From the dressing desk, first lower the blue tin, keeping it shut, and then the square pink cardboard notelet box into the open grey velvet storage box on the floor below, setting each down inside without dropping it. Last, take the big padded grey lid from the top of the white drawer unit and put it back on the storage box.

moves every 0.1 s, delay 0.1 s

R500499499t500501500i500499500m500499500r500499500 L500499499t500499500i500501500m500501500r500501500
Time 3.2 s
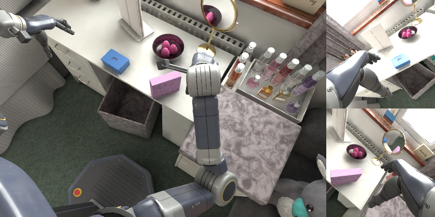C568 R525647339495599510532492594096t515488623i521606624m504606625r487607622l472604602e536651254 L408647373511599502447508415096t515512623i521394624m504394625r487393622l472396602e338652323

R501501499502499499500t500509501i500491501m500491500r500491500l500493504 L504505497500499501500t500491501i500509501m500509500r500509500l500507504
R502503500506498497500t500511501i500487501m500488500r500488500l500491505 L511515494500497502500t500489501i500513501m500512500r500512500l500509505
R505506500510497496500t500508501i500491501m500488500r500488500l501491504 L519525491500496504500t500485501i500514501m500512500r500512500l501509504
R508508500513495495500t500506500i500495500m500495500r500495500l501496502 L525534489500494506500t500487500i500512500m500512500r500512500l501510504
R508510500515495493500t500502500i500499500m500501500r500496500l500497501 L528540488501493506500t500489500i500510500m500512500r500512500l500508503
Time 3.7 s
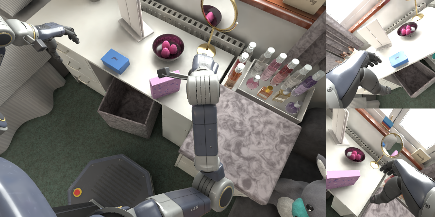C568 R527649340499598521528481594080t515498624i521593626m504594625r488594622l472595607e535656250 L413656370506600502451505413075t515498624i521409626m504407625r487406622l472405607e341655323

R508510501516495493500t500510501i500496500m500499500 L527543487501493505500t500492500i500504500m500503500r500507500l500507502e516516500
R508509501516495493500t500501500i500501500m500499500l500499500 L525544486501494505500t500497500i500502500m500503500l500505500e516516498
R507509501516495492500t500509500i500496500m500496500 L524544487501494505500t500494500i500503500m500502500r500502500e518518496
R506510502516496492500t500498500i500499500 L522545488502494504500t501485498i500508499m500506499e517518492
R506509502516496492500t500505500i500496500l500500501 L520546488502495504500t500497500i500502500m500501500r500501500e515518489
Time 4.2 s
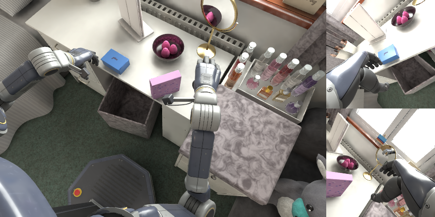C568 R532654342509587549514450586070t515506625i521590626m504592625r488591622l472593607e525671236 L427680364496600504462502407055t515487624i521418626m504416625r488416622l473415609e350665323

R505508502516497492500t500496500i500501500 L519547487503496503500t500505500i500498500m500501500e513517488
R505507502516498492500 L517548487503495502500e511515487
R504505502516500492500 L515547488503495502500
R503504502516501491500 L513544488503496502500
R502502501515502491500 L510537490503498501500
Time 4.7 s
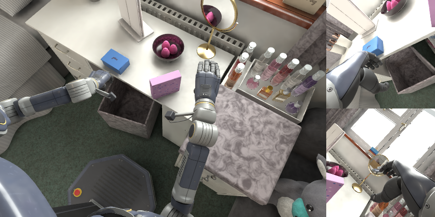C568 R535657344519566573502426567072t515503625i521590626m504591625r488591622l472593608e510682226 L437706357490599508471505405056t515489624i521418625m504417625r488416622l472415609e357674316

R501500500515504491500 L507527493502498501500
R500497499515506491500 L504515496
R500495498515507492500 L501505498
R500493496514509493500
R499491493512511493500
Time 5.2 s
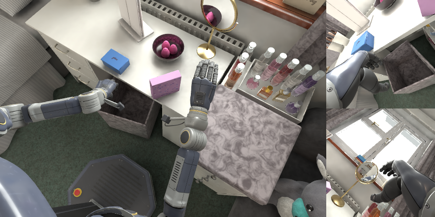C568 R536656345536539585494410544073t515503625i521590626m504591625r488591622l472593608e504684219 L440717355489599510473506404056t515489624i521417625m504417625r488416622l472415609e360677313

R496488491511512493500
R495487490511513494500
R494486488511514495500
R494485485510515496500 L500500499
R493485483508515497500
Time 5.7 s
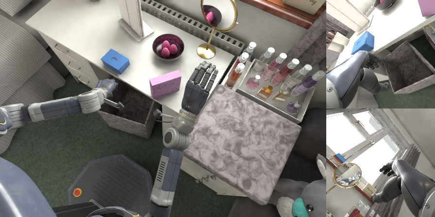C568 R535648339560517579492404526073t515503625i521590626m504591625r488591622l472593608e493687219 L440717355489599510473506404056t515489624i521417625m504417625r488416622l472415609e360677313

R491486482507516497500
R490486481507517498500
R489487479507517499500
R488488478506517500500
R486487477505517500500e462495507
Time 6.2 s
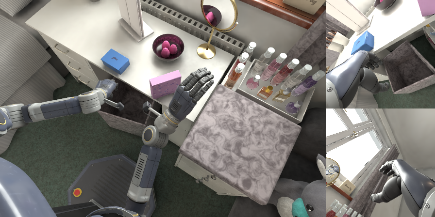C568 R531640328582505557495401515073t515503625i521590626m504591625r488591622l472593608e473689222 L440717355489599510473506404056t515489624i521417625m504417625r488416622l472415609e360677313

R485488476505517500500
R484490476505517501500
R483491475505517501500
R482491475505517501500
R480492475505517502500
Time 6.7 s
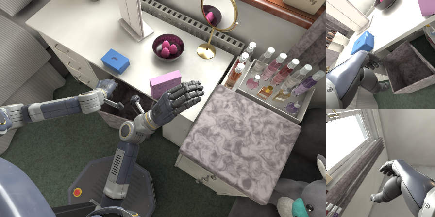C568 R522634314596502528500400507073t515503625i521590626m504591625r488591622l472593608e454685225 L440717355489599510473506404056t515489624i521417625m504417625r488416622l472415609e360677313

R479494475504518502500e475489507
R478495476504518502500e478489507
R478495476504518502500e478488508
R477496477504517502500
R477497479504516502500
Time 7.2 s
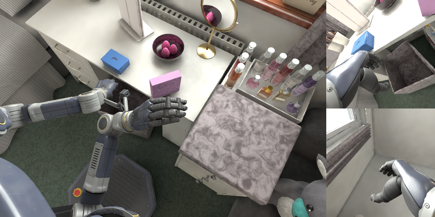C568 R510631300600505495505400498073t515503625i521590626m504591625r488591622l472593608e440679229 L440717355489599510473506404056t515489624i521417625m504417625r488416622l472415609e360677313

R481498483503513501500
R487499488502510501500
R493499492502506501500
hold
R500500498500501500500
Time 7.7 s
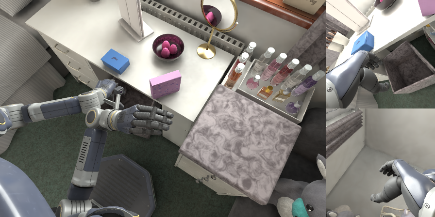C568 R502631293597508477507401492073t515503625i521590626m504591625r488591622l472593608e432673232 L440717355489599510473506404056t515489624i521417625m504417625r488416622l472415609e360677313

R500500499
hold
hold
hold
R501499497
L500498499
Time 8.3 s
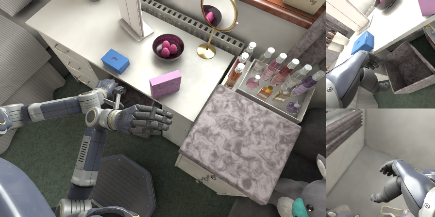C568 R502631293597508477506401492073t515503625i521590626m504591625r488591622l472593608e432673232 L440717355489599510473506404056t515489624i521417625m504417625r488416622l472415609e360677313

hold
hold
hold
R500503499e503506500 L500503499e500502502
R500510499e503513500 L500510499e500509502
R501517499e501518500 L501517499e500517500
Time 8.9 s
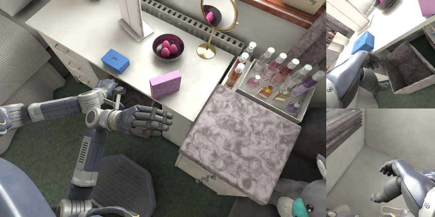C568 R502631292597508477506401492073t515503625i521590626m504591625r488591622l472593608e432674232 L439717355489599510473506404056t515489624i521417625m504417625r488416622l472415609e360677313

R501522499e500520499 L501521499e500520499
R500522499e500520499 L500522499e499520499
R500518498e500520500 L500518499e499520500
R500511498e499516501 L500511499e500516501
Re499507501
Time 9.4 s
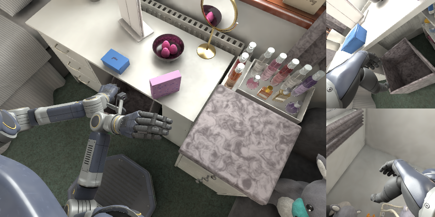C568 R502642292597508477506401492073t515503625i521590626m504591625r488591622l472593608e433685232 L440728355489599510473506404056t515489624i521417625m504417625r488416622l472415609e360687313

L500499499
hold
hold
hold
L501511498501500499500
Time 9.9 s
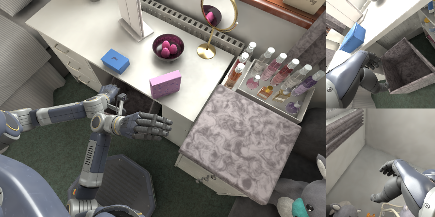C568 R502643292597508477506401492073t515503625i521590626m504591625r488591622l472593608e433686232 L440729355489599510473506404056t515489624i521417625m504417625r488416622l472415609e360689313

L502523497502500498500
L502534498503499498500
L503542498504499498500
R501500499 L502547497504500497500
L501549497503501497500
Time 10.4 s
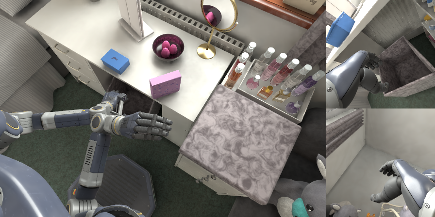C568 R502643292597508477506401492073t515503625i521590626m504591625r488591622l472593608e433686232 L441746354492599515474512404056t515489624i521417625m504417625r488416622l472415609e360690311

L497549498503501496500
L495549498503501495500
L492548498502502495500
L490547498501503495500
L490545498501503495500
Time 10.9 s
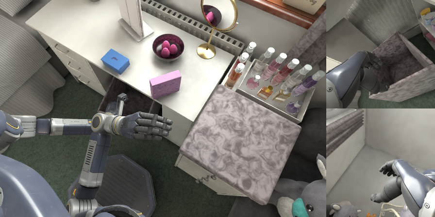C568 R502643292597508477506401492073t515503625i521590626m504591625r488591622l472593608e433686232 L438776354501598519472519406056t515489624i521417625m504417625r488416622l472415609e362692308

L491541499501502496500
L493531499500501497500
L496521499
L499510499
hold
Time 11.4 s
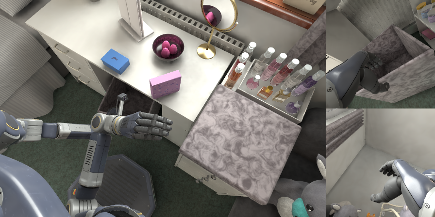C568 R502643292597508477506401492073t515503625i521590626m504591625r488591622l472593608e433686232 L435792353506598519471520407056t515489624i521417625m504417625r488416622l472415609e366694306

L500499500
hold
L500500500t500495500i500504500m500504500r500504500l500506500
L500506502i500505500m500505500r500505500
L501514503t500495500i500505500m500505500r500505500l500506500
L501518502t500496500i500505500m500505500r500505500l500506500
L500519500t500496500i500505500m500505500r500505500l500506500
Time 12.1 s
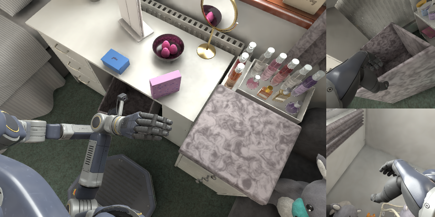C568 R502643292597508477506401492073t515503625i521590626m504591625r488591622l472593608e433686232 L435796354506598519471520407046t515484624i521422625m504423625r488421622l472421609e370696305

L499517499t500496500i500505500m500505500r500505500l500506500
L500514498t500496500i500505500m500505500r500505500l500506500
L500507499t500496500i500505500m500505500r500505500l500506500
Lt500496500i500505500m500505500r500505500l500505500
Lt499496500i500505500m500505500r500505500l500505500
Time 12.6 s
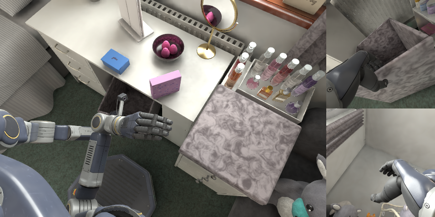C568 R502643292597508477506401492073t515503625i521590626m504591625r488591622l472593608e433686232 L435803354506598520471520407033t516478624i521430625m504430625r488429622l472431609e378698304

L500499500t499496500i500505500m500505500r500505500l500505500
Lt500496500i500505500m500505500r500505500l500505500
Lt500496500i500505500m500505500r500505500l500499500
L500500499t500496500i500505500m500505500r500505500
Lt500495500i500505500m500505500r500505500
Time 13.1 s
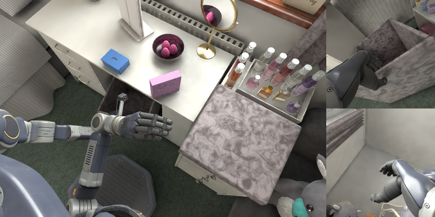C568 R502643292597508477506401492073t515503625i521590626m504591625r488591622l472593608e433686232 L435803354506598520471521407020t515473624i521438626m504438625r488437622l472434609e378698304

Lt500495500i500501500m500500499r500500499
Lt500495500m500499499r500499499
Lt500495500
Lt500496500
Lt500496500
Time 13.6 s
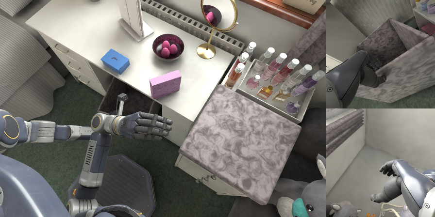C568 R502643292597508477506401492073t515503625i521590626m504591625r488591622l472593608e433686232 L435803354506598520471521407012t515465624i521438626m504437625r487436621l472433609e378698304

Lt500496500
Lt500496500r500500501
Lt500498499i500504499r501500500
Lt501491497i500508498m500503499r500502499
L500499499t502484493i499512496m500505498r500504499l500501500
L498496495t502482493i499513496m500506498r500503499
L497493490
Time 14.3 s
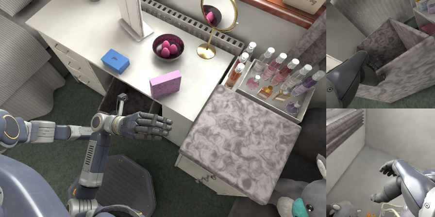C568 R502643292597508477506401492073t515503625i521590626m504591625r488591622l472593608e433686232 L435803354506598520471521407008t515461624i521439626m504437625r488437621l472433609e378698304

L497493485r500504499
L497495483l501501500
L496495485501500500500i500513495m500506497
L497497489
L498499495
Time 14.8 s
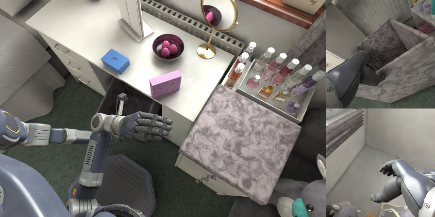C568 R502643292597508477506401492073t515503625i521590626m504591625r488591622l472593608e433686232 L433802347506598519470520407007t515461624i521439626m504438625r487437622l473434609e373698301

L500498498
hold
hold
L501500500t501486495i499509497m501504499
Lt500495498i500503499m500501499r500501500
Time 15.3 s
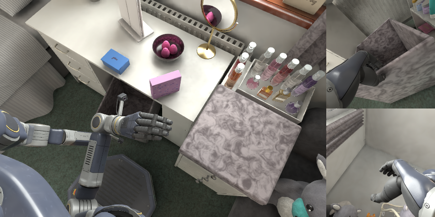C568 R502643292597508477506401492073t515503625i521590626m504591625r488591622l472593608e433686232 L432803346506598519471520407007t515462624i522440625m504439625r487438622l473434609e373698301

L500498501t501500500i500498500m500498500r500498500l500499500
R500500499 Lt500501500i500497500m499497500r500497500l500497500
L500498501t500501499i500496500m500496500r500495500l500496500
L499498501t500502499i500495500m500495500r500495500l500495500
Lt500513499i500489500m500488500r500490500l500489500
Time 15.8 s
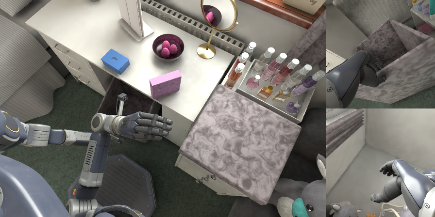C568 R502643292597508477506401492073t515503625i521590626m504591625r488591622l472593608e433686232 L433803346506598520471521407014t515466625i522438625m503436625r487435622l473432609e373698301

Lt500524499i500482500m500485501r500486500l500482500
Lt500526500i500481500m500481501r500481500l500483500
Lt500515500m500488500r500488500l500491500
hold
hold
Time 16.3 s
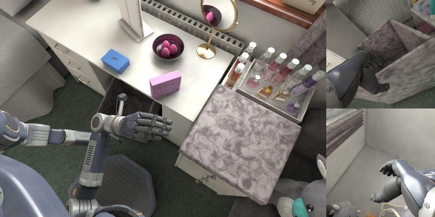C568 R502643292597508477506401492073t515503625i521590626m504591625r488591622l472593608e433686232 L432802346506598520471521407061t515492624i522416625m503415625r487415622l473411609e373698301

L501488500i499500500l499499499
L501474500t500508500i499492500m501492500r500491500l500493497
L501463504499500501500t500516500i500483500m501484500r501487500l499486494
L502455507498500502500t500518499i500481499m500482500r500483500l500486494
L503451510497500503500m500487500r500489500
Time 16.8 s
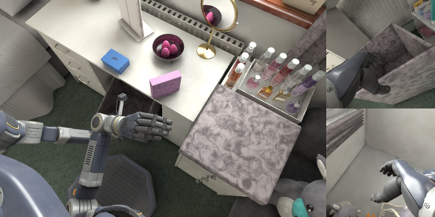C568 R502643292597508477506401492073t515503625i521590626m504591625r488591622l472593608e433686232 L433793347506598519471520407079t515500624i521406626m504406625r487407622l473407608e365694304

L503450512496501503500r500493500l499494497
L503449513496501503500r500496500l499497498
L501448513497501503500t500501500
L499448511497502503500
L497449509496502503500
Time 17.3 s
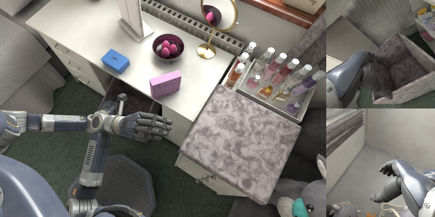C568 R502643292597508477506401492073t515503625i521590626m504591625r488591622l472593608e433686232 L433762354500599512468511406096t515512623i521396625m504394625r487393622l472398604e351683314

L496449507496502502500
L495448505497502502500
L493448504497503502500
L492449504497503502500
L492449504498503502500e489476515
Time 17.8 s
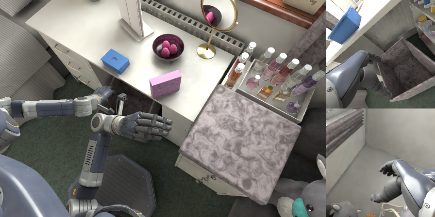C568 R502643292597508477506401492073t515503625i521590626m504591625r488591622l472593608e433686232 L430734358496600505464504407096t515513623i521396625m504394625r487393622l473399604e343672322

L493449504498503502500e491475516
L494449506497503502500e493475516
L496449509497504502500e496474518
L500451514497504502500e501472522
L504454520496504503500e507471526
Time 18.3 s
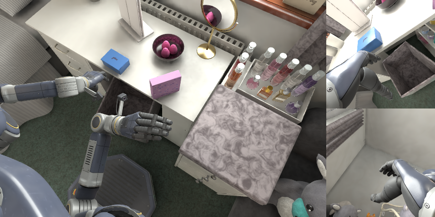C568 R502643292597508477506401492073t515503625i521590626m504591625r488591622l472593608e433686232 L427708361493600502458499409096t515512623i521396625m504394625r487393622l473399604e340661329

L510460527495505504500e515472529
L516467534495505504500e522474530
L522478539495505503500e529478529
L526488541496505503500e532484526
L526498541496504503500e534489522
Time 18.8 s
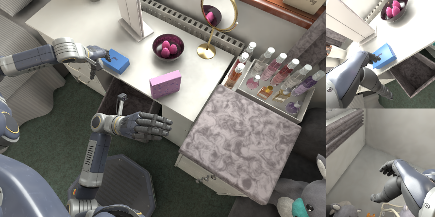C568 R502643292597508477506401492073t515503625i521590626m504591625r488591622l472593608e433686232 L433689377486599493450487414096t515512623i521396625m504394625r487393622l473399604e350646345

L524505537497504503500e532494517
L518509527498503502500e525499511
L511510517e517502506
L504507508
hold
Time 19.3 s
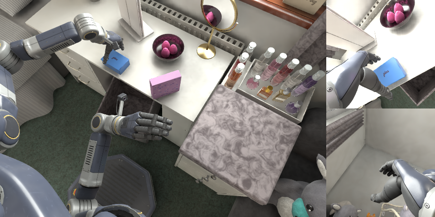C568 R502643293597508477506401492073t515503625i521590626m504591625r488591622l472593608e433686232 L444691395481598488446480418096t515512623i521396625m504394625r487393622l473399604e365643353

hold
hold
L500508499500501500500
L499518498
L498524498
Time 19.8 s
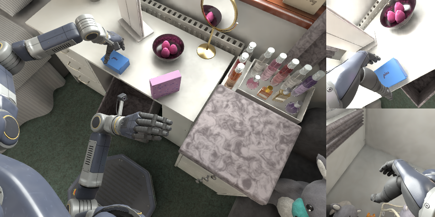C568 R502643292597508477506401492073t515503625i521590626m504591625r488591622l472593608e433686232 L444693395481598489445480419096t515512623i521396625m504394625r487393622l473399604e366644353

L499525498
L499522498
L499516498e499505498
L499508498
hold
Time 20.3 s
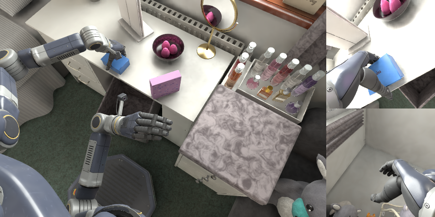C568 R502643292597508477506401492073t515503625i521590626m504591625r488591622l472593608e433686232 L443706395481598489445480419096t515512623i521396625m504394625r487393622l473399604e365650351

hold
hold
Lt500490502i500508501m500508500r500509500l500508504
Lt500486502i500512501m500512500r500512500l500511505
Lt500486501i500506500m500512500r500511500l500511504
Lt500500501i500493498m500512500r500511500l500511502
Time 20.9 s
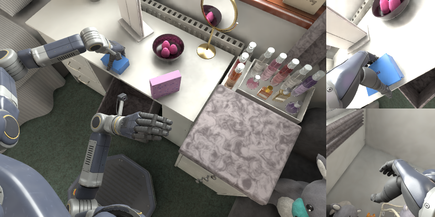C568 R502643292597508477506401492073t515503625i521590626m504591625r488591622l472593608e433686232 L443706395481598489445480419088t515508623i521405627m504403625r487403622l472407608e365650351

Lm500507500r500511500l500499500
Lt500492503i500503500m500501500r500502500
Lt499489502i500509501
Lt499488502i500509501r500497500l501500500
Lt498492501i500505500m500503500r501500500l500501500
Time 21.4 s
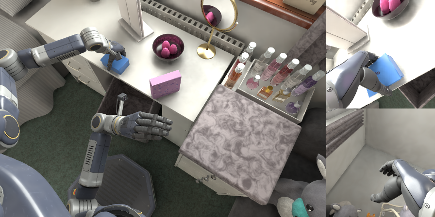C568 R502643292597508477506401492073t515503625i521590626m504591625r488591622l472593608e433686232 L443706395481598489445480419083t516504625i521404626m504407625r487409622l472408608e365650351

Lt498493501i500505500m500506500r501502500
Lt498492501
L500497499t499490501i500506501m500506500r500502500
L500493499t499488501r500502500l500501501
L501491499t500487501i500507501m501506500r500503500
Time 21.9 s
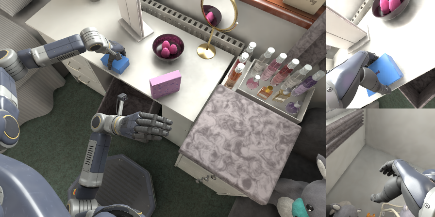C568 R502643292597508477506401492073t515503625i521590626m504591625r488591622l472593608e433686232 L443706395481598489445480419079t514501625i521407626m504407625r488408622l472409608e365650351

L501490499t500487501i500508501m501507500
L501492499t500487501i500509501m501508500r500504500
L500495499t499486500i500510500m500508499l500502501
Lt499484501r500504500
hold
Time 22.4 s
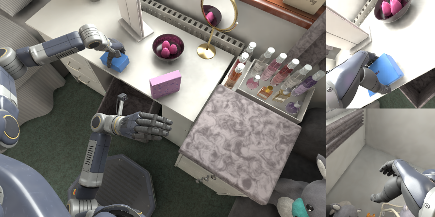C568 R502643292597508477506401492073t515503625i521590626m504591625r488591622l472593608e433686232 L443703395481598489445480419076t515499625i521407626m504408626r488409622l472409609e365649351

hold
L496492492
L490485485500498500500
L482482476500496500500
L476482467500495500500e474496489
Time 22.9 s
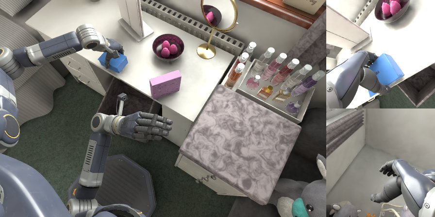C568 R502643292597508477506401492073t515503625i521590626m504591625r488591622l472593608e433686232 L440699391482598488447480418076t515500625i521408626m504409625r488410622l472411609e359648349

L472483462500494500500e471495486
L471485461500494500500e471497483
L473486462499495500500i499510501r500504500l501499500e475499483
L476487465499495500500e478499484
L481490473499496501500
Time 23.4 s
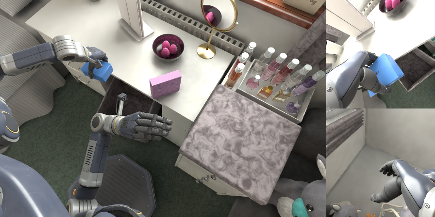C568 R502643292597508477506401492073t515503625i521590626m504591625r488591622l472593608e433686232 L427691373483598487455481413076t515500625i521408626m504409625r488410622l472410609e346647342

L487493481499497501500
L494497490
hold
L500499499
hold
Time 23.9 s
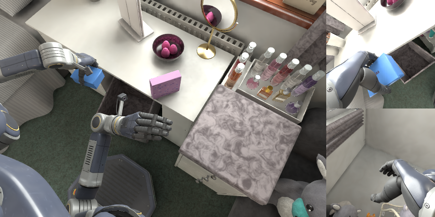C568 R502643292597508477506401492073t515503625i521590626m504591625r488591622l472593608e433686232 L420689364484598486459480411076t515499625i520408626m504409625r487410622l473410609e341647338

hold
R500501498 L501500499
R501504499e500504500 L501504499e500504500
R501508499e500509500 L500507499e499508500
R500511499e499512500 L500510499e499512500
R500514498e499515500 L500513499e500515500
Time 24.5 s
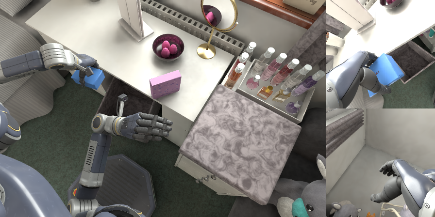C568 R502645292597508477506401492073t515503625i521590626m504591625r488591622l472593608e433688232 L420691364483598486459480411076t515499625i520408626m504409625r487410622l473410609e341649338

R500517498e499518500 L501516498e500518500
R501520499e500520500 L501519498e500520500
R500523499e501520500 L500522499e499521499
R500524499e501520499 L500523499e499522498
R500521499e500519499 L500520499e499520499
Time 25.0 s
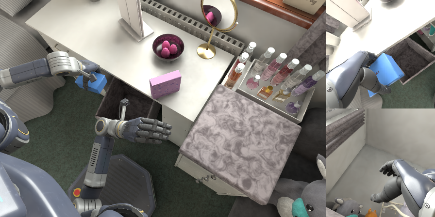C568 R502657292597508477506401492073t515503625i521590626m504591625r488591622l472593608e433700231 L420703364483598486459480411076t515499625i520408626m504409625r487410622l473410609e341661337

R501518498e499519500 L500517499e500519500
R501519498e500520500 L500518499e500520500
R500520499e500520500 L501519499e500520500
R500519499e499519500 L501518499e500519500
R500519499e499519500 L500518499e499519500
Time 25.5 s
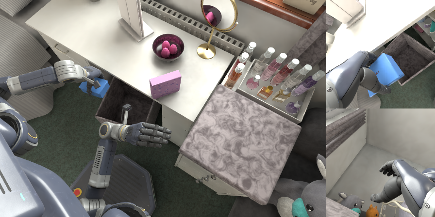C568 R502667292597508477506401492073t515503625i521590626m504591625r488591622l472593608e433709231 L421713364483598486459480411076t515499625i520408626m504409625r487410622l473410609e341670337

R500518499e500520500 L500517499e499519500
R500519499e500520500 L500518499e499520500
R501519498e499520500 L500518499e500519500
R501521499e499520500 L500520499e500520500
R500520499e500520500 L500519499e500520500
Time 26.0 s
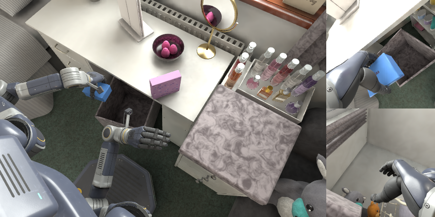C568 R502678292597508477506401492073t515503625i521590626m504591625r488591622l472593608e433720231 L420724364483598486459480411076t515499625i520408626m504409625r487410622l473410609e341681337

R500519499e500520500 L500518499e500520500
R500518499e500520500 L500518499e500520500
R500519499e499520500 L501518499e500519500
R500521498e500520500 L501520499e500520500
R501521499e500520499 L500519500e500520500
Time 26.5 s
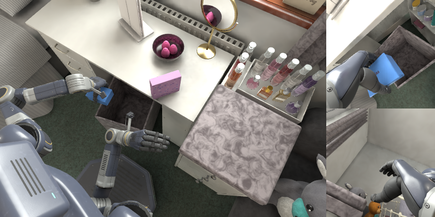C568 R502690292597508477506401492073t515503625i521590626m504591625r488591622l472593608e433733231 L421736364483598486459480411076t515499625i520408626m504409625r487410622l473410609e341694337

R501519499e500519500 L500518500e500520499
R500517499e499518500 L500516499e500518500
R500517499e499519500 L500516499e500518500
R500519499e500520500 L500519499e500519500
R500520499e500520500 L501520499e500520500
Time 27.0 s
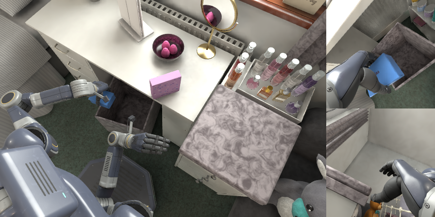C568 R502700292597508477506401492073t515503625i521590626m504591625r488591622l472593608e433742231 L420745364483598486459480411076t515499625i520408626m504409625r487410622l473410609e341703337

R500519499e499519500 L501518499e500519500
R500518499e499519500 L500516499e500519500
R500519499e500520500 L500518499e499520500
R501520499e500520500 L500520499e499520499
R501519499e500519500 L500518500e500519500
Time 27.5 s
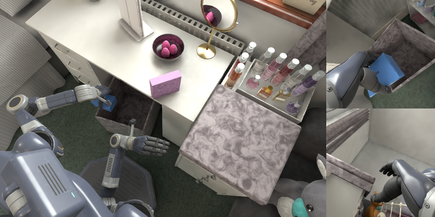C568 R502712292597508477506401492073t515503625i521590626m504591625r488591622l472593608e433755231 L421758364483598486459480411076t515499625i520408626m504409625r487410622l473410609e341716337

R500519499e500519500 L500517500e500519500
R500519499e500519500 L500518499e500519500
R500518499e499519500 L500518499e500519500
R500519499e499520500 L501518499e500519500
R500519499e500520500 L501518499e500519500
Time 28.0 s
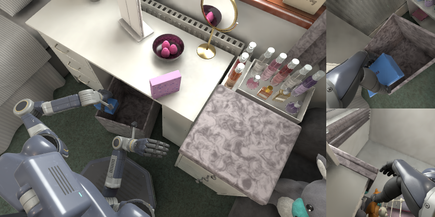C568 R502722292597508477506401492073t515503625i521590626m504591625r488591622l472593608e433763231 L420767364483598486459480411076t515499625i520408626m504409625r487410622l473410609e341724337

R500518499e500519500 L500517499e500519500
R501518499e500519500 L500517500e500519500
R501519499e500519500 L500518500e500519500
R500519499e499519500 L500518499e500519500
R500517499e499519500 L500516499e500518500
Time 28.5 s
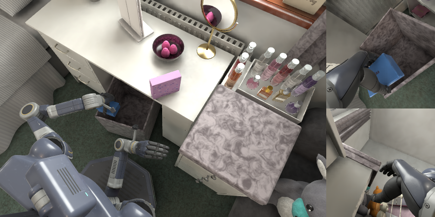C568 R502732292597508477506401492073t515503625i521590626m504591625r488591622l472593608e433774232 L420778364483598486459480411076t515499625i520408626m504409625r487410622l473410609e341735337

R500514499e499518501 L500513500i501510501m501506500r499504501l499501500e500516501
R500511499e499515501 L501509499e500513501
R500507499e499510501 L501506499e500509501
R500504499e499505500 L500503499m500507500r500502500l500498500
Re500501500 L500501500
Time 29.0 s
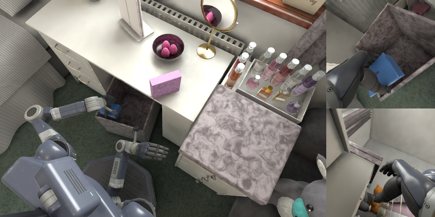C568 R502739292597508477506401492073t515503625i521590626m504591625r488591622l472593608e433783232 L421785364483598486459480411076t515499625i521408626m505408626r487410623l472411609e341743338

hold
Ll500501501
hold
hold
L504505508500499500500
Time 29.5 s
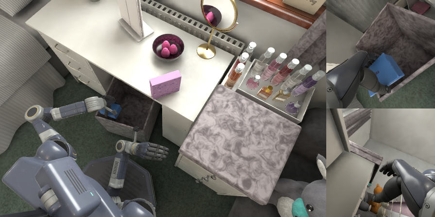C568 R502740292597508477506401492073t515503625i521590626m504591625r488591622l472593608e433783232 L421785364483598486459480411076t514499625i521408626m504408626r487410622l472410609e341743338

L508513517
L512522524500498500500
L514528530500497500500e516510509
L515532532500497500500e518509510
L514535532501497500500
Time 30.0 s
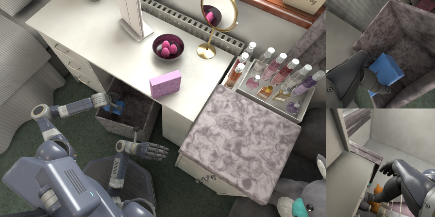C568 R502740292597508477506401492073t515503625i521590626m504591625r488591622l472593608e433783232 L425794374484597484462479410076t514499625i521408626m504409626r487410622l472411609e347747341

L512537530
L511539529501498500500
L510540527501497500500e520514504
L509541525501497500500e521513504
L508542524e521514502
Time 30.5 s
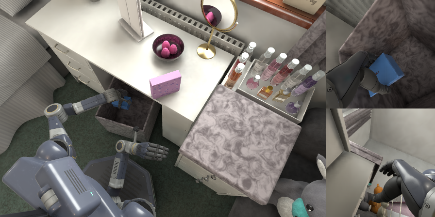C568 R502740292597508477507401492073t515503625i521590626m504591625r488591622l472593608e433783232 L432818392484597483467479408076t514499625i521408626m504409626r487410622l472411609e361756345

L507544522501498499500e523515501
L506545520501497499500e525515501
L506545518e527515500
L505544515502498500500t500484501i499511501r501503500l500499500e528514499
L503541512
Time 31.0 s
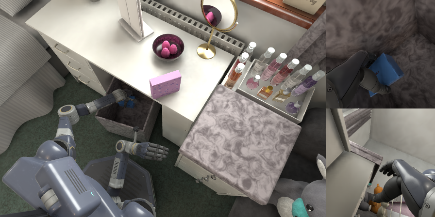C568 R502740292597508477506401492073t515503625i521590626m504591625r488591622l472593608e433783232 L436841403485597483470479407076t514499625i521408626m504409626r487410622l472411609e372762346

L502532507501499500500
L501521504
L501509502
hold
hold
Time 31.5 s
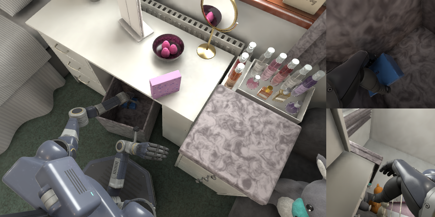C568 R502740292597508477506401492073t515503625i521590626m504591625r488591622l472593608e433783232 L437857407485597484471480406076t514499625i521408627m504409626r487410622l472410609e382767344

hold
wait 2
L500509499
L500520499
L500525500
L500524501
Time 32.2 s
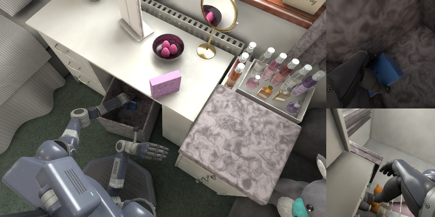C568 R502740292597508477506401492073t515503625i521590626m504591625r488591622l472593608e433783232 L437863406485598484471480406076t514499625i521408627m504409626r487410622l472410609e387769343

L500522500
L500519500
L500515500
L500510500
L500505500
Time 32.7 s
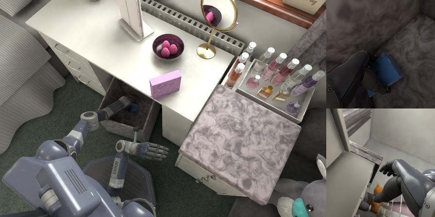C568 R502740292597508477506401492073t515503625i521590626m504591625r488591622l472593608e433783232 L437873407485598484471480406075t515499625i521408627m504409626r487410622l472409609e397772340

Li500508500m500505500l500501500
hold
L498502498
hold
Lt500486501i500505500m500503500
L499501498t500495501i500502500m500501500r500501500
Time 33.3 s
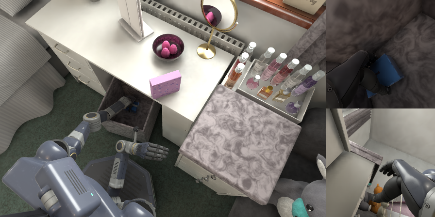C568 R502740292597508477506401492073t515503625i521590626m504591625r488591622l472593608e433783232 L437874407486598485471481406076t515502625i520410626m504410626r488411622l472410609e400772339

L499500498t500501500i500499500m500499500r500499500l500499500
L499499498t500502500i500498500m500498500r500497500l500498500
Lt500502500i500497500m500496500r500496500l500497499
L499498499t500502500i500496501m500496500r500495500l500496499
Lt500506499i500493500m500487500r500490500l501492497
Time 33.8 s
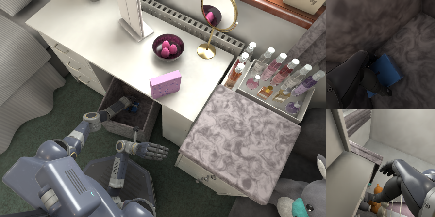C568 R502740292597508477506401492073t515503625i521590626m504591625r488591622l472593608e433783232 L437874407485598484471480406084t515506624i520407626m504407626r488408622l473409609e400772340

Li500494500r500490500l499488494
Li500493498r500491499
Lt500501500r500495499l499494497
L500498499t500499500
hold
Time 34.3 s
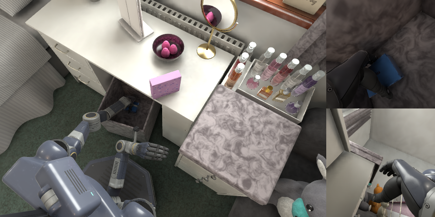C568 R502740292597508477506401492073t515503625i521590626m504591625r488591622l472593608e433783232 L437874407485598484471480406096t515512623i520399626m504395626r487395622l472398604e399772340

hold
R501499499
R501495499e500496500 L500494500e501494501
R500488499e500488500 L500487500e501486501
R500480499e499481500 L500479500e498481501
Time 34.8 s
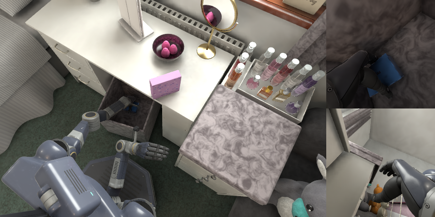C568 R502738292597508477506401492073t515503625i521590626m504591625r488591622l472593608e433782232 L437873407485598484471480406096t515510623i520399626m504395626r487395622l472396603e399771340

R500475499e498478501 L500473499e492479502
R500475500e498478501 L500473499e492478502
R500479500e500479500 L499478499e499479500
R500480499e500480500 L500479500e502480499
R500480499e500480499 L500479499e501480500
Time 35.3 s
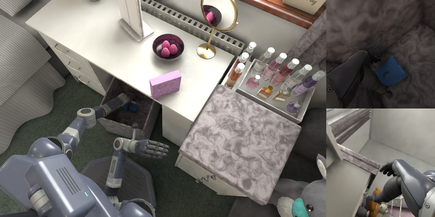C568 R502726292597508477507401492073t515503625i521590626m504591625r488591622l472593608e432771232 L437860407485598484471480406096t515510623i520399626m504395626r487395622l472396603e396760341

R500481499e501480499 L500480499e503480499
R500486499e503482498 L500485500e511481497
R500493499e502490499 L500492499e510490497
Re500497500 Le503498499
hold
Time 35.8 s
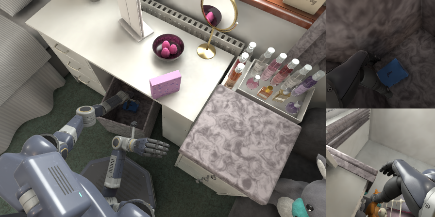C568 R502719292597508477506401492073t515503625i521590626m504591625r488591622l472593608e433761232 L437853406485598484471480406096t515510623i520398626m504395626r487395622l472396603e399750340

hold
hold
L500487499t500498501i501500500m500502500r500502500l500502501
L500474497500501500500t500495502m500500499
L500462494500503500500t500491503i500502501m500501500r500502500
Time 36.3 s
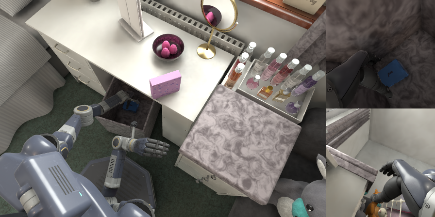C568 R502718292597508477506401492073t515503625i521590626m504591625r488591622l472593608e433762232 L437847406485598484471480406095t515508624i521400626m504396625r488397622l472398604e391749342

L500455489500505500500t500499500i500497499e456488507
L500451485501507500500t500496501i500499500m500501501e458486505
L500451481501509500500t500505499i500498499m500502500e463486502
L501451478500511500500e467485501
L502451476500512500500e471484501
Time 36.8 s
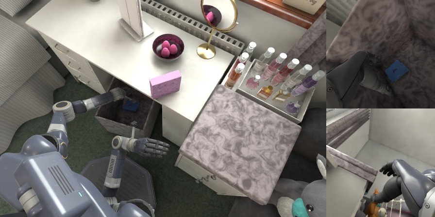C568 R502718292597508477506401492073t515503625i521590626m504591625r488591622l472593608e433762232 L437822398483598488458482411092t515507625i521401626m504398626r488397622l472398604e369742344

L502452475501513501500e474483501
L502453474501514501500e477482501
L503454472501515500500e479480501
L504453472501515500500
L504453472501516500500
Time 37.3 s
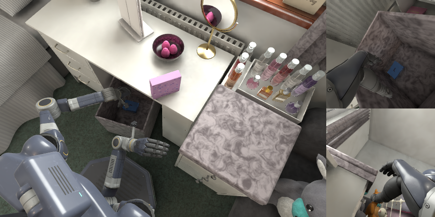C568 R502718292597508477506401492073t515503625i521590626m504591625r488591622l472593608e432762232 L437799385481598496438485423093t515509624i521402627m504398626r488397622l472398604e357734344

L504454471502516500500
L504455471502517500500e488476502
L505454472502517500500e490474503
L506454472503517500500e492476503
L506455472503518500500e494477503
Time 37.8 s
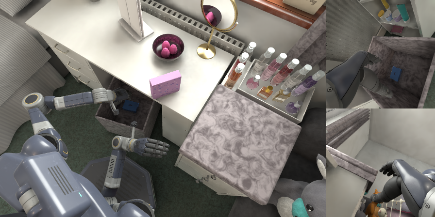C568 R502718292597508477506401492073t515503625i521590626m504591625r488591622l472593608e433761232 L439774371482598507418488445093t515509624i521402627m504398625r488397622l472398604e349722344

L506456473503518500500e496477503
L507456474504517499500e499476503
L508457476504517499500
L509458477503518499500
L510459478503518499500
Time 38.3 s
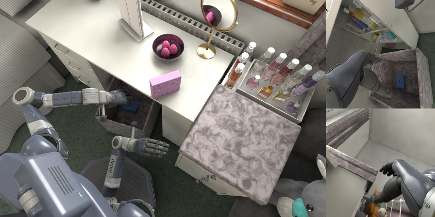C568 R502718292597508477506401492073t515503625i521590626m504591625r488591622l472593608e433762232 L444748356488597520403493478093t515509624i521402627m504398625r488397622l472398604e348707346

L511460479504517499500
Re500500500 L512461482504517499500e509483506
Re500500500 L513462483504517498500e510483506
L513463485504517498500e512485506
L514463486504517498500
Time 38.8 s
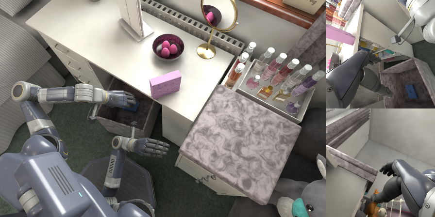C568 R502718292597508477506401492073t515503625i521590626m504591625r488591622l472593608e432762232 L451726346499595531401496511093t515509624i521402627m504398625r488397622l472398604e353698349

L516464489504517498500
L517465490504517498500
L518465492504517498500
L519466494504517498500e523488508
L521467497504517498500e525487507
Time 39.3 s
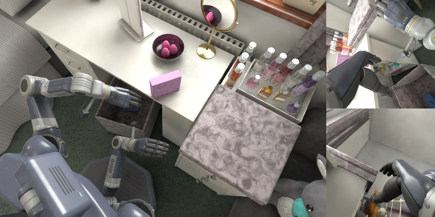C568 R502718292597508477506401492073t515503625i521590626m504591625r488591622l472593608e432762232 L459708342513593535408498539093t515509624i521402627m504398625r488397622l472398604e362694353

L522467499504517497500e527491507
L523468501504518497500e530491506
L525468503504518498500e533490505
L526469505504517498500e534489503
L527470508504517497500e535489501
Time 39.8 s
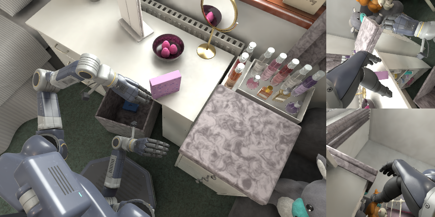C568 R502718292597508477506401492073t515503625i521590626m504591625r488591622l472593608e433762232 L474689343530589534428497570093t515509624i521402627m504398625r488397622l472398604e382686357

L529470511504517497500e536486498
L530471513504517497500
L531473515504516497500
L530476517504515498500
L525484516503512498500
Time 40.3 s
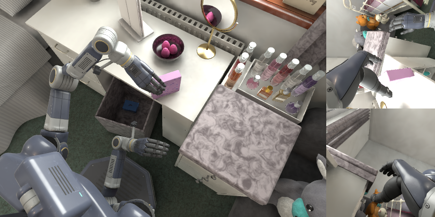C568 R502718292597508477506401492073t515503625i521590626m504591625r488591622l472593608e432762232 L491674351545585528454495589093t515509624i521402627m504398625r488397622l472398604e404678354

L518491512502508498500
L509496507501504499500
L503498502
hold
hold
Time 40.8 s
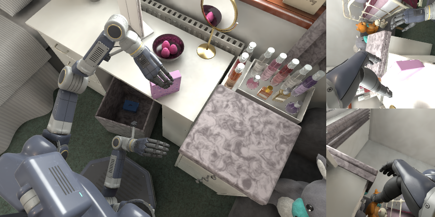C568 R502718292597508477506401492073t515503625i521590626m504591625r488591622l472593608e432762232 L497671355548584525461495592093t515509624i521402627m504398625r488397622l472398604e411675351

L502510500501500500500t500496500i500497499m500503500r500503500l500499500
L505520501t500487501i500505499m500511500r500512500l500506503
L506527502t500488500m500512500r500512500
L507528502t500494500i500506499m500505500r500505500l500510504
L506525502t500498500i500500499m500504500r500504500l500505502
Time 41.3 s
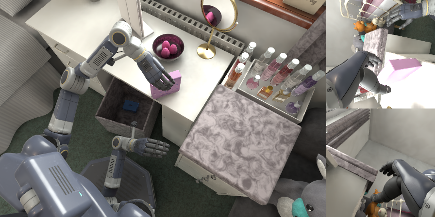C568 R502718292597508477506401492073t515503625i521590626m504591625r488591622l472593608e432762232 L499682356548584526461494592073t515497625i521408626m504409625r488408622l473407608e410683353

L505519500t500498500i500502500
L502510499t500499500i500499500m500500499
Lt500493500i500503500m500501500
Lt500499500i500502500
L500499499t500496500i500501500m500502500
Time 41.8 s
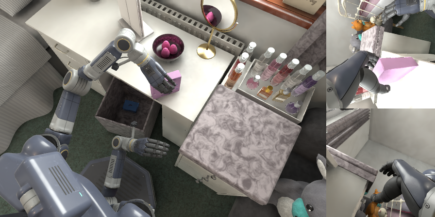C568 R502718292597508477506401492073t515503625i521590626m504591625r488591622l472593608e432762232 L500688356548584526461494592068t515493625i521410626m504410625r488411622l473410609e410687354

Lt500499500i500501500m500503500r500503500l500502500
Lt500490500i500510500m500511500r500512500l500511500
Lt500490500m500512500r500512500
Lt500490500i500510500m500512500r500512500
Lt500491500i500511500m500512500r500512500l499508499
Lt500491500i500512500m500512500r500512500l499511500
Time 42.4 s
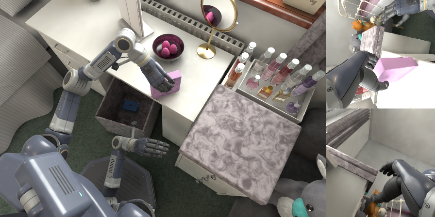C568 R502718292597508477506401492073t515503625i521590626m504591625r488591622l472593608e432762232 L500688356548584526461494592046t515483625i521420626m504423625r488423622l473422609e410687354

Lt500490500i500514500m500511500r500510500l500512500
Lt500501500i500507500m500500499r500501500l500505500
Lt500497499i500502499m500502499r500501499l500505500
Lt500490498i500503499m500502499r500502499l500504500
Lt501484496i500505498m500505499r500502499
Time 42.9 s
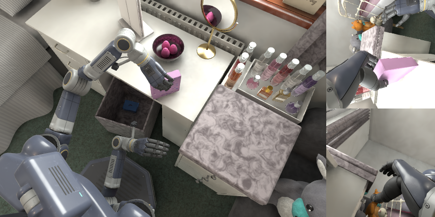C568 R502718292597508477506401492073t515503625i521590626m504591625r488591622l472593608e432762232 L500688356548584526461494592032t515480625i521433626m504432625r487433622l472434609e410687354

Lt501483496i500508498
Lm500505499
Lt500485497
hold
Lm501506498
hold
L499498499
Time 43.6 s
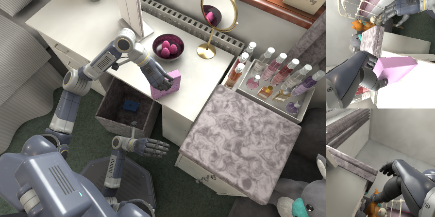C568 R502718292597508477506401492073t515503625i521590626m504591625r488591622l472593608e432762232 L500688356548584526461494592029t516477625i521432626m504433626r487433621l473437609e410687354

L497490498
L492481495
L479480487e485492502
L466483480499499500500e471498506
L457489477499498500500e465504508
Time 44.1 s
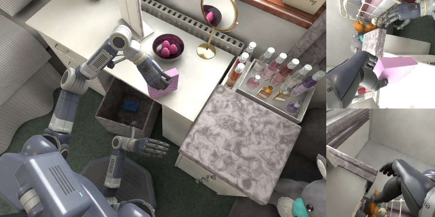C568 R502718292597508477507401492073t515503625i521590626m504591625r488591622l472593608e432762232 L496682354548584526461494592029t516477625i521432626m504433626r487433621l473437609e407684355

L454495476499497500500e462509507
L453503477500496500500e459511505
L454510479500496501500
L456518483499495501500t499485497m500506498
L459526488499495501500
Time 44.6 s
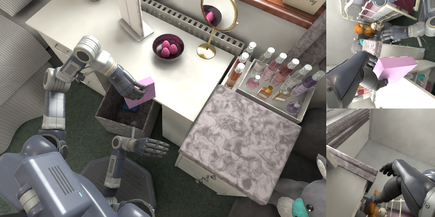C568 R502718292597508477506401492073t515503625i521590626m504591625r488591622l472593608e433762232 L471681342547584529456494589029t516477625i521432626m504433626r487433621l473437609e386689358

L464535494500495501500e460532496
Re500500499 L470541499500494502500e463534493
L477545504500494502500e470538491
L483547509500494501500e475540488
L488547512500495501500e478539486
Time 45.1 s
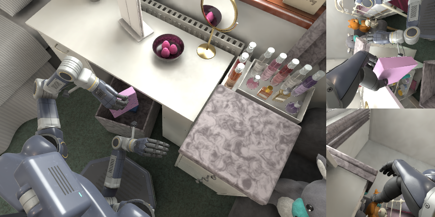C568 R502718292597508477506401492073t515503625i521590626m504591625r488591622l472593608e432762232 L452701340542584533446493584029t516477625i521432626m504433626r487433621l473437609e366707355

L492547514500495501500e482537484
L495548516500495501500e486537483
L497548518500495501500e489535482
L499547519500495501500e492533482
L501546519500495501500e495530482
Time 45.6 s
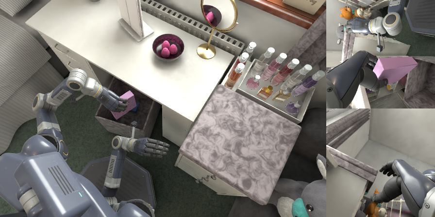C568 R502718292597508477506401492073t515503625i521590626m504591625r488591622l472593608e433762232 L448728349537585537438493578029t516477625i521432626m504433626r487433621l473437609e356728346

L502546520500496500500e497528481
L503546520500496500500e499526482
L504547520500495500500e501524483
L505546520500495500500e502522484
L505546520500495500500e504520485
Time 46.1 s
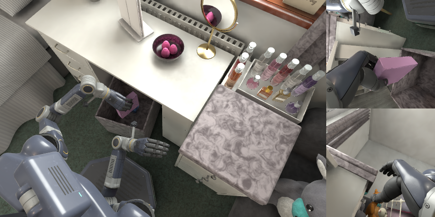C568 R502718292597508477506401492073t515503625i521590626m504591625r488591622l472593608e433762232 L449755361533586539431493572029t516477625i521432626m504433626r487433621l473437609e355744336

L506546520500495500500e506518487
L506546520500496499500t498485497e508517488
L507546519501496499500e509515490
L507546518501495500500
L507546517501495500500
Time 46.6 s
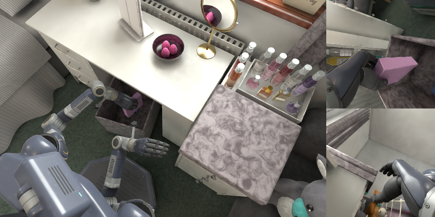C568 R502718292597508477506401492073t515503625i521590626m504591625r488591622l472593608e433762232 L452781372531586542425494566030t515477625i521432626m504433626r487433621l473437609e359753329

L507547517501495499500
L507547516501495499500
L507548515501496499500e515508498
L507548513501496499500e516506500
L507548512501496500500e518506500
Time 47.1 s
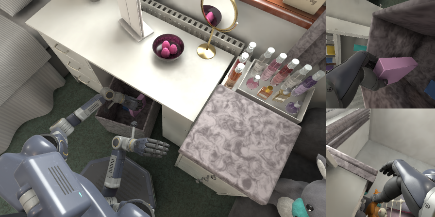C568 R502718292597508477506401492073t515503625i521590626m504591625r488591622l472593608e433762232 L456808382528585545420495559030t515477625i521433626m504433626r487433621l473437609e367760326

L507548511501496500500e521506501
L506549509501496499500e523505501
L505549507501497499500
L504547505501498499500
L503544503501498499500t500485496m500507497r501502500
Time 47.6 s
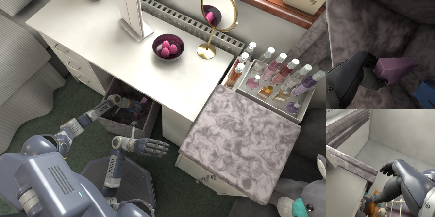C568 R502718292597508477506401492073t515503625i521590626m504591625r488591622l472593608e433762232 L459837387525584548416494554030t515477625i521433626m504433626r487433621l473437609e379762327

L501534502501499500500
L500524501
L500516500
L501510499
L501504500
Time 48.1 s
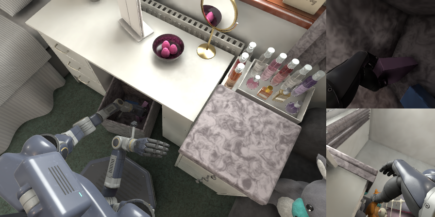C568 R502718292597508477506401492073t515503625i521590626m504591625r488591622l472593608e433762232 L460855388524584549415494552029t515478624i521433626m504433625r488433622l473437609e395761329

hold
hold
L499499500t500489498i500505499m500505498
L499498500t500496500i500502500m500502500r500501500
Lt500501500i500499500m500499500r500499500l500499500
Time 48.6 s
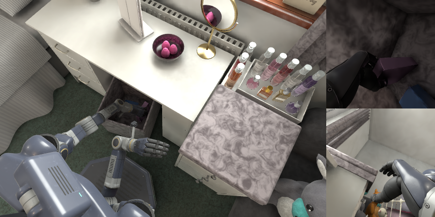C568 R502718292597508477506401492073t515503625i521590626m504591625r488591622l472593608e433762232 L460856388524584549415494552029t515478624i521433625m504433625r488433622l472437609e398761329

Lt500502500i500498500m500498500r500497500l500497500
Lt500503500i500497500m500497500r500496500l500496500
L500498500t500504500i500496500m500496500r500495500l500495500
Lt500510500i500487500m500487500r500489500l500483500
Lt500514499i500482499m500485500r500482500l500479500
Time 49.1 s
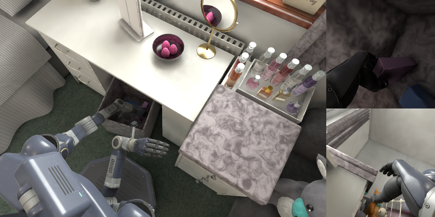C568 R502718292597508477506401492073t515503625i521590626m504591625r488591622l472593608e433762232 L460855389524584549415494552039t515483625i521428626m504429625r488428622l473432609e397761329

L500499499t500511500i500486500m500485500
Lt500506500l501493500
Li500498500
Ll500499500
R500495499e500496500 L500494500l500497499e498495501
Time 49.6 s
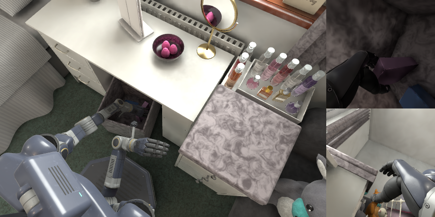C568 R502718292597508477506401492073t515503625i521590626m504591625r488591622l472593608e433762232 L460855389524584549415494552068t515495625i521412626m504412625r488412622l473412610e397761329

R500488499e500488500 L500487500e498488501
R501480499e499482501 L500479500e496483499
R501475499e498479502 L500474499e491483497
R500477499e499479501 L500476498e494482498
R500480499e500480500 L499479499e499480499
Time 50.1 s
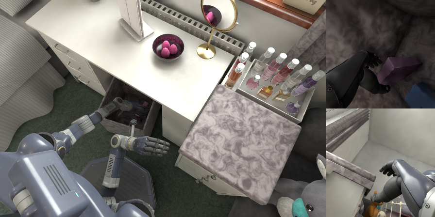C568 R502710292597508477507401492073t515503625i521590626m504591625r488591622l472593608e432755232 L460847389524584549415494552068t515495625i521412625m504412625r488412622l473410609e394755329

R500481500e501480499 L500480500e502480500
R500480500e500480500 L500480500e501480500
R500480499e500481500 L500479499e500480500
R500484499e502481498 L500483500e506478501
R500492499e503487498 L500491500e511482502
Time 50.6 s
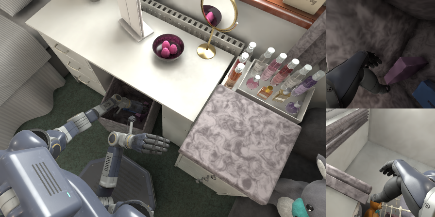C568 R502699292597508477507401492073t515503625i521590626m504591625r488591622l472593608e432744232 L460836389524584549415494552068t515495625i521412625m504412625r488412622l473410609e394744329

Re502495498 Le507492501
L500499499
hold
hold
R504507495500499497500t500498500i500502500m500502500r500502500l500502499 L497488501
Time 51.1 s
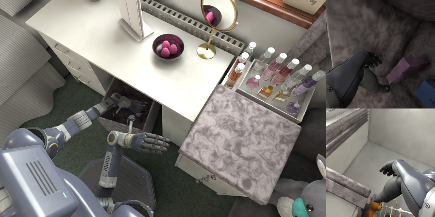C568 R502697292597508477506401492073t515503625i521590626m504591625r488591622l472593608e433740232 L460834389524584549415494552068t515495625i521412625m504412625r488412622l473410609e396740329

R508515492500498494500e525517485 L493477502
R510518490499498493500i500502500e531520483 L485468502499501500500
R511519489499499493500e529516483 L477462503498501500500
R512518490500499493500e527512484 L471461503497501501500
R513515490500499494500e525509486 L468461503497501501500
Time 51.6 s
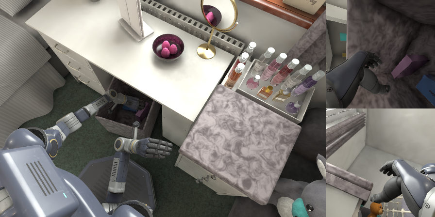C568 R507705288598496480495400493076t515501625i521592626m504592625r487593622l472595607e448749223 L452819390524585547415495553068t515495625i521412625m504412625r488412622l473410609e376741326

R515510491500499496500 L466463503498501501500
R517506493500500497500 L464465502498501501500e470494494
R518502494 L463466501498501501500e472493495
R517500495500500500500 L462467501498500501500e475493494
R517498496 L460470502498500501500e477493494
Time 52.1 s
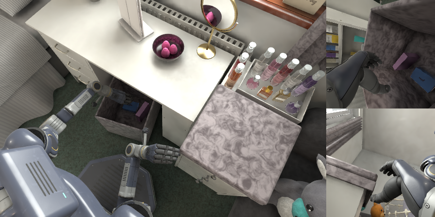C568 R516709285598489480488401494076t515501625i521593626m504592625r487593622l472595607e454751219 L432800391523587543416496555068t515495625i521412625m504412625r488412622l473410609e360739321

R517497496 L458472502498500501500e479492495
R516498496 L457474503498500501500e480491495
R513498496 L457476503498499501500e481489497
R508499497 L456478504498499502500
L455480505498499502500
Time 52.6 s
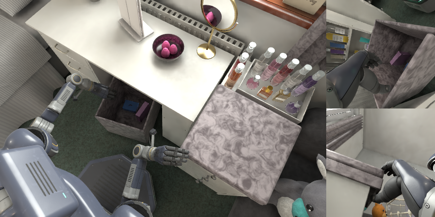C568 R523708283598490481488401494076t515501625i521593626m504592625r487593622l472595607e456752219 L411787392522589541416496554068t515495625i521412625m504412625r488412622l473410609e351735319

L455482507498499501500
L454484508499499502500
L454485510499499502500
L454485511498498502500e487481509
L454486512499498502500e487478511
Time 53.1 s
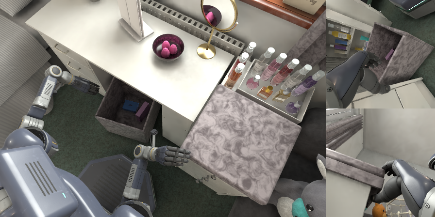C568 R524708283598490481488401494076t515501625i521593626m504592625r487593622l472595607e456752219 L385778396519591538415495553068t515495625i521412625m504412625r488412622l473410609e343728319

L454487513499498502500
L455487514499497502500
L456487515499497503500
L458487515500498503500
L462488514500498502500
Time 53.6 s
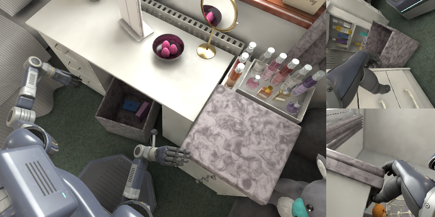C568 R524708283598490481488401494076t515501625i521593626m504592625r487593622l472595607e456752219 L360771404514592537413493549068t515495625i521412625m504412625r488412622l473410609e339716327

L471491510500498502500
L480493506
L490496503500499501500
hold
hold
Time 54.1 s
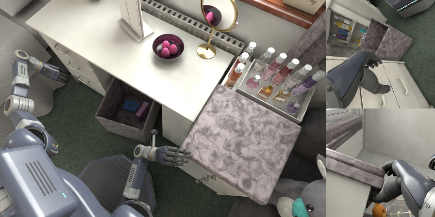C568 R524708283598490481488401494076t515501625i521593626m504592625r487593622l472595607e456752219 L346767409511592537412492547068t515495625i521412625m504412625r488412622l473410609e341707335

L500499499
Rt500502500i500497500m500496500r500496500l500490502
R500499499t500510500i500489500m500488500r500488500l500481502
Ri500489500m500488500r500488500
R500499499t500510500i500489500m500488500r500488500l500493500
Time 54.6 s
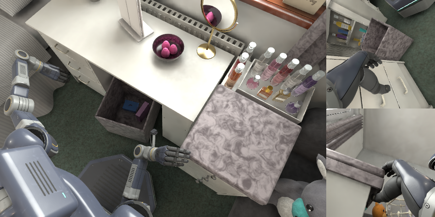C568 R524708283598490481488401494065t515506625i521586626m504585625r488585622l472581609e456752219 L346767409510592537412491546068t515495625i521412625m504412625r488412622l473410609e341707335

R500498499t500498500i500493500m500497500r500494500l500502500
R500497499t500503500i500501500m500501500r500498500
Rt500511499i500500499m500501499
Rt501519499i500496499m500498499
R499499498
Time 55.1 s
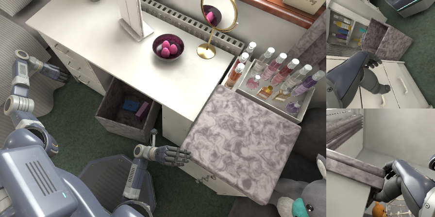C568 R524708283598490481488401494057t515509624i521580625m504580625r488578622l472580609e456752219 L346767409510592537412491546068t515495625i521412625m504412625r488412622l473410609e341707335

R495500491t500517498i500489499m500492499r500496500l500496500
R491502484i500488499m500491499r500495500l500495500
R487503480t499516498r500495500
R485503478e482489479
R485503478t498517498e489490477
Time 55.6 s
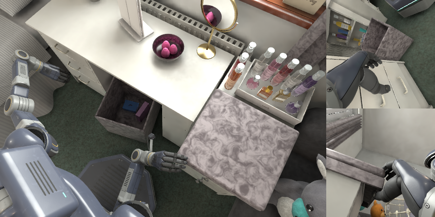C568 R520709277598489481488401494052t517511624i522578625m504578625r488573622l472575609e449749215 L346767409510592537412491546068t515495625i521412625m504412625r488412622l473410609e341707335

R486503478i499491499e489489478
R486503478e490489478
R486503479e490488478
R487503481
R489502484
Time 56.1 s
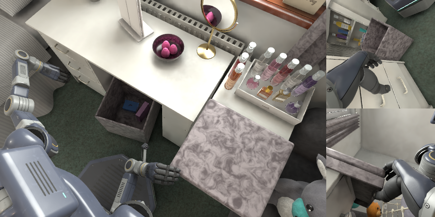C568 R513711265598489481488401494050t517513624i521578625m504577625r488573622l472575609e442742201 L346767409510592537412491546068t515495625i521412625m504412625r488412622l473410609e341707335

R493501490t497516498m501495499
hold
hold
hold
Rt498511499i500493499m500496499
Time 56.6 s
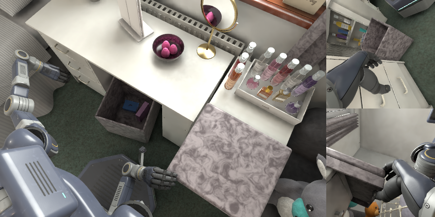C568 R511711263597489481488401493049t515513624i521578625m504577625r488573622l472575609e441740199 L346767409510592537412491546068t515495625i521412625m504412625r488412622l473410609e341707335

Rt500503500i500498500m500499500
Rt500499500i500501500m500501500r500501500l500501500
R500500499t501498500i500503500m500503500r500503500l500503500
Rt500497500i500504500m500504500r500504500l500504500
Rt500497500i500505500m500505500r500505500l500505500
Rt500489500i500512500m500513500r500515500l501514499
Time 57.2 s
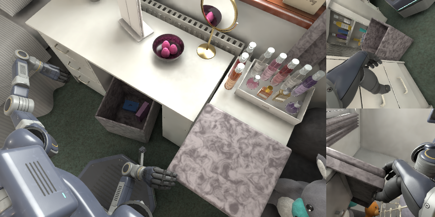C568 R511711263598489481488401494055t516509624i521580625m504579625r488575622l472578609e441740199 L346767409510592537412491546068t515495625i521412625m504412625r488412622l473410609e341707335

Rt500483500i500515500m500517500r500516500l501518497
Rt500487500i500513500m500514500r500517500l501513497
Rt500496500r500511500
Rl499503499
Rl499503499
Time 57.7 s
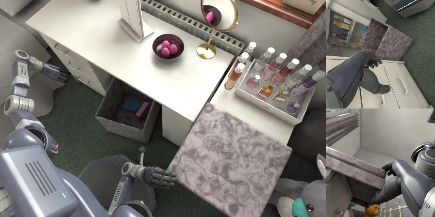C568 R511711263598490481488401494089t516494624i521598625m504597625r487597622l473596606e441740199 L346767409510592537412491546068t515495625i521412625m504412625r488412622l473410609e341707335

R500501499
R500502499
R500502499
R499502499
R499502499
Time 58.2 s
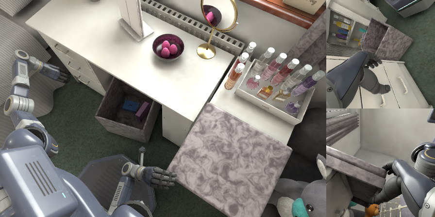C568 R511712263598490481488401494088t515495625i521598625m504598625r487598622l472599605e441740199 L346767409510592537412491546068t515495625i521412625m504412625r488412622l473410609e341707335

R499502500
R499502501
R502501504
R506500509
R509499515
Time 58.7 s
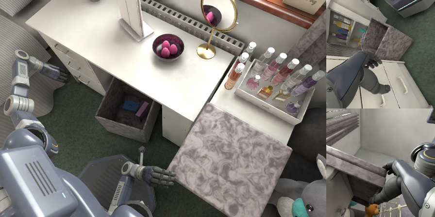C568 R511713264598490480488401494088t515495625i521598625m504598625r487598622l472599605e442742201 L346767409510592537412491546068t515495625i521412625m504412625r488412622l473410609e341707335

R511498520501499501500
R513498521
R513498521501500501500
R513499521501500501500
R514500521l503499500
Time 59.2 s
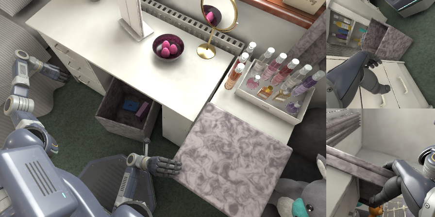C568 R516712274598491480489401492088t515495625i521598625m504598625r487598622l470599605e449748210 L346767409510592537412491546068t515495625i521412625m504412625r488412622l473410609e341707335

R515500516l505498501
R515499509l506498501
R510499502500500501500l506498501
Rl505497501
R504501499
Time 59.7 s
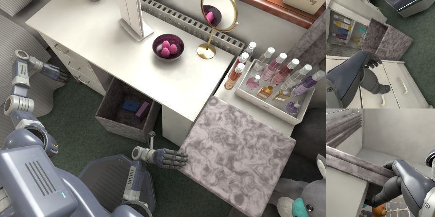C568 R522711281598491481489401492088t515495625i521598625m504598625r487598622l471601604e458752216 L345767409510592537412491546068t515495625i521412625m504412625r488412622l473410609e341707335

Rl503496502
Rt500504500i500496500m500496500r500501500l500501500 L500499499
R501501499t500512500i500488500m500488500l499502499
R499500500m500488500l498501499
R498499500t499510500i500489500m500488500r500501500
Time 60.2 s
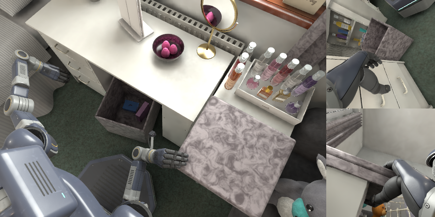C568 R522711281598492481490401492072t516503625i521590626m504590625r488600622l473602603e458752217 L345767409510592537412491546068t515495625i521412625m504412625r488412622l473410609e341707335

R496498499t499510500i500502500m500501500
R495498500t500511500
R494498500t500504500i500501500m500499500r500501500l499500500
R495497499t500499500i500495500m500496500l500498501
R496497499t500504499i500490499m500493499r500500499l500498501
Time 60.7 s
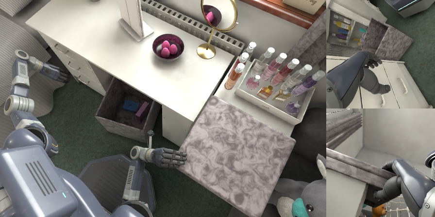C568 R520710282598492481490401492059t515515625i521590626m504588625r488600622l472599605e458752217 L345767409510592537412491546068t515495625i521412625m504412625r488412622l473410609e342707335

Rt501512498i500489499m500493499r500499500l500498501
Rt501514498i500491499m500494499l500498501
Rt501514498i500490500m500493500r500497500
R499500498i500489499m500492499r500498500
R495500492i500489499m500492499
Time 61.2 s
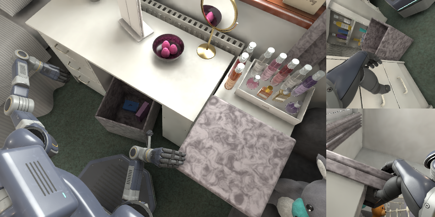C568 R519710282598492481490401492046t515520623i521581625m504581625r488599622l472595607e458752216 L345767409510592537412491546068t515495625i521412625m504412625r488412622l473410609e341707335

R491501486r500498500l500499500
R488501482t500509499
R487502480
R487502481r500498500l500494502
R489501484t499511498i500490499m500493499l500493502
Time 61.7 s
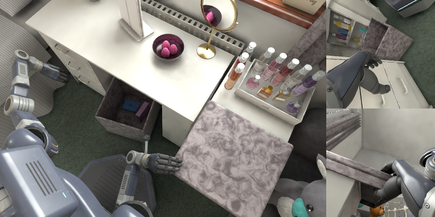C568 R515710275598491481490401492041t516522623i521578625m504578625r488596622l473594607e449748210 L345767409510592537412491546068t515495625i521412625m504412625r488412622l473410609e341707335

R493500489
R495499493t496510498i499490499m500493499r500498500
hold
Rt495508499i499490499
Rt496506499i499493499m500495499r500499500
R497499495t499502500i500498500m500498500r500501500
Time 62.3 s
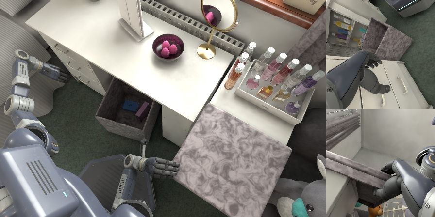C568 R513711272598491481489401492041t518522624i522577626m505578626r488593622l473586609e446746207 L345767409510593537412491546068t515495625i521412625m504412625r488412622l473410609e341707335

R497499496t500501500i500501500m500501500l500501500
R498499497t500499500i500502500m500502500r500503500l500503500
R499500499t499499500i500504500m500504500r500504500l500503500
Rt498498500i500504500m500504500r500505500l500503499
R500500500t497487501i499511500m499511500r500507500l500509496
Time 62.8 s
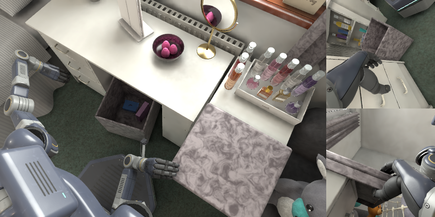C568 R513711271598491481489401492050t519517624i522582626m505582626r488598622l472590609e446746207 L345767409510592537412491546068t515495625i521412625m504412625r488412622l473410609e341707335

Rt496479500i499513500m499514500r500507500l500511495
R499500500t496478499r500507500l499510496
Rt498490499m500505499l499504498
R499501500t499499500r500501500l500499500
R499501501r500497500l500498501
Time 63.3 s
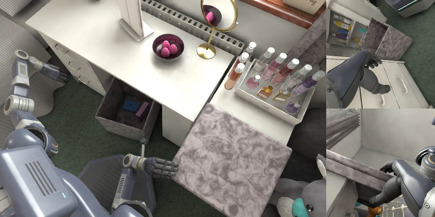C568 R512711272598492481490401491084t515496624i521594626m504595625r488607622l472598606e446746207 L345767409510592537412491546068t515495625i521412625m504412625r488412622l473410609e341707335

R500501503t500503500r500495500l500498501
R503500506500501500500r500494500
R506498510500502500500t500501500r500494500l500499500
R509497515499503501500r500494500l500501500e521512518
R511497518500503501500l501500500
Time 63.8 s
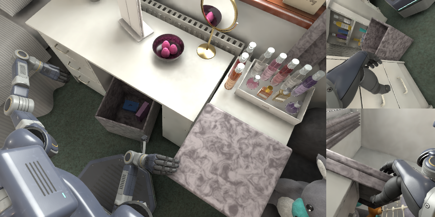C568 R514711276597492479490401492081t515499624i521594626m504595625r488599622l472595607e449748211 L345767409510592537412491546068t515495625i521412625m504412625r488412622l473410609e341707335

R512497518500503501500l500501500
R513497516499503501500e523509521
R513497509e508503514
R512497502e498500506
R507498499
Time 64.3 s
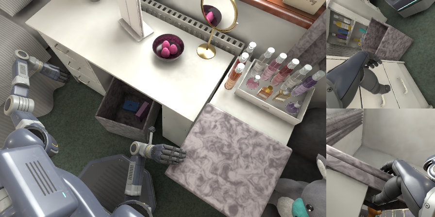C568 R520709284596493474491401493081t515499624i521594626m504595625r488596622l472597606e462754222 L345767409510592537412491546068t515495625i521412625m504412625r488412622l473410609e341707335

R503499498500500500500
hold
Rl500499500
Rt500504500i500498499m500495500r500496500l500499500
R501499499501500500500t500512500i500490499m500488500r500489500l500501499
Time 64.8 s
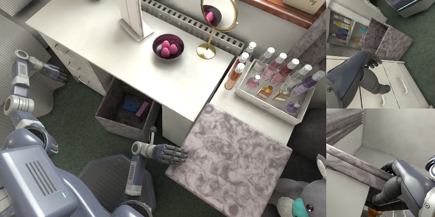C568 R522709284596493474491401494081t515499624i521594626m504595625r488596622l472596607e461754222 L345767409510592537412491546068t515495625i521412625m504412625r488412622l473410609e341707335

R501498498t500512500i500489500m500488500r500489500l500503499
R502497498501500499500t500512500i500487500m500488500r500489500
R503496498501500499500t500511500i500487500m500488500r500488500
R503496497t500498500i500488500m500488500r500488500l500503499
R504495496501500500500t500503500i500498500m499500500r500494500l500499500
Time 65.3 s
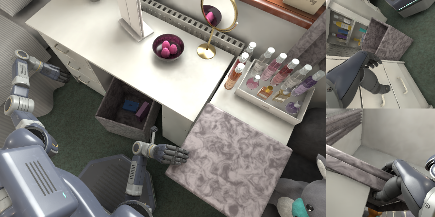C568 R522708283596493474490401492052t515512624i521578625m504578626r488578622l472599605e462754222 L345767409510592537412491546068t515495625i521412625m504412625r488412622l473410609e341707335

R505496496502500500500t501517498i499495499m500499499r500498499
R505497496t503533494i499492498m500499498l500498501
R504496496t503534493i499488498m500494498r500497499l500497501
R504496496502501499500t502529494i500483497m500490498
Rt501521496i500482496m500489498r500495499l499496502
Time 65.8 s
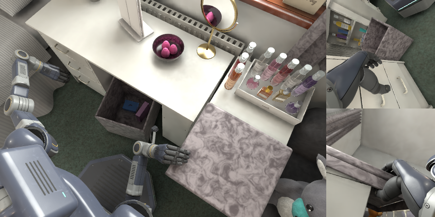C568 R523706283596492473489401492037t516523622i521575625m504575624r488575621l473595607e462754223 L345767409510592537412491546068t515495625i521412625m504412625r488412622l473410609e341707335

R503497496l499495502
Rr500495500
Rl500497501
Rt502523496l500495502
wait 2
Rr500495499l500499500
hold
Rt501525496i499484497l500496501
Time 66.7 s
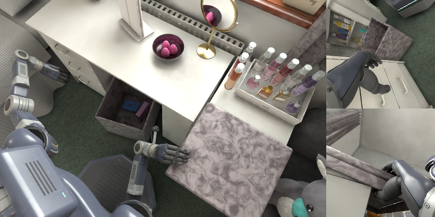C568 R523706283596490473488401492039t515520622i521574625m504575625r487575622l473592608e463754223 L345767409510592537412491546068t515495625i521412625m504412625r488412622l473410609e341707335

Rt501524496l500495502
hold
hold
Ri500484496l500497501
Rl500499500
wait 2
R503497495501499499500
R503495495499498496500
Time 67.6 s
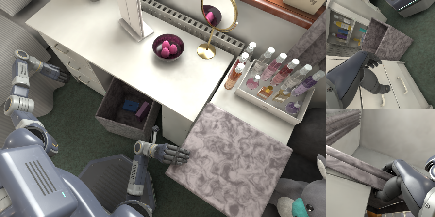C568 R523706283596489473486401494040t515519622i521574625m504574625r487574622l473594607e464754222 L345767409510592537412491546068t515495625i521412625m504412625r488412622l473410609e341707335

R502494495499498495500
R502492495498498494500
R501489495497498492500i500487497m501495498
R499486495497498492500t501526495r500497500l499497501
R498482495498497492500l499497501
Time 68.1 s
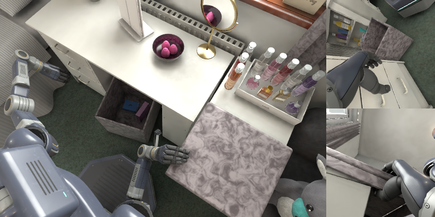C568 R523703283594475476475403503032t517522622i521569625m504569624r488570621l473593608e459753219 L346767409510592537412491546068t515495625i521412625m504412625r488412622l473410609e341707335

R497478495498497492500t501523495r500497500l499496501
R496473494497498491500r500499500 L500499499
R495468493497498491500t501527494r500501500
R495468494497498492500r500503501
R493479499496498493500i499490497r500502500
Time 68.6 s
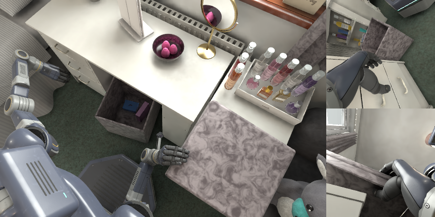C568 R523692281591463480464407507034t517519623i521568625m505568623r488568621l473587610e456752217 L346767409510592537412491546068t515495625i521412625m504412625r488412622l473410609e342706335

R493487501r500499500
L500500500
R494496501500499496500i500491497r500498500
Rr500501500 L500499499
Rr500502500
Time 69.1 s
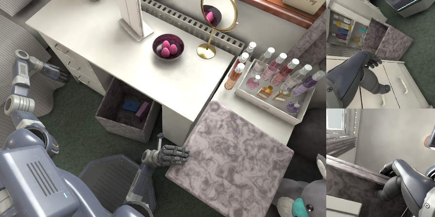C568 R522689281590460482461408509034t514518624i520567624m505567623r488568621l473587610e456751217 L346767409510592537412491546068t515495625i521412625m504412625r488412622l473410609e342707336

Rt504528493
Ri500493498r500499500
R495496500497500496500r500497499
R495496500495500495500t505533491i500487497m500494500
R495496499494499495500r500497500l499502500
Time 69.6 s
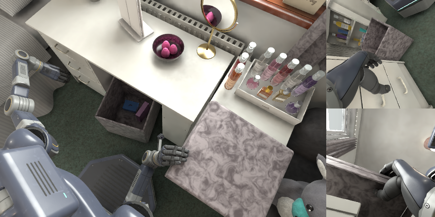C568 R522688281589458483460409512033t515519624i520566624m505567623r488568621l473587610e454751216 L346767409510592537412491546068t515495625i521412625m504412625r488412622l473410609e341707335

R495496499494499494500i500486496
R495496498494499494500l499501500
R498497498494499495500i499485495r500497500l499498501
R501497497494500495500t505530491m500495498r500496499l501499500 L500499499
R501496497495500495500
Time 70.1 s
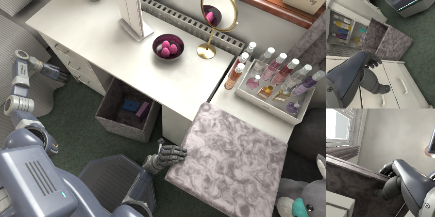C568 R520687281587452489455414522030t514522624i521566625m505566624r488566622l472588610e449749213 L345767409510592537412491546068t515495625i521412625m504412625r488412622l473410609e341707335

R500497498497500495500
Ri500486496r500495499l500499500
R501498499500500496500
hold
hold
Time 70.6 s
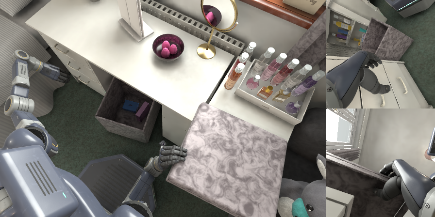C568 R521687280585449491452416525029t515522624i521566624m505566624r487566622l473587610e448748212 L346767409510592537412491546068t515495625i521412625m504412625r488412622l473410609e341707335

L500498500
hold
Rt505530491r501494498l500499500
R499498498
R499498498500500496500
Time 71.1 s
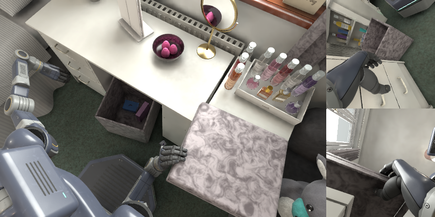C568 R520686280585449491452416525029t516521624i521566624m505565624r488565622l473586610e448748212 L346767409510592537412491546068t515495625i521412625m504412625r488412622l473410609e342707336

R500498499
hold
hold
R494498499501498497500
R487497499502495497500
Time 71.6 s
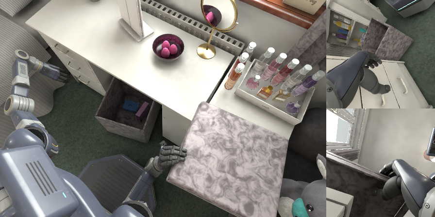C568 R520686280585448491451416525029t516521624i521566624m505565624r488565622l473586610e448748212 L345767409510592537412491546068t515495625i521412625m504412625r488412622l473410609e342707336

R480496498503491496500
R475496498505489496500
R470497499505487496500
R467497499506485495500
R466496498506485495500
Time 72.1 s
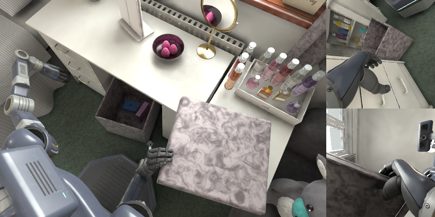C568 R505685281584446506446416505030t516521624i521566625m505565624r488565622l473586610e445744204 L345767409510592537412491546068t515495625i521412625m504412625r488412622l473410609e342707336

R466496499506485496500
R464496499506486496500
R461496498505488495500
R458496497503490495500
R456498495502490495500t503530491m499494498
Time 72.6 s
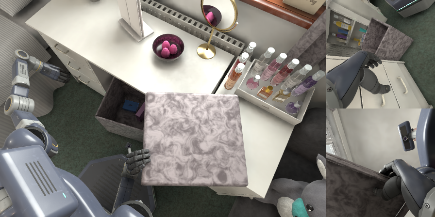C568 R486684281579443521445418486029t516522624i521566625m505565624r488565622l473586610e445742198 L345767409510592537412491546068t515495625i521412625m504412625r488412622l473410609e342707336

R456501491501488495500
R458502488501486494500
R463504486501485494500
R467506485501484494500
R470508484501484495500
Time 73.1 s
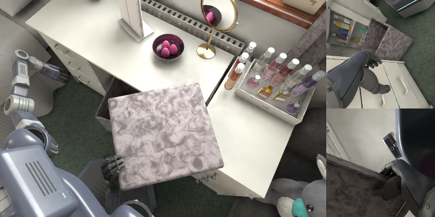C568 R462686276569439540446421472029t515521624i521566625m504565624r488565622l473586610e448736186 L345767409510592537412491546068t515495625i521412625m504412625r488412622l473410609e342707336

R472510484500484495500
R475512484500484495500
R477513483501484496500
R479514484500484497500
R480516485500485498500
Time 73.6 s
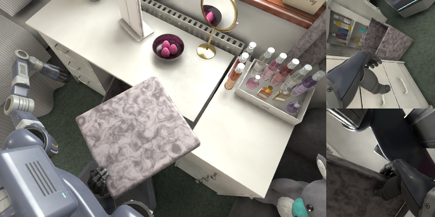C568 R447693268550438560453422459029t515522624i521566625m504565624r488565622l473586610e456731176 L345767409510592537412491546068t515495625i521412625m504412625r488412622l473410609e342707336

R482518487499485499500
R484519489499484499500
R486521494499485500500
R488523498498485502500
R491525504497485503500
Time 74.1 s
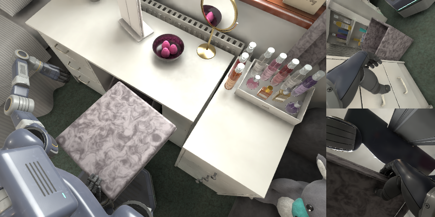C568 R436704264531443577468418452029t516522624i521566625m504565624r488565622l473586610e464730172 L345767409510592537412491546068t515495625i521412625m504412625r488412622l473410609e342707336

R494526511497486503500
R497526521497487503500
R500526530496488504500
R503523536496490505500
R505520539497492505500
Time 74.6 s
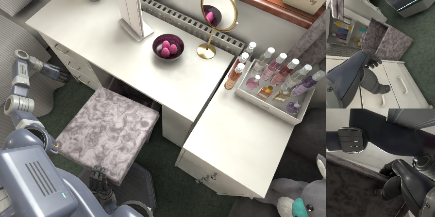C568 R434720275514455588487411457029t516521624i521566625m504565624r488565622l473586610e467738179 L345767409510592537412491546068t515495625i521412625m504412625r488412622l473410609e342707336

R507517540498494504500
R509514542498496503500
R510512542499497502500t505531491m501494497r500495499
R511511542500497502500
R511509543500498502500
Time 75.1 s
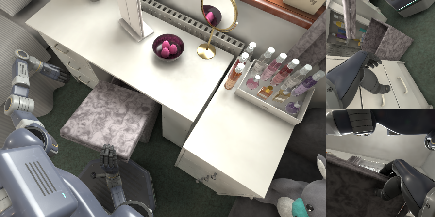C568 R438730299508463593497407463029t515521624i521566625m504565624r488565622l473586610e468748195 L345767409510592537412491546068t515495625i521412625m504412625r488412622l473410609e342707336

R512508543500499501500
R513507542500500501500
R513507542500500501500
R513507543500501501500
R514506543500501501500
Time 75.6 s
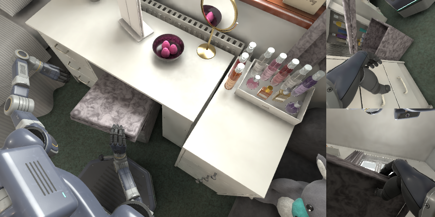C568 R445736326508468595500405468029t516521624i521566625m505565624r487565622l473586610e481755224 L345767409510592537412491546068t515495625i521412625m504412625r488412622l473410609e342707335

R514505542501501500500
R513504541501501500500e517490559
R511502538501501501500e509488552
R510501533501501501500i500487497e501490542
R507501524
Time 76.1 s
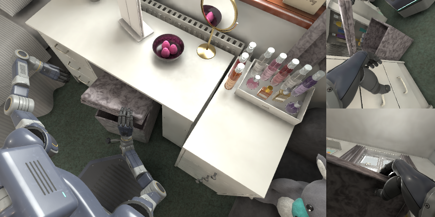C568 R452740348510471595500404471029t516521624i521566625m505565624r487565622l473586610e489751249 L345767409510592537412491546068t515495625i521412625m504412625r488412622l473410609e342707335

R505500516
R502499507502500500500
R501498501
hold
R501497498503500501500
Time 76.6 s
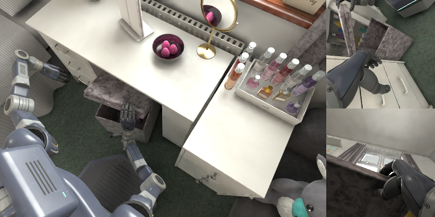C568 R453740353510472596500404472029t516521624i521566625m505565624r487565622l473586610e488750254 L345767409510592537412491546068t515495625i521412625m504412625r488412622l473410609e341707335

R501498499504500502500
hold
R500497499504500501500
hold
hold
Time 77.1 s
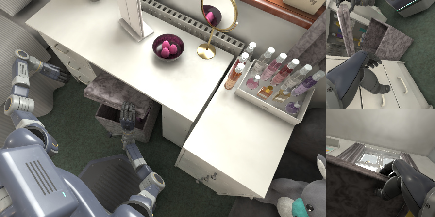C568 R453740353510471595502404471029t516521624i521566625m505565624r487565622l473586610e487749255 L345767409510592537412491546068t515495625i521412625m504412625r488412622l473410609e341707335

hold
R501498498503500501500
R501500498 L500501498
R501506498e501508501 L500508498e499507500
R501514499e501518500 L500516499e499516500
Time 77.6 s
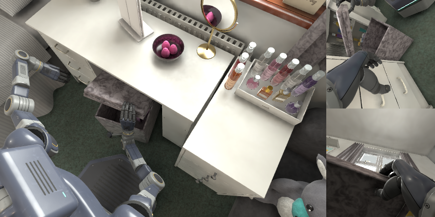C568 R453741353511471595503405470029t516521624i521566625m505565624r487565622l473586610e487749255 L345768409510592537412491546068t515495625i521412625m504412625r488412622l473410609e341707335

R500521499e500522502 L501521499e500522501
R500522499e500521504 L501522499e502523501
R500520499e500520504 L500522499e502523501
R500516499e501519502 L500517499e501520501
R501508499e500511502 L501509499e501512500
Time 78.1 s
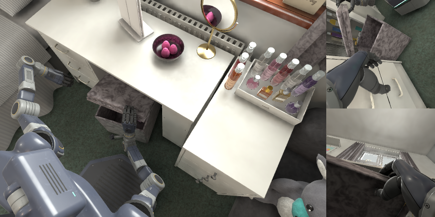C568 R453754353511471595503404471029t516521624i521566625m505565624r487565622l473586610e487761255 L345781409510592537412491546068t515495625i521412625m504412625r488412622l473410609e341718335

R501501499e499501502
Rt506531491e499496504
hold
L500500499
hold
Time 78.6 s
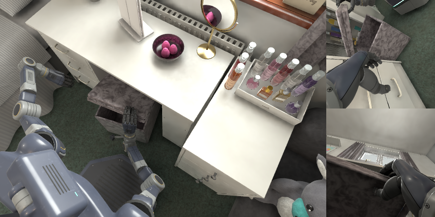C568 R453755353511471595503404471029t516521624i521566625m505565624r488565622l473586610e487765255 L346782409510592537412491546068t515495625i521412625m504412625r488412622l473410609e341721335

R502499501503499500500
R504502504504497500500
R505506505504495500500
R504509504503496500500
R502511501502498500500
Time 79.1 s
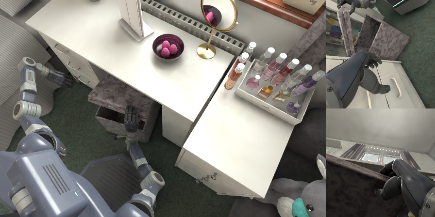C568 R454758355506470595504405470029t516522624i521567625m505565624r488564622l473586610e487764257 L345782409510592537412491546068t515495625i521412625m504412625r488412622l473410609e341721335

R501511500
R498508499
R494504498503500500500
R493502496
R493502495502500500500
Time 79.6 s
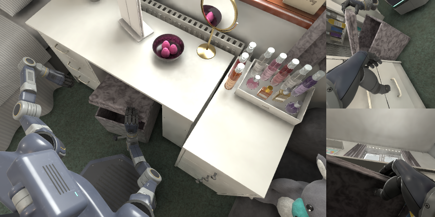C568 R452764355504470595504405470029t516521624i521567625m505565624r488564622l473586610e483762261 L345782409510592537412491546068t515495625i521412625m504412625r488412622l473410609e341721335

R495504494500499500500
R497505493499499500500
R498506492499499500500
R499507492498499500500e505502490
R499507493496500501500e506503487
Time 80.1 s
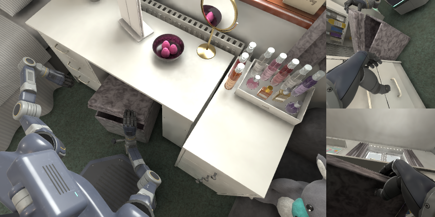C568 R450768352503475597504403475029t515521624i522565625m505565624r487565622l473586610e483763258 L345782409510592537412491546068t515495625i521412625m504412625r488412622l473410609e341721335

R499508493494500503500e505504484
R498508494493500503500t506534489i499486496m500490497r500494498e504503483
R498509494492500503500e504503482
R499510494492499504500t507534488e503503481
R499511495492499504500t507535487e502503482
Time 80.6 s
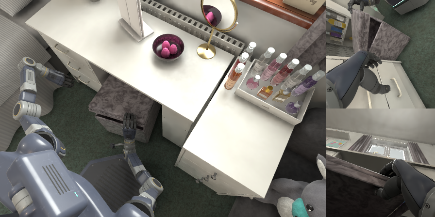C568 R449774349504490599508401490025t515522625i521562624m505563623r487564621l473586610e485767249 L345782409510592537412491546068t515495625i521412625m504412625r488412622l473410609e341721335

R499513495491500503500t507535488e501503484
R499515495490500504500e501502483
R499516495490500504500e501502483
R497516494490499504500t506530490i499486496m500489496e500503482
R497513495491499503500e501503483
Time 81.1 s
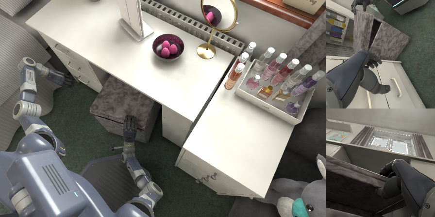C568 R449780348504500600511401500022t516527623i521563625m505564624r487566622l473586610e485768245 L345782409510592537412491546068t515495625i521412625m504412625r488412622l473410609e341721335

Re501502486
Rt505526491i499485495r501492497e502502487
Re502502487
Re502502487
Re502502487
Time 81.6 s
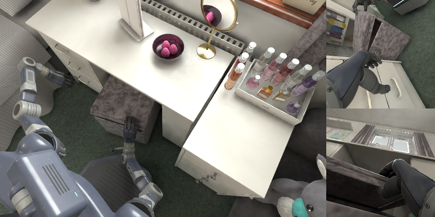C568 R449782348504502600512401502016t517533622i522563625m505565624r487566621l472586610e485768244 L345782409510592537412491546068t515495625i521412625m504412625r488412622l473410609e341721335

Re502502487
Rt504520493m500488495r501493498e502502488
Re502502488
Re503502488
Rt503518494e503502488
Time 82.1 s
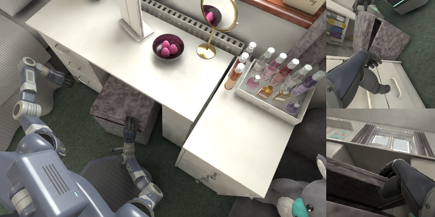C568 R449782347503503600512401502014t518535621i522562625m505564623r488565621l473586610e485768244 L345782409510592537412491546068t515495625i521412625m504412625r488412622l473410609e341721335

R498504498495500502500e502501489
Re503501489
R499503498e501500489
Rt501520493m500492499r500497499e502501488
hold
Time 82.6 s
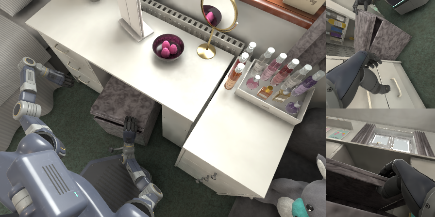C568 R449782347503503600513401503014t517535621i522563625m505564624r488566621l473586610e485768244 L345782409510592537412491546068t515495625i521412625m504412625r488412622l473410609e341721335

hold
R499504499493500501500t501513496i499489497m500493498r500497499
Rt501503499i500496499m500497499r500498500
Rt501499500i500500499m500500499r501500500l500501500
Rt501499500i500501500m500501500r500501500l501500500
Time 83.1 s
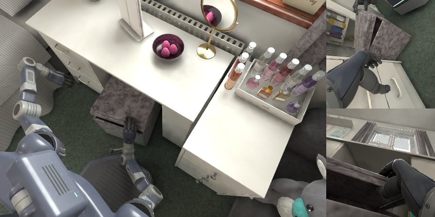C568 R449783347504506600513401505018t516533622i522565626m504566625r488568622l473586610e485769242 L345782409510592537412491546068t515495625i521412625m504412625r488412622l473410609e341721335

Rt501500500i500502500m500502500r500503500l500502500
Rt500499500i500504500m500504500r500504500l500503500
Rt500485502i500516500m500514500r500513500l500510497
Rt500471502i499524500m500524500r500515500l500512495
Rt500466500i499522499m500519500r500518500
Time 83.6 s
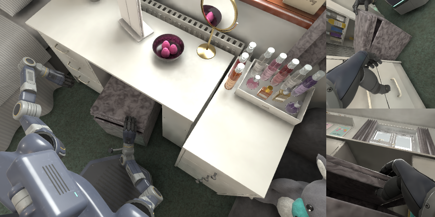C568 R448784347503509600513401508041t515521623i522576626m504577625r488578622l473593608e485769241 L345782409510592537412491546068t515495625i521412625m504412625r488412622l473410609e341721335

Rt500472497i499511499l500507496
Rt500483497l499505497
Rt500493498l499503499
Rt501500500l499501500
Rt500504501l499499501
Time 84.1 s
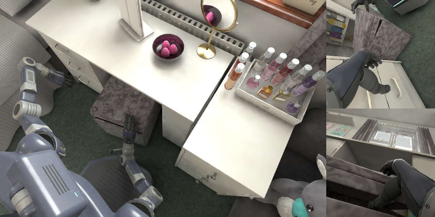C568 R448783347503509600513401509092t515485621i521592625m504592625r488592622l472600604e485769240 L345782409510592537412491546068t515495625i521412625m504412625r488412622l473410609e341721335

Rt500508502l500496502
R500499499t500509502l500495502
Rt500510502l500495502
R500499498t500508501
R499499497t500507501l500498501
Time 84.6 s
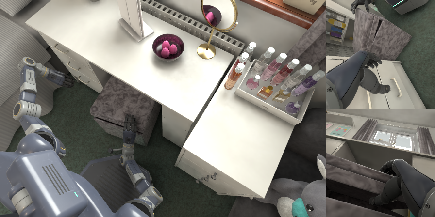C568 R448783347503509600513401509080t515497624i521592625m504592625r488592622l472594607e485769240 L345782409510592537412491546068t515495625i521412625m504412625r488412622l473410609e341721335

R499499496t500506501l501498501e502500499
R499499496
R499499495t500505501
R498499494l500499500
R498499494t500505501
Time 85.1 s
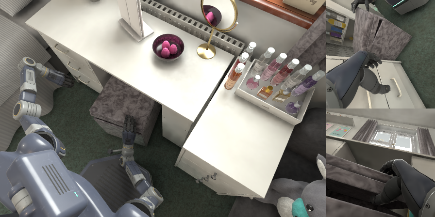C568 R448783345503509600513401509078t515499624i521592625m504592625r488592622l473594608e485769239 L345782409510592537412491546068t515495625i521412625m504412625r488412622l473410609e341721335

R499499494t500506501
Rt499506501
Rl499502499
Rt499506501
Rt499506501
R499500498t499506501l499503499
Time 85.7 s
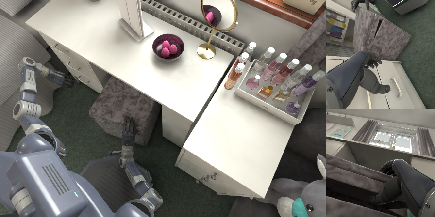C568 R447783344503509600513401509078t515500624i521592625m504592625r488592622l473592608e485769238 L345782409510592537412491546068t515495625i521412625m504412625r488412622l473410609e341721335

R497501493497500499500
R495502488495500497500l499503499
R493502485494500497500
R493503485494499497500t500502500l501500500
R494506489495499496500t500501500
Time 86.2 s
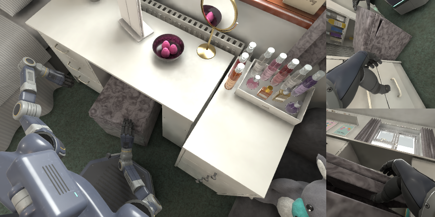C568 R445785340504515599510402515074t514503625i521592625m504592625r488592622l472595607e483770230 L345782409510592537412491546068t515495625i521412625m504412625r488412622l473410609e341721335

R496510494495500497500
R498512498494500498500t501501500l500499500
R498515499493500498500t501498500
R499517500493500498500t501492499
R498518499493499498500t501485499
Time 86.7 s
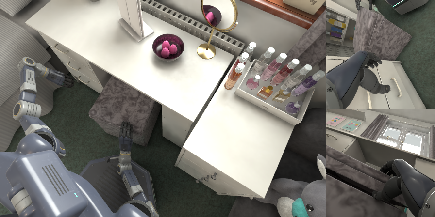C568 R443789337505525597504403524063t514514625i521592625m504592625r488592622l473593607e481770224 L345782409510592537412491546068t515495625i521412625m504412625r488412622l473410609e341721335

R498519499493499498500t501477499
R498520499493500499500t502470499i500497501
R499519498t502465498i501496501m499496501
R499518499495499500500t502459496i501494501r500497500l499503499
Rt503454494i501493501m500494501l500500501
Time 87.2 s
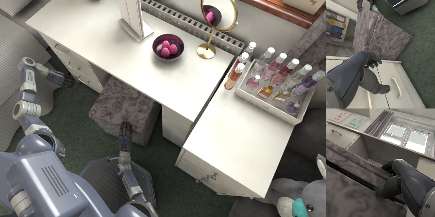C568 R443792337506530595502405530056t514525624i521596625m504596625r488595622l472594607e480770222 L345782409510592537412491546068t515495625i521412625m504412625r488412622l473410609e341721335

Rt504450493m500494501r500497500
R499518499t502475499i500496501m500499500r500499500l501495502
R499515499t501491500i500495501m500499500r500498500
R499510500t502500499i500492501m500498500r500498500
R500503501t502501499i500490501m500496500
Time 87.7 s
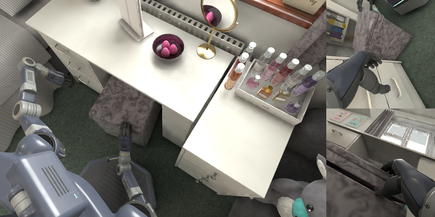C568 R443792337505532595502405532053t514526624i521594625m504594625r488593621l473592608e479770221 L345782409510592537412491546068t515495625i521412625m504412625r488412622l473410609e341721336

R500498501
R500494502t501501499r500498500
R500491502499500500500t501510497i500488499m500493500r500497500l499499500
R501489501t501514497i500491500m500493500
R501490499t500515497m500494500r500497500
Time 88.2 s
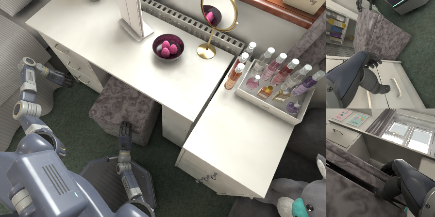C568 R443790338505533594502406533053t515521624i521588626m504589625r488590621l473590609e478770219 L345782409510592537412491546068t515495625i521412625m504412625r488412622l473410609e341721335

R500492498i500492500
R499493498r500498500 L500499499
R499494496r500498500
R498496494
R497497493r500498500
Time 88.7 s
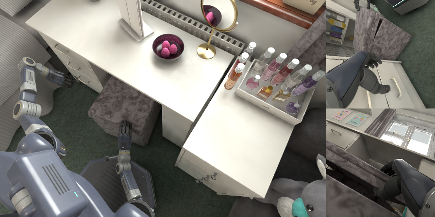C568 R443787338505534594502406534049t515523624i520587626m504587626r488586621l473586610e477770216 L345782409510592537412491546068t515495625i521412625m504412625r488412622l473410609e341721335

R496498493i501493500r500498500
R496499494t501512497
hold
Rr500498500
hold
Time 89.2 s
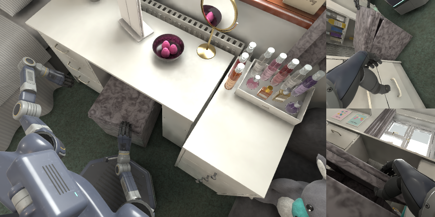C568 R443786336505534594502406534048t514524624i521586626m504586626r488585622l473586610e476770215 L345782409510592537412491546068t515495625i521412625m504412625r488412622l473410609e341721335

R498498497
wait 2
Rt501513497i500492499m501495499
Rt501509499i500494500m500496500l500502499
R499499499t500502500i500499500m500499500r500499500l500501500
Rt500499500i500502500m500502500r500501500
R500498500t500498500i500503500m500504500r500503500l499503499
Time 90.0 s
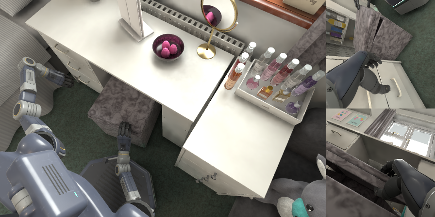C568 R443786336505534594502406534048t514523624i521586625m504585626r488584622l473586610e476770215 L345782409510592537412491546068t515495625i521412625m504412625r488412622l473410609e341721335

Rt500498500i500504500m500505500r500505500l500504499
R501499501t500496500i500505500m500505500r500506500l500505498
Rt500488500i500503500m500502500r500502500l499506498
R500499499t501487500i500499500m500498500r500499500l499503499
R500499497t501489500i500496500m500496500l499501500
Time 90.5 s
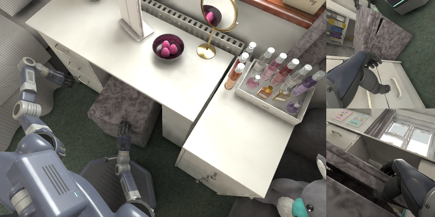C568 R443786336505534594502406534063t514513624i521591625m504591626r488590622l474589609e476770215 L345782409510592537412491546068t515495625i521412625m504412625r488412622l473410609e341721335

R499500494t501495500i500496500r500498500l499499500
R498500493
R498500494t500501500
R498500495t500504500l500501500
R499500497t501505501
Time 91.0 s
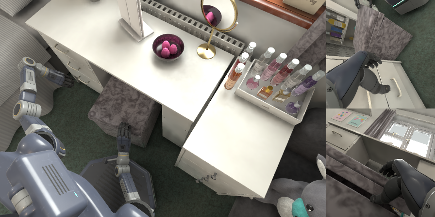C568 R442787334505534594502406534073t515499624i521587625m504588626r488588622l472589609e475769213 L345782409510592537412491546068t515495625i521412625m504412625r488412622l473410609e341721335

Rt501507501
Rt501507501
Rt501508500
hold
Rt500507500
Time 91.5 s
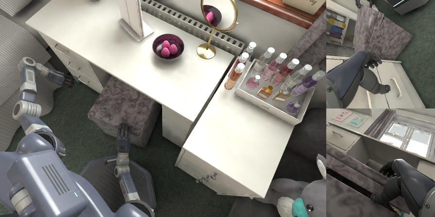C568 R442787333505534594502406534068t515504624i521587625m504588626r488588622l472590609e475769213 L345782409510592537412491546068t515495625i521412625m504412625r488412622l473410609e341721335

Rt500506500
R500501499
R500505499
R500508500
R500510500
R501511500
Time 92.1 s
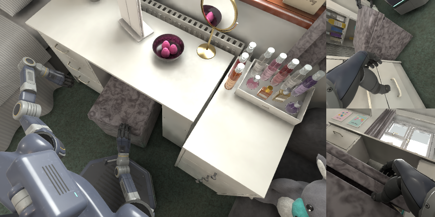C568 R442789333505534594502406534064t515509624i521587625m504588626r488588622l472590609e476769214 L345782409510592537412491546068t515495625i521412625m504412625r488412622l473410609e341721335

R501514500
R501516500t500495500i500497500
R501517501t500491500i500495500m500496499
R501516502t500486501m500494499l500501500
R501514502t500482502i500492501m501493500r500496500l500499500
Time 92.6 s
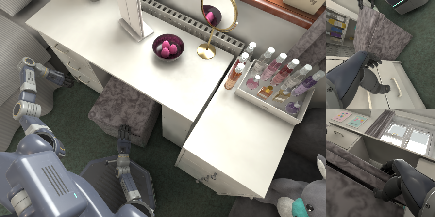C568 R441792333505532595502405532056t515521623i521592625m504592625r488590621l472590609e477770217 L345782409510592537412491546068t515495625i521412625m504412625r488412622l473410609e341721335

Rt500477502i500491501m501492500l500499500
Rt501473502r500496500
Rt501470501i500491500m500492499r500496500l500502499
R501510502t501465499i500493500m500494499r500498500
R501505502t501462498r500499500
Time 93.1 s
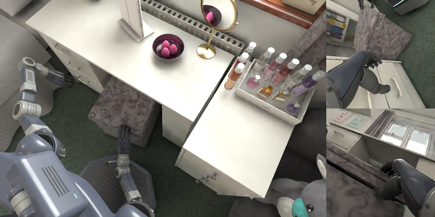C568 R441792333505532595502405532051t515523623i521589626m504589626r488588621l473587610e477770217 L345782409510592537412491546068t515495625i521412625m504412625r488412622l473410609e341721336

R501501501t501459496l499505498
R501499500t502460495i500497500m500498500r500502500 L501499500
R500499498t501462493i499500500m500503500l499504499
R499501496t501465492i500504500m500505501r500502500
R498503496t500470492i500505500
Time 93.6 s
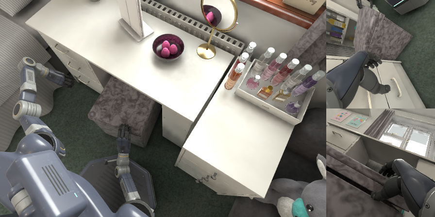C568 R442788333505532594502405532062t516507626i521583626m504584625r488588621l473588609e475769214 L345782409510592537412491546068t515495625i521412625m504412625r488412622l473410609e341721336

R499498496t499512502
R499501496t498524506i500502500
R500504497t499523505
R500506498t499513502
R499509499t500505500
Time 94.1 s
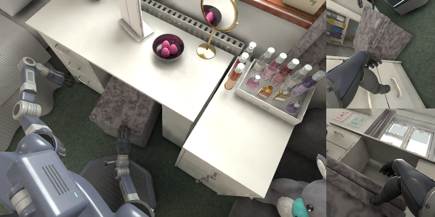C568 R441791331505534594502406534072t515502625i521588626m504588626r488589621l473591609e475769213 L345782409510592537412491546068t515495625i521412625m504412625r488412622l473410609e341721335

R500511500
R501511500
R500508499
R500504499
hold
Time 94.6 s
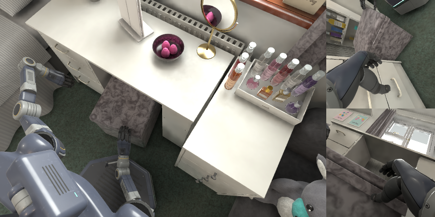C568 R441795331505534594502406534069t515505624i521588626m504588626r488589621l473591609e477770216 L346782409510592537412491546068t515495625i521412625m504412625r488412622l473410609e341721335

hold
hold
R500500500
hold
R501500500
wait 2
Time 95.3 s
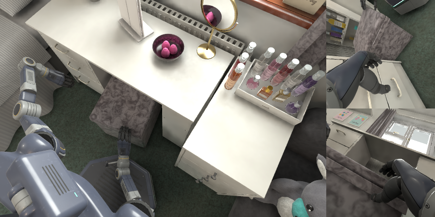C568 R441796331505534594502406534069t515505624i521588626m504588626r488589621l473591609e477770217 L345782409510592537412491546068t515495625i521412625m504412625r488412622l473410609e341721335

hold
R491499501
R482499502
R480501504
R481502506
R481503508e508496547
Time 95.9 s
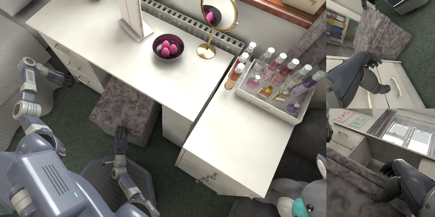C568 R435796332505534594502406534069t515505624i521588626m504588626r488589621l473591609e482770226 L345782409510592537412491546068t515495625i521412625m504412625r488412622l473410609e341721335

R481504508e499494541
R489508506e494495528
R497511503
R501511501
R501511501
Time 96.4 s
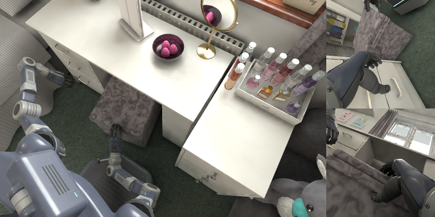C568 R428799336505533594502406533071t515505624i521590625m504590626r488589621l473591609e482768245 L345782409510592537412491546068t515495625i521412625m504412625r488412622l473410609e341721335

hold
R501506500i500495500m500495500
R501505500i500493500m500493499r500496500
hold
R501503500i500492501m500492500r500495501
R502499502i500492501m500492500
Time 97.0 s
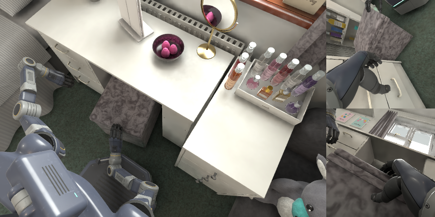C568 R427801336505532594502405532072t515505624i521592625m504592625r488591621l473591609e481768247 L346782409510592537412491546068t515495625i521412625m504412625r488412622l473410609e341721335

R503496504i500492501m500492500
R504497508
R506499511r500500499
R506500513r500502499
R507501514i500498500m499499501
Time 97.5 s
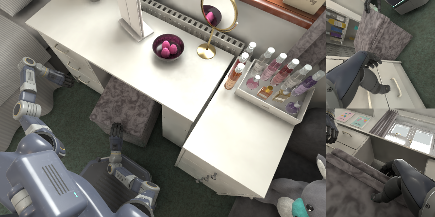C568 R428799339505533594501406533067t515504624i521586626m504585625r488587622l473591609e482768247 L345782409510592537412491546068t515495625i521412625m504412625r488412622l473410609e341721335

R509502517t500503501i500499500m499500501r500502500
R510502519t499506501i500500499m499501501
R512502522t498508501i499500500
R511502520t497510500i499500500
R511501519t496512500m501500500 L500499499
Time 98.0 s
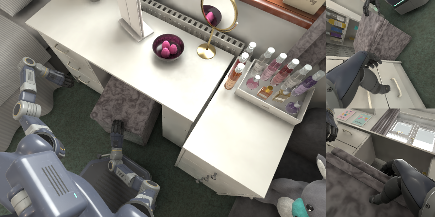C568 R429800344504535593502407535075t518498624i521587625m503587626r488589621l473591609e482767249 L345782409510592537412491546068t515495625i521412625m504412625r488412622l473410609e341721335

R510501517t496513500
R509500513t495514500i500499500
Rt494514500
Rt494515500
Rt493516500i500498501
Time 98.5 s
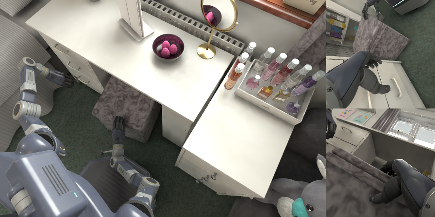C568 R431800348504536593502407536075t518500624i521589625m504590625r488589621l473591609e482766252 L345782409510592537412491546068t515495625i521412625m504412625r488412622l473410609e341721335

Rt493517500
R505500503t493518500i500497501
R504501500t492518500
R503501498t492519500m500497500
R503502496 L501499500
R502504496i500495499m500495499
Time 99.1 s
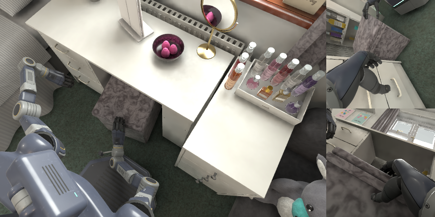C568 R431800347504535594503406535070t515506625i521591626m504591626r487590621l473591609e481766251 L345782409510592537412491546068t515495625i521412625m504412625r488412622l473410609e341721335

R502505497t495512499r500499500
R502505497t497508499i500493500m500493499r500498500
Rt498505499
Rt499501499i500492500m500492499r500497500
R501503498t500499500i500491500m500491499r500496500
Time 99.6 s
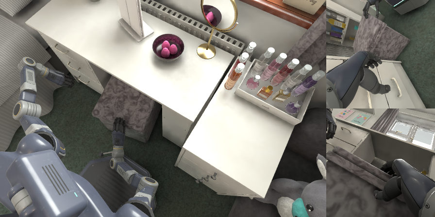C568 R431801346505534594502406534062t511515624i521592625m504592625r487591621l473591609e480766252 L346782409510592537412491546068t515495625i521412625m504412625r488412622l473410609e341721335

Rt501497500i500491500m500490499
Rt502495500i500491500r500496501
Rt502494500
R500503496t503492500i500492501m501492499r500498501l500502499
R498499493t502485501i500498502m501501500r501508500l500508497
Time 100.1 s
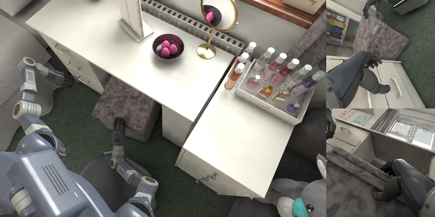C568 R431801347505533594502406533065t513510624i521590625m504590625r487589622l473591609e480766252 L346782409510592537412491546068t515495625i521412625m504412625r488412622l473410609e341721335

R497493488t502484500i500506502m501506500r501512500e508503489
R496488481i500508501m501509500r500512499e511505482
R496484477499500500500i500509499m500509500l499506497e509507471
R499477474496499502500i500506499m499506500e503510444
R504467475493499503500 L500499499
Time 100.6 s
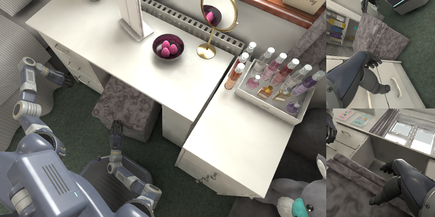C568 R429795338504536593502407536091t515493624i521598626m505599625r488602622l473598606e484768243 L346782409510592537412491546068t515495625i521412625m504412625r488412622l473410609e341721335

R506461479489500504500e470499415
R507462483487501505500e465490432
R506471485490500504500e473489455
R504480490493500503500r500499500
R502489495496500502500
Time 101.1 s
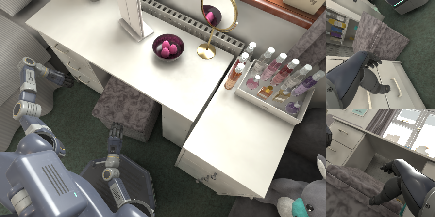C568 R432779328502554584508416554093t515493624i521601626m504601625r487602621l472598605e471767205 L345782409510592537412491546068t515495625i521412625m504412625r488412622l473410609e341721335

R500496498
hold
hold
hold
hold
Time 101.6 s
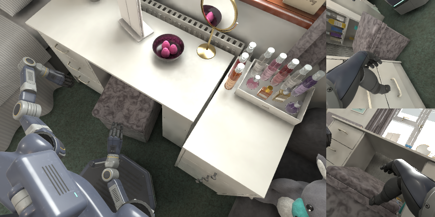C568 R432777327501556583509418556094t515493624i521601626m504601625r487601621l472599605e468766202 L345782409510592537412491546068t515495625i521412625m504412625r488412622l473410609e341721335

hold
hold
hold
hold
hold
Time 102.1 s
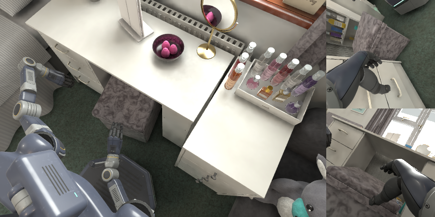C568 R432777327501556583509418556094t515493624i521601626m504601625r487601621l472599605e469766202 L346782409510592537412491546068t515495625i521412625m504412625r488412622l473410609e341721335

hold
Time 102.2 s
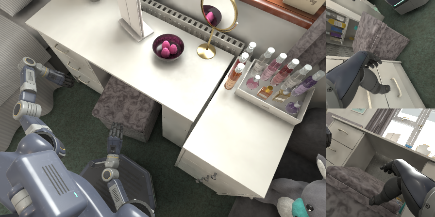C568 R432777327501556583509418556094t515493624i521601626m504601625r487601621l472599605e469766202 L346782409510592537412491546068t515495625i521412625m504412625r488412622l473410609e341721335

hold
hold
R500499499
done
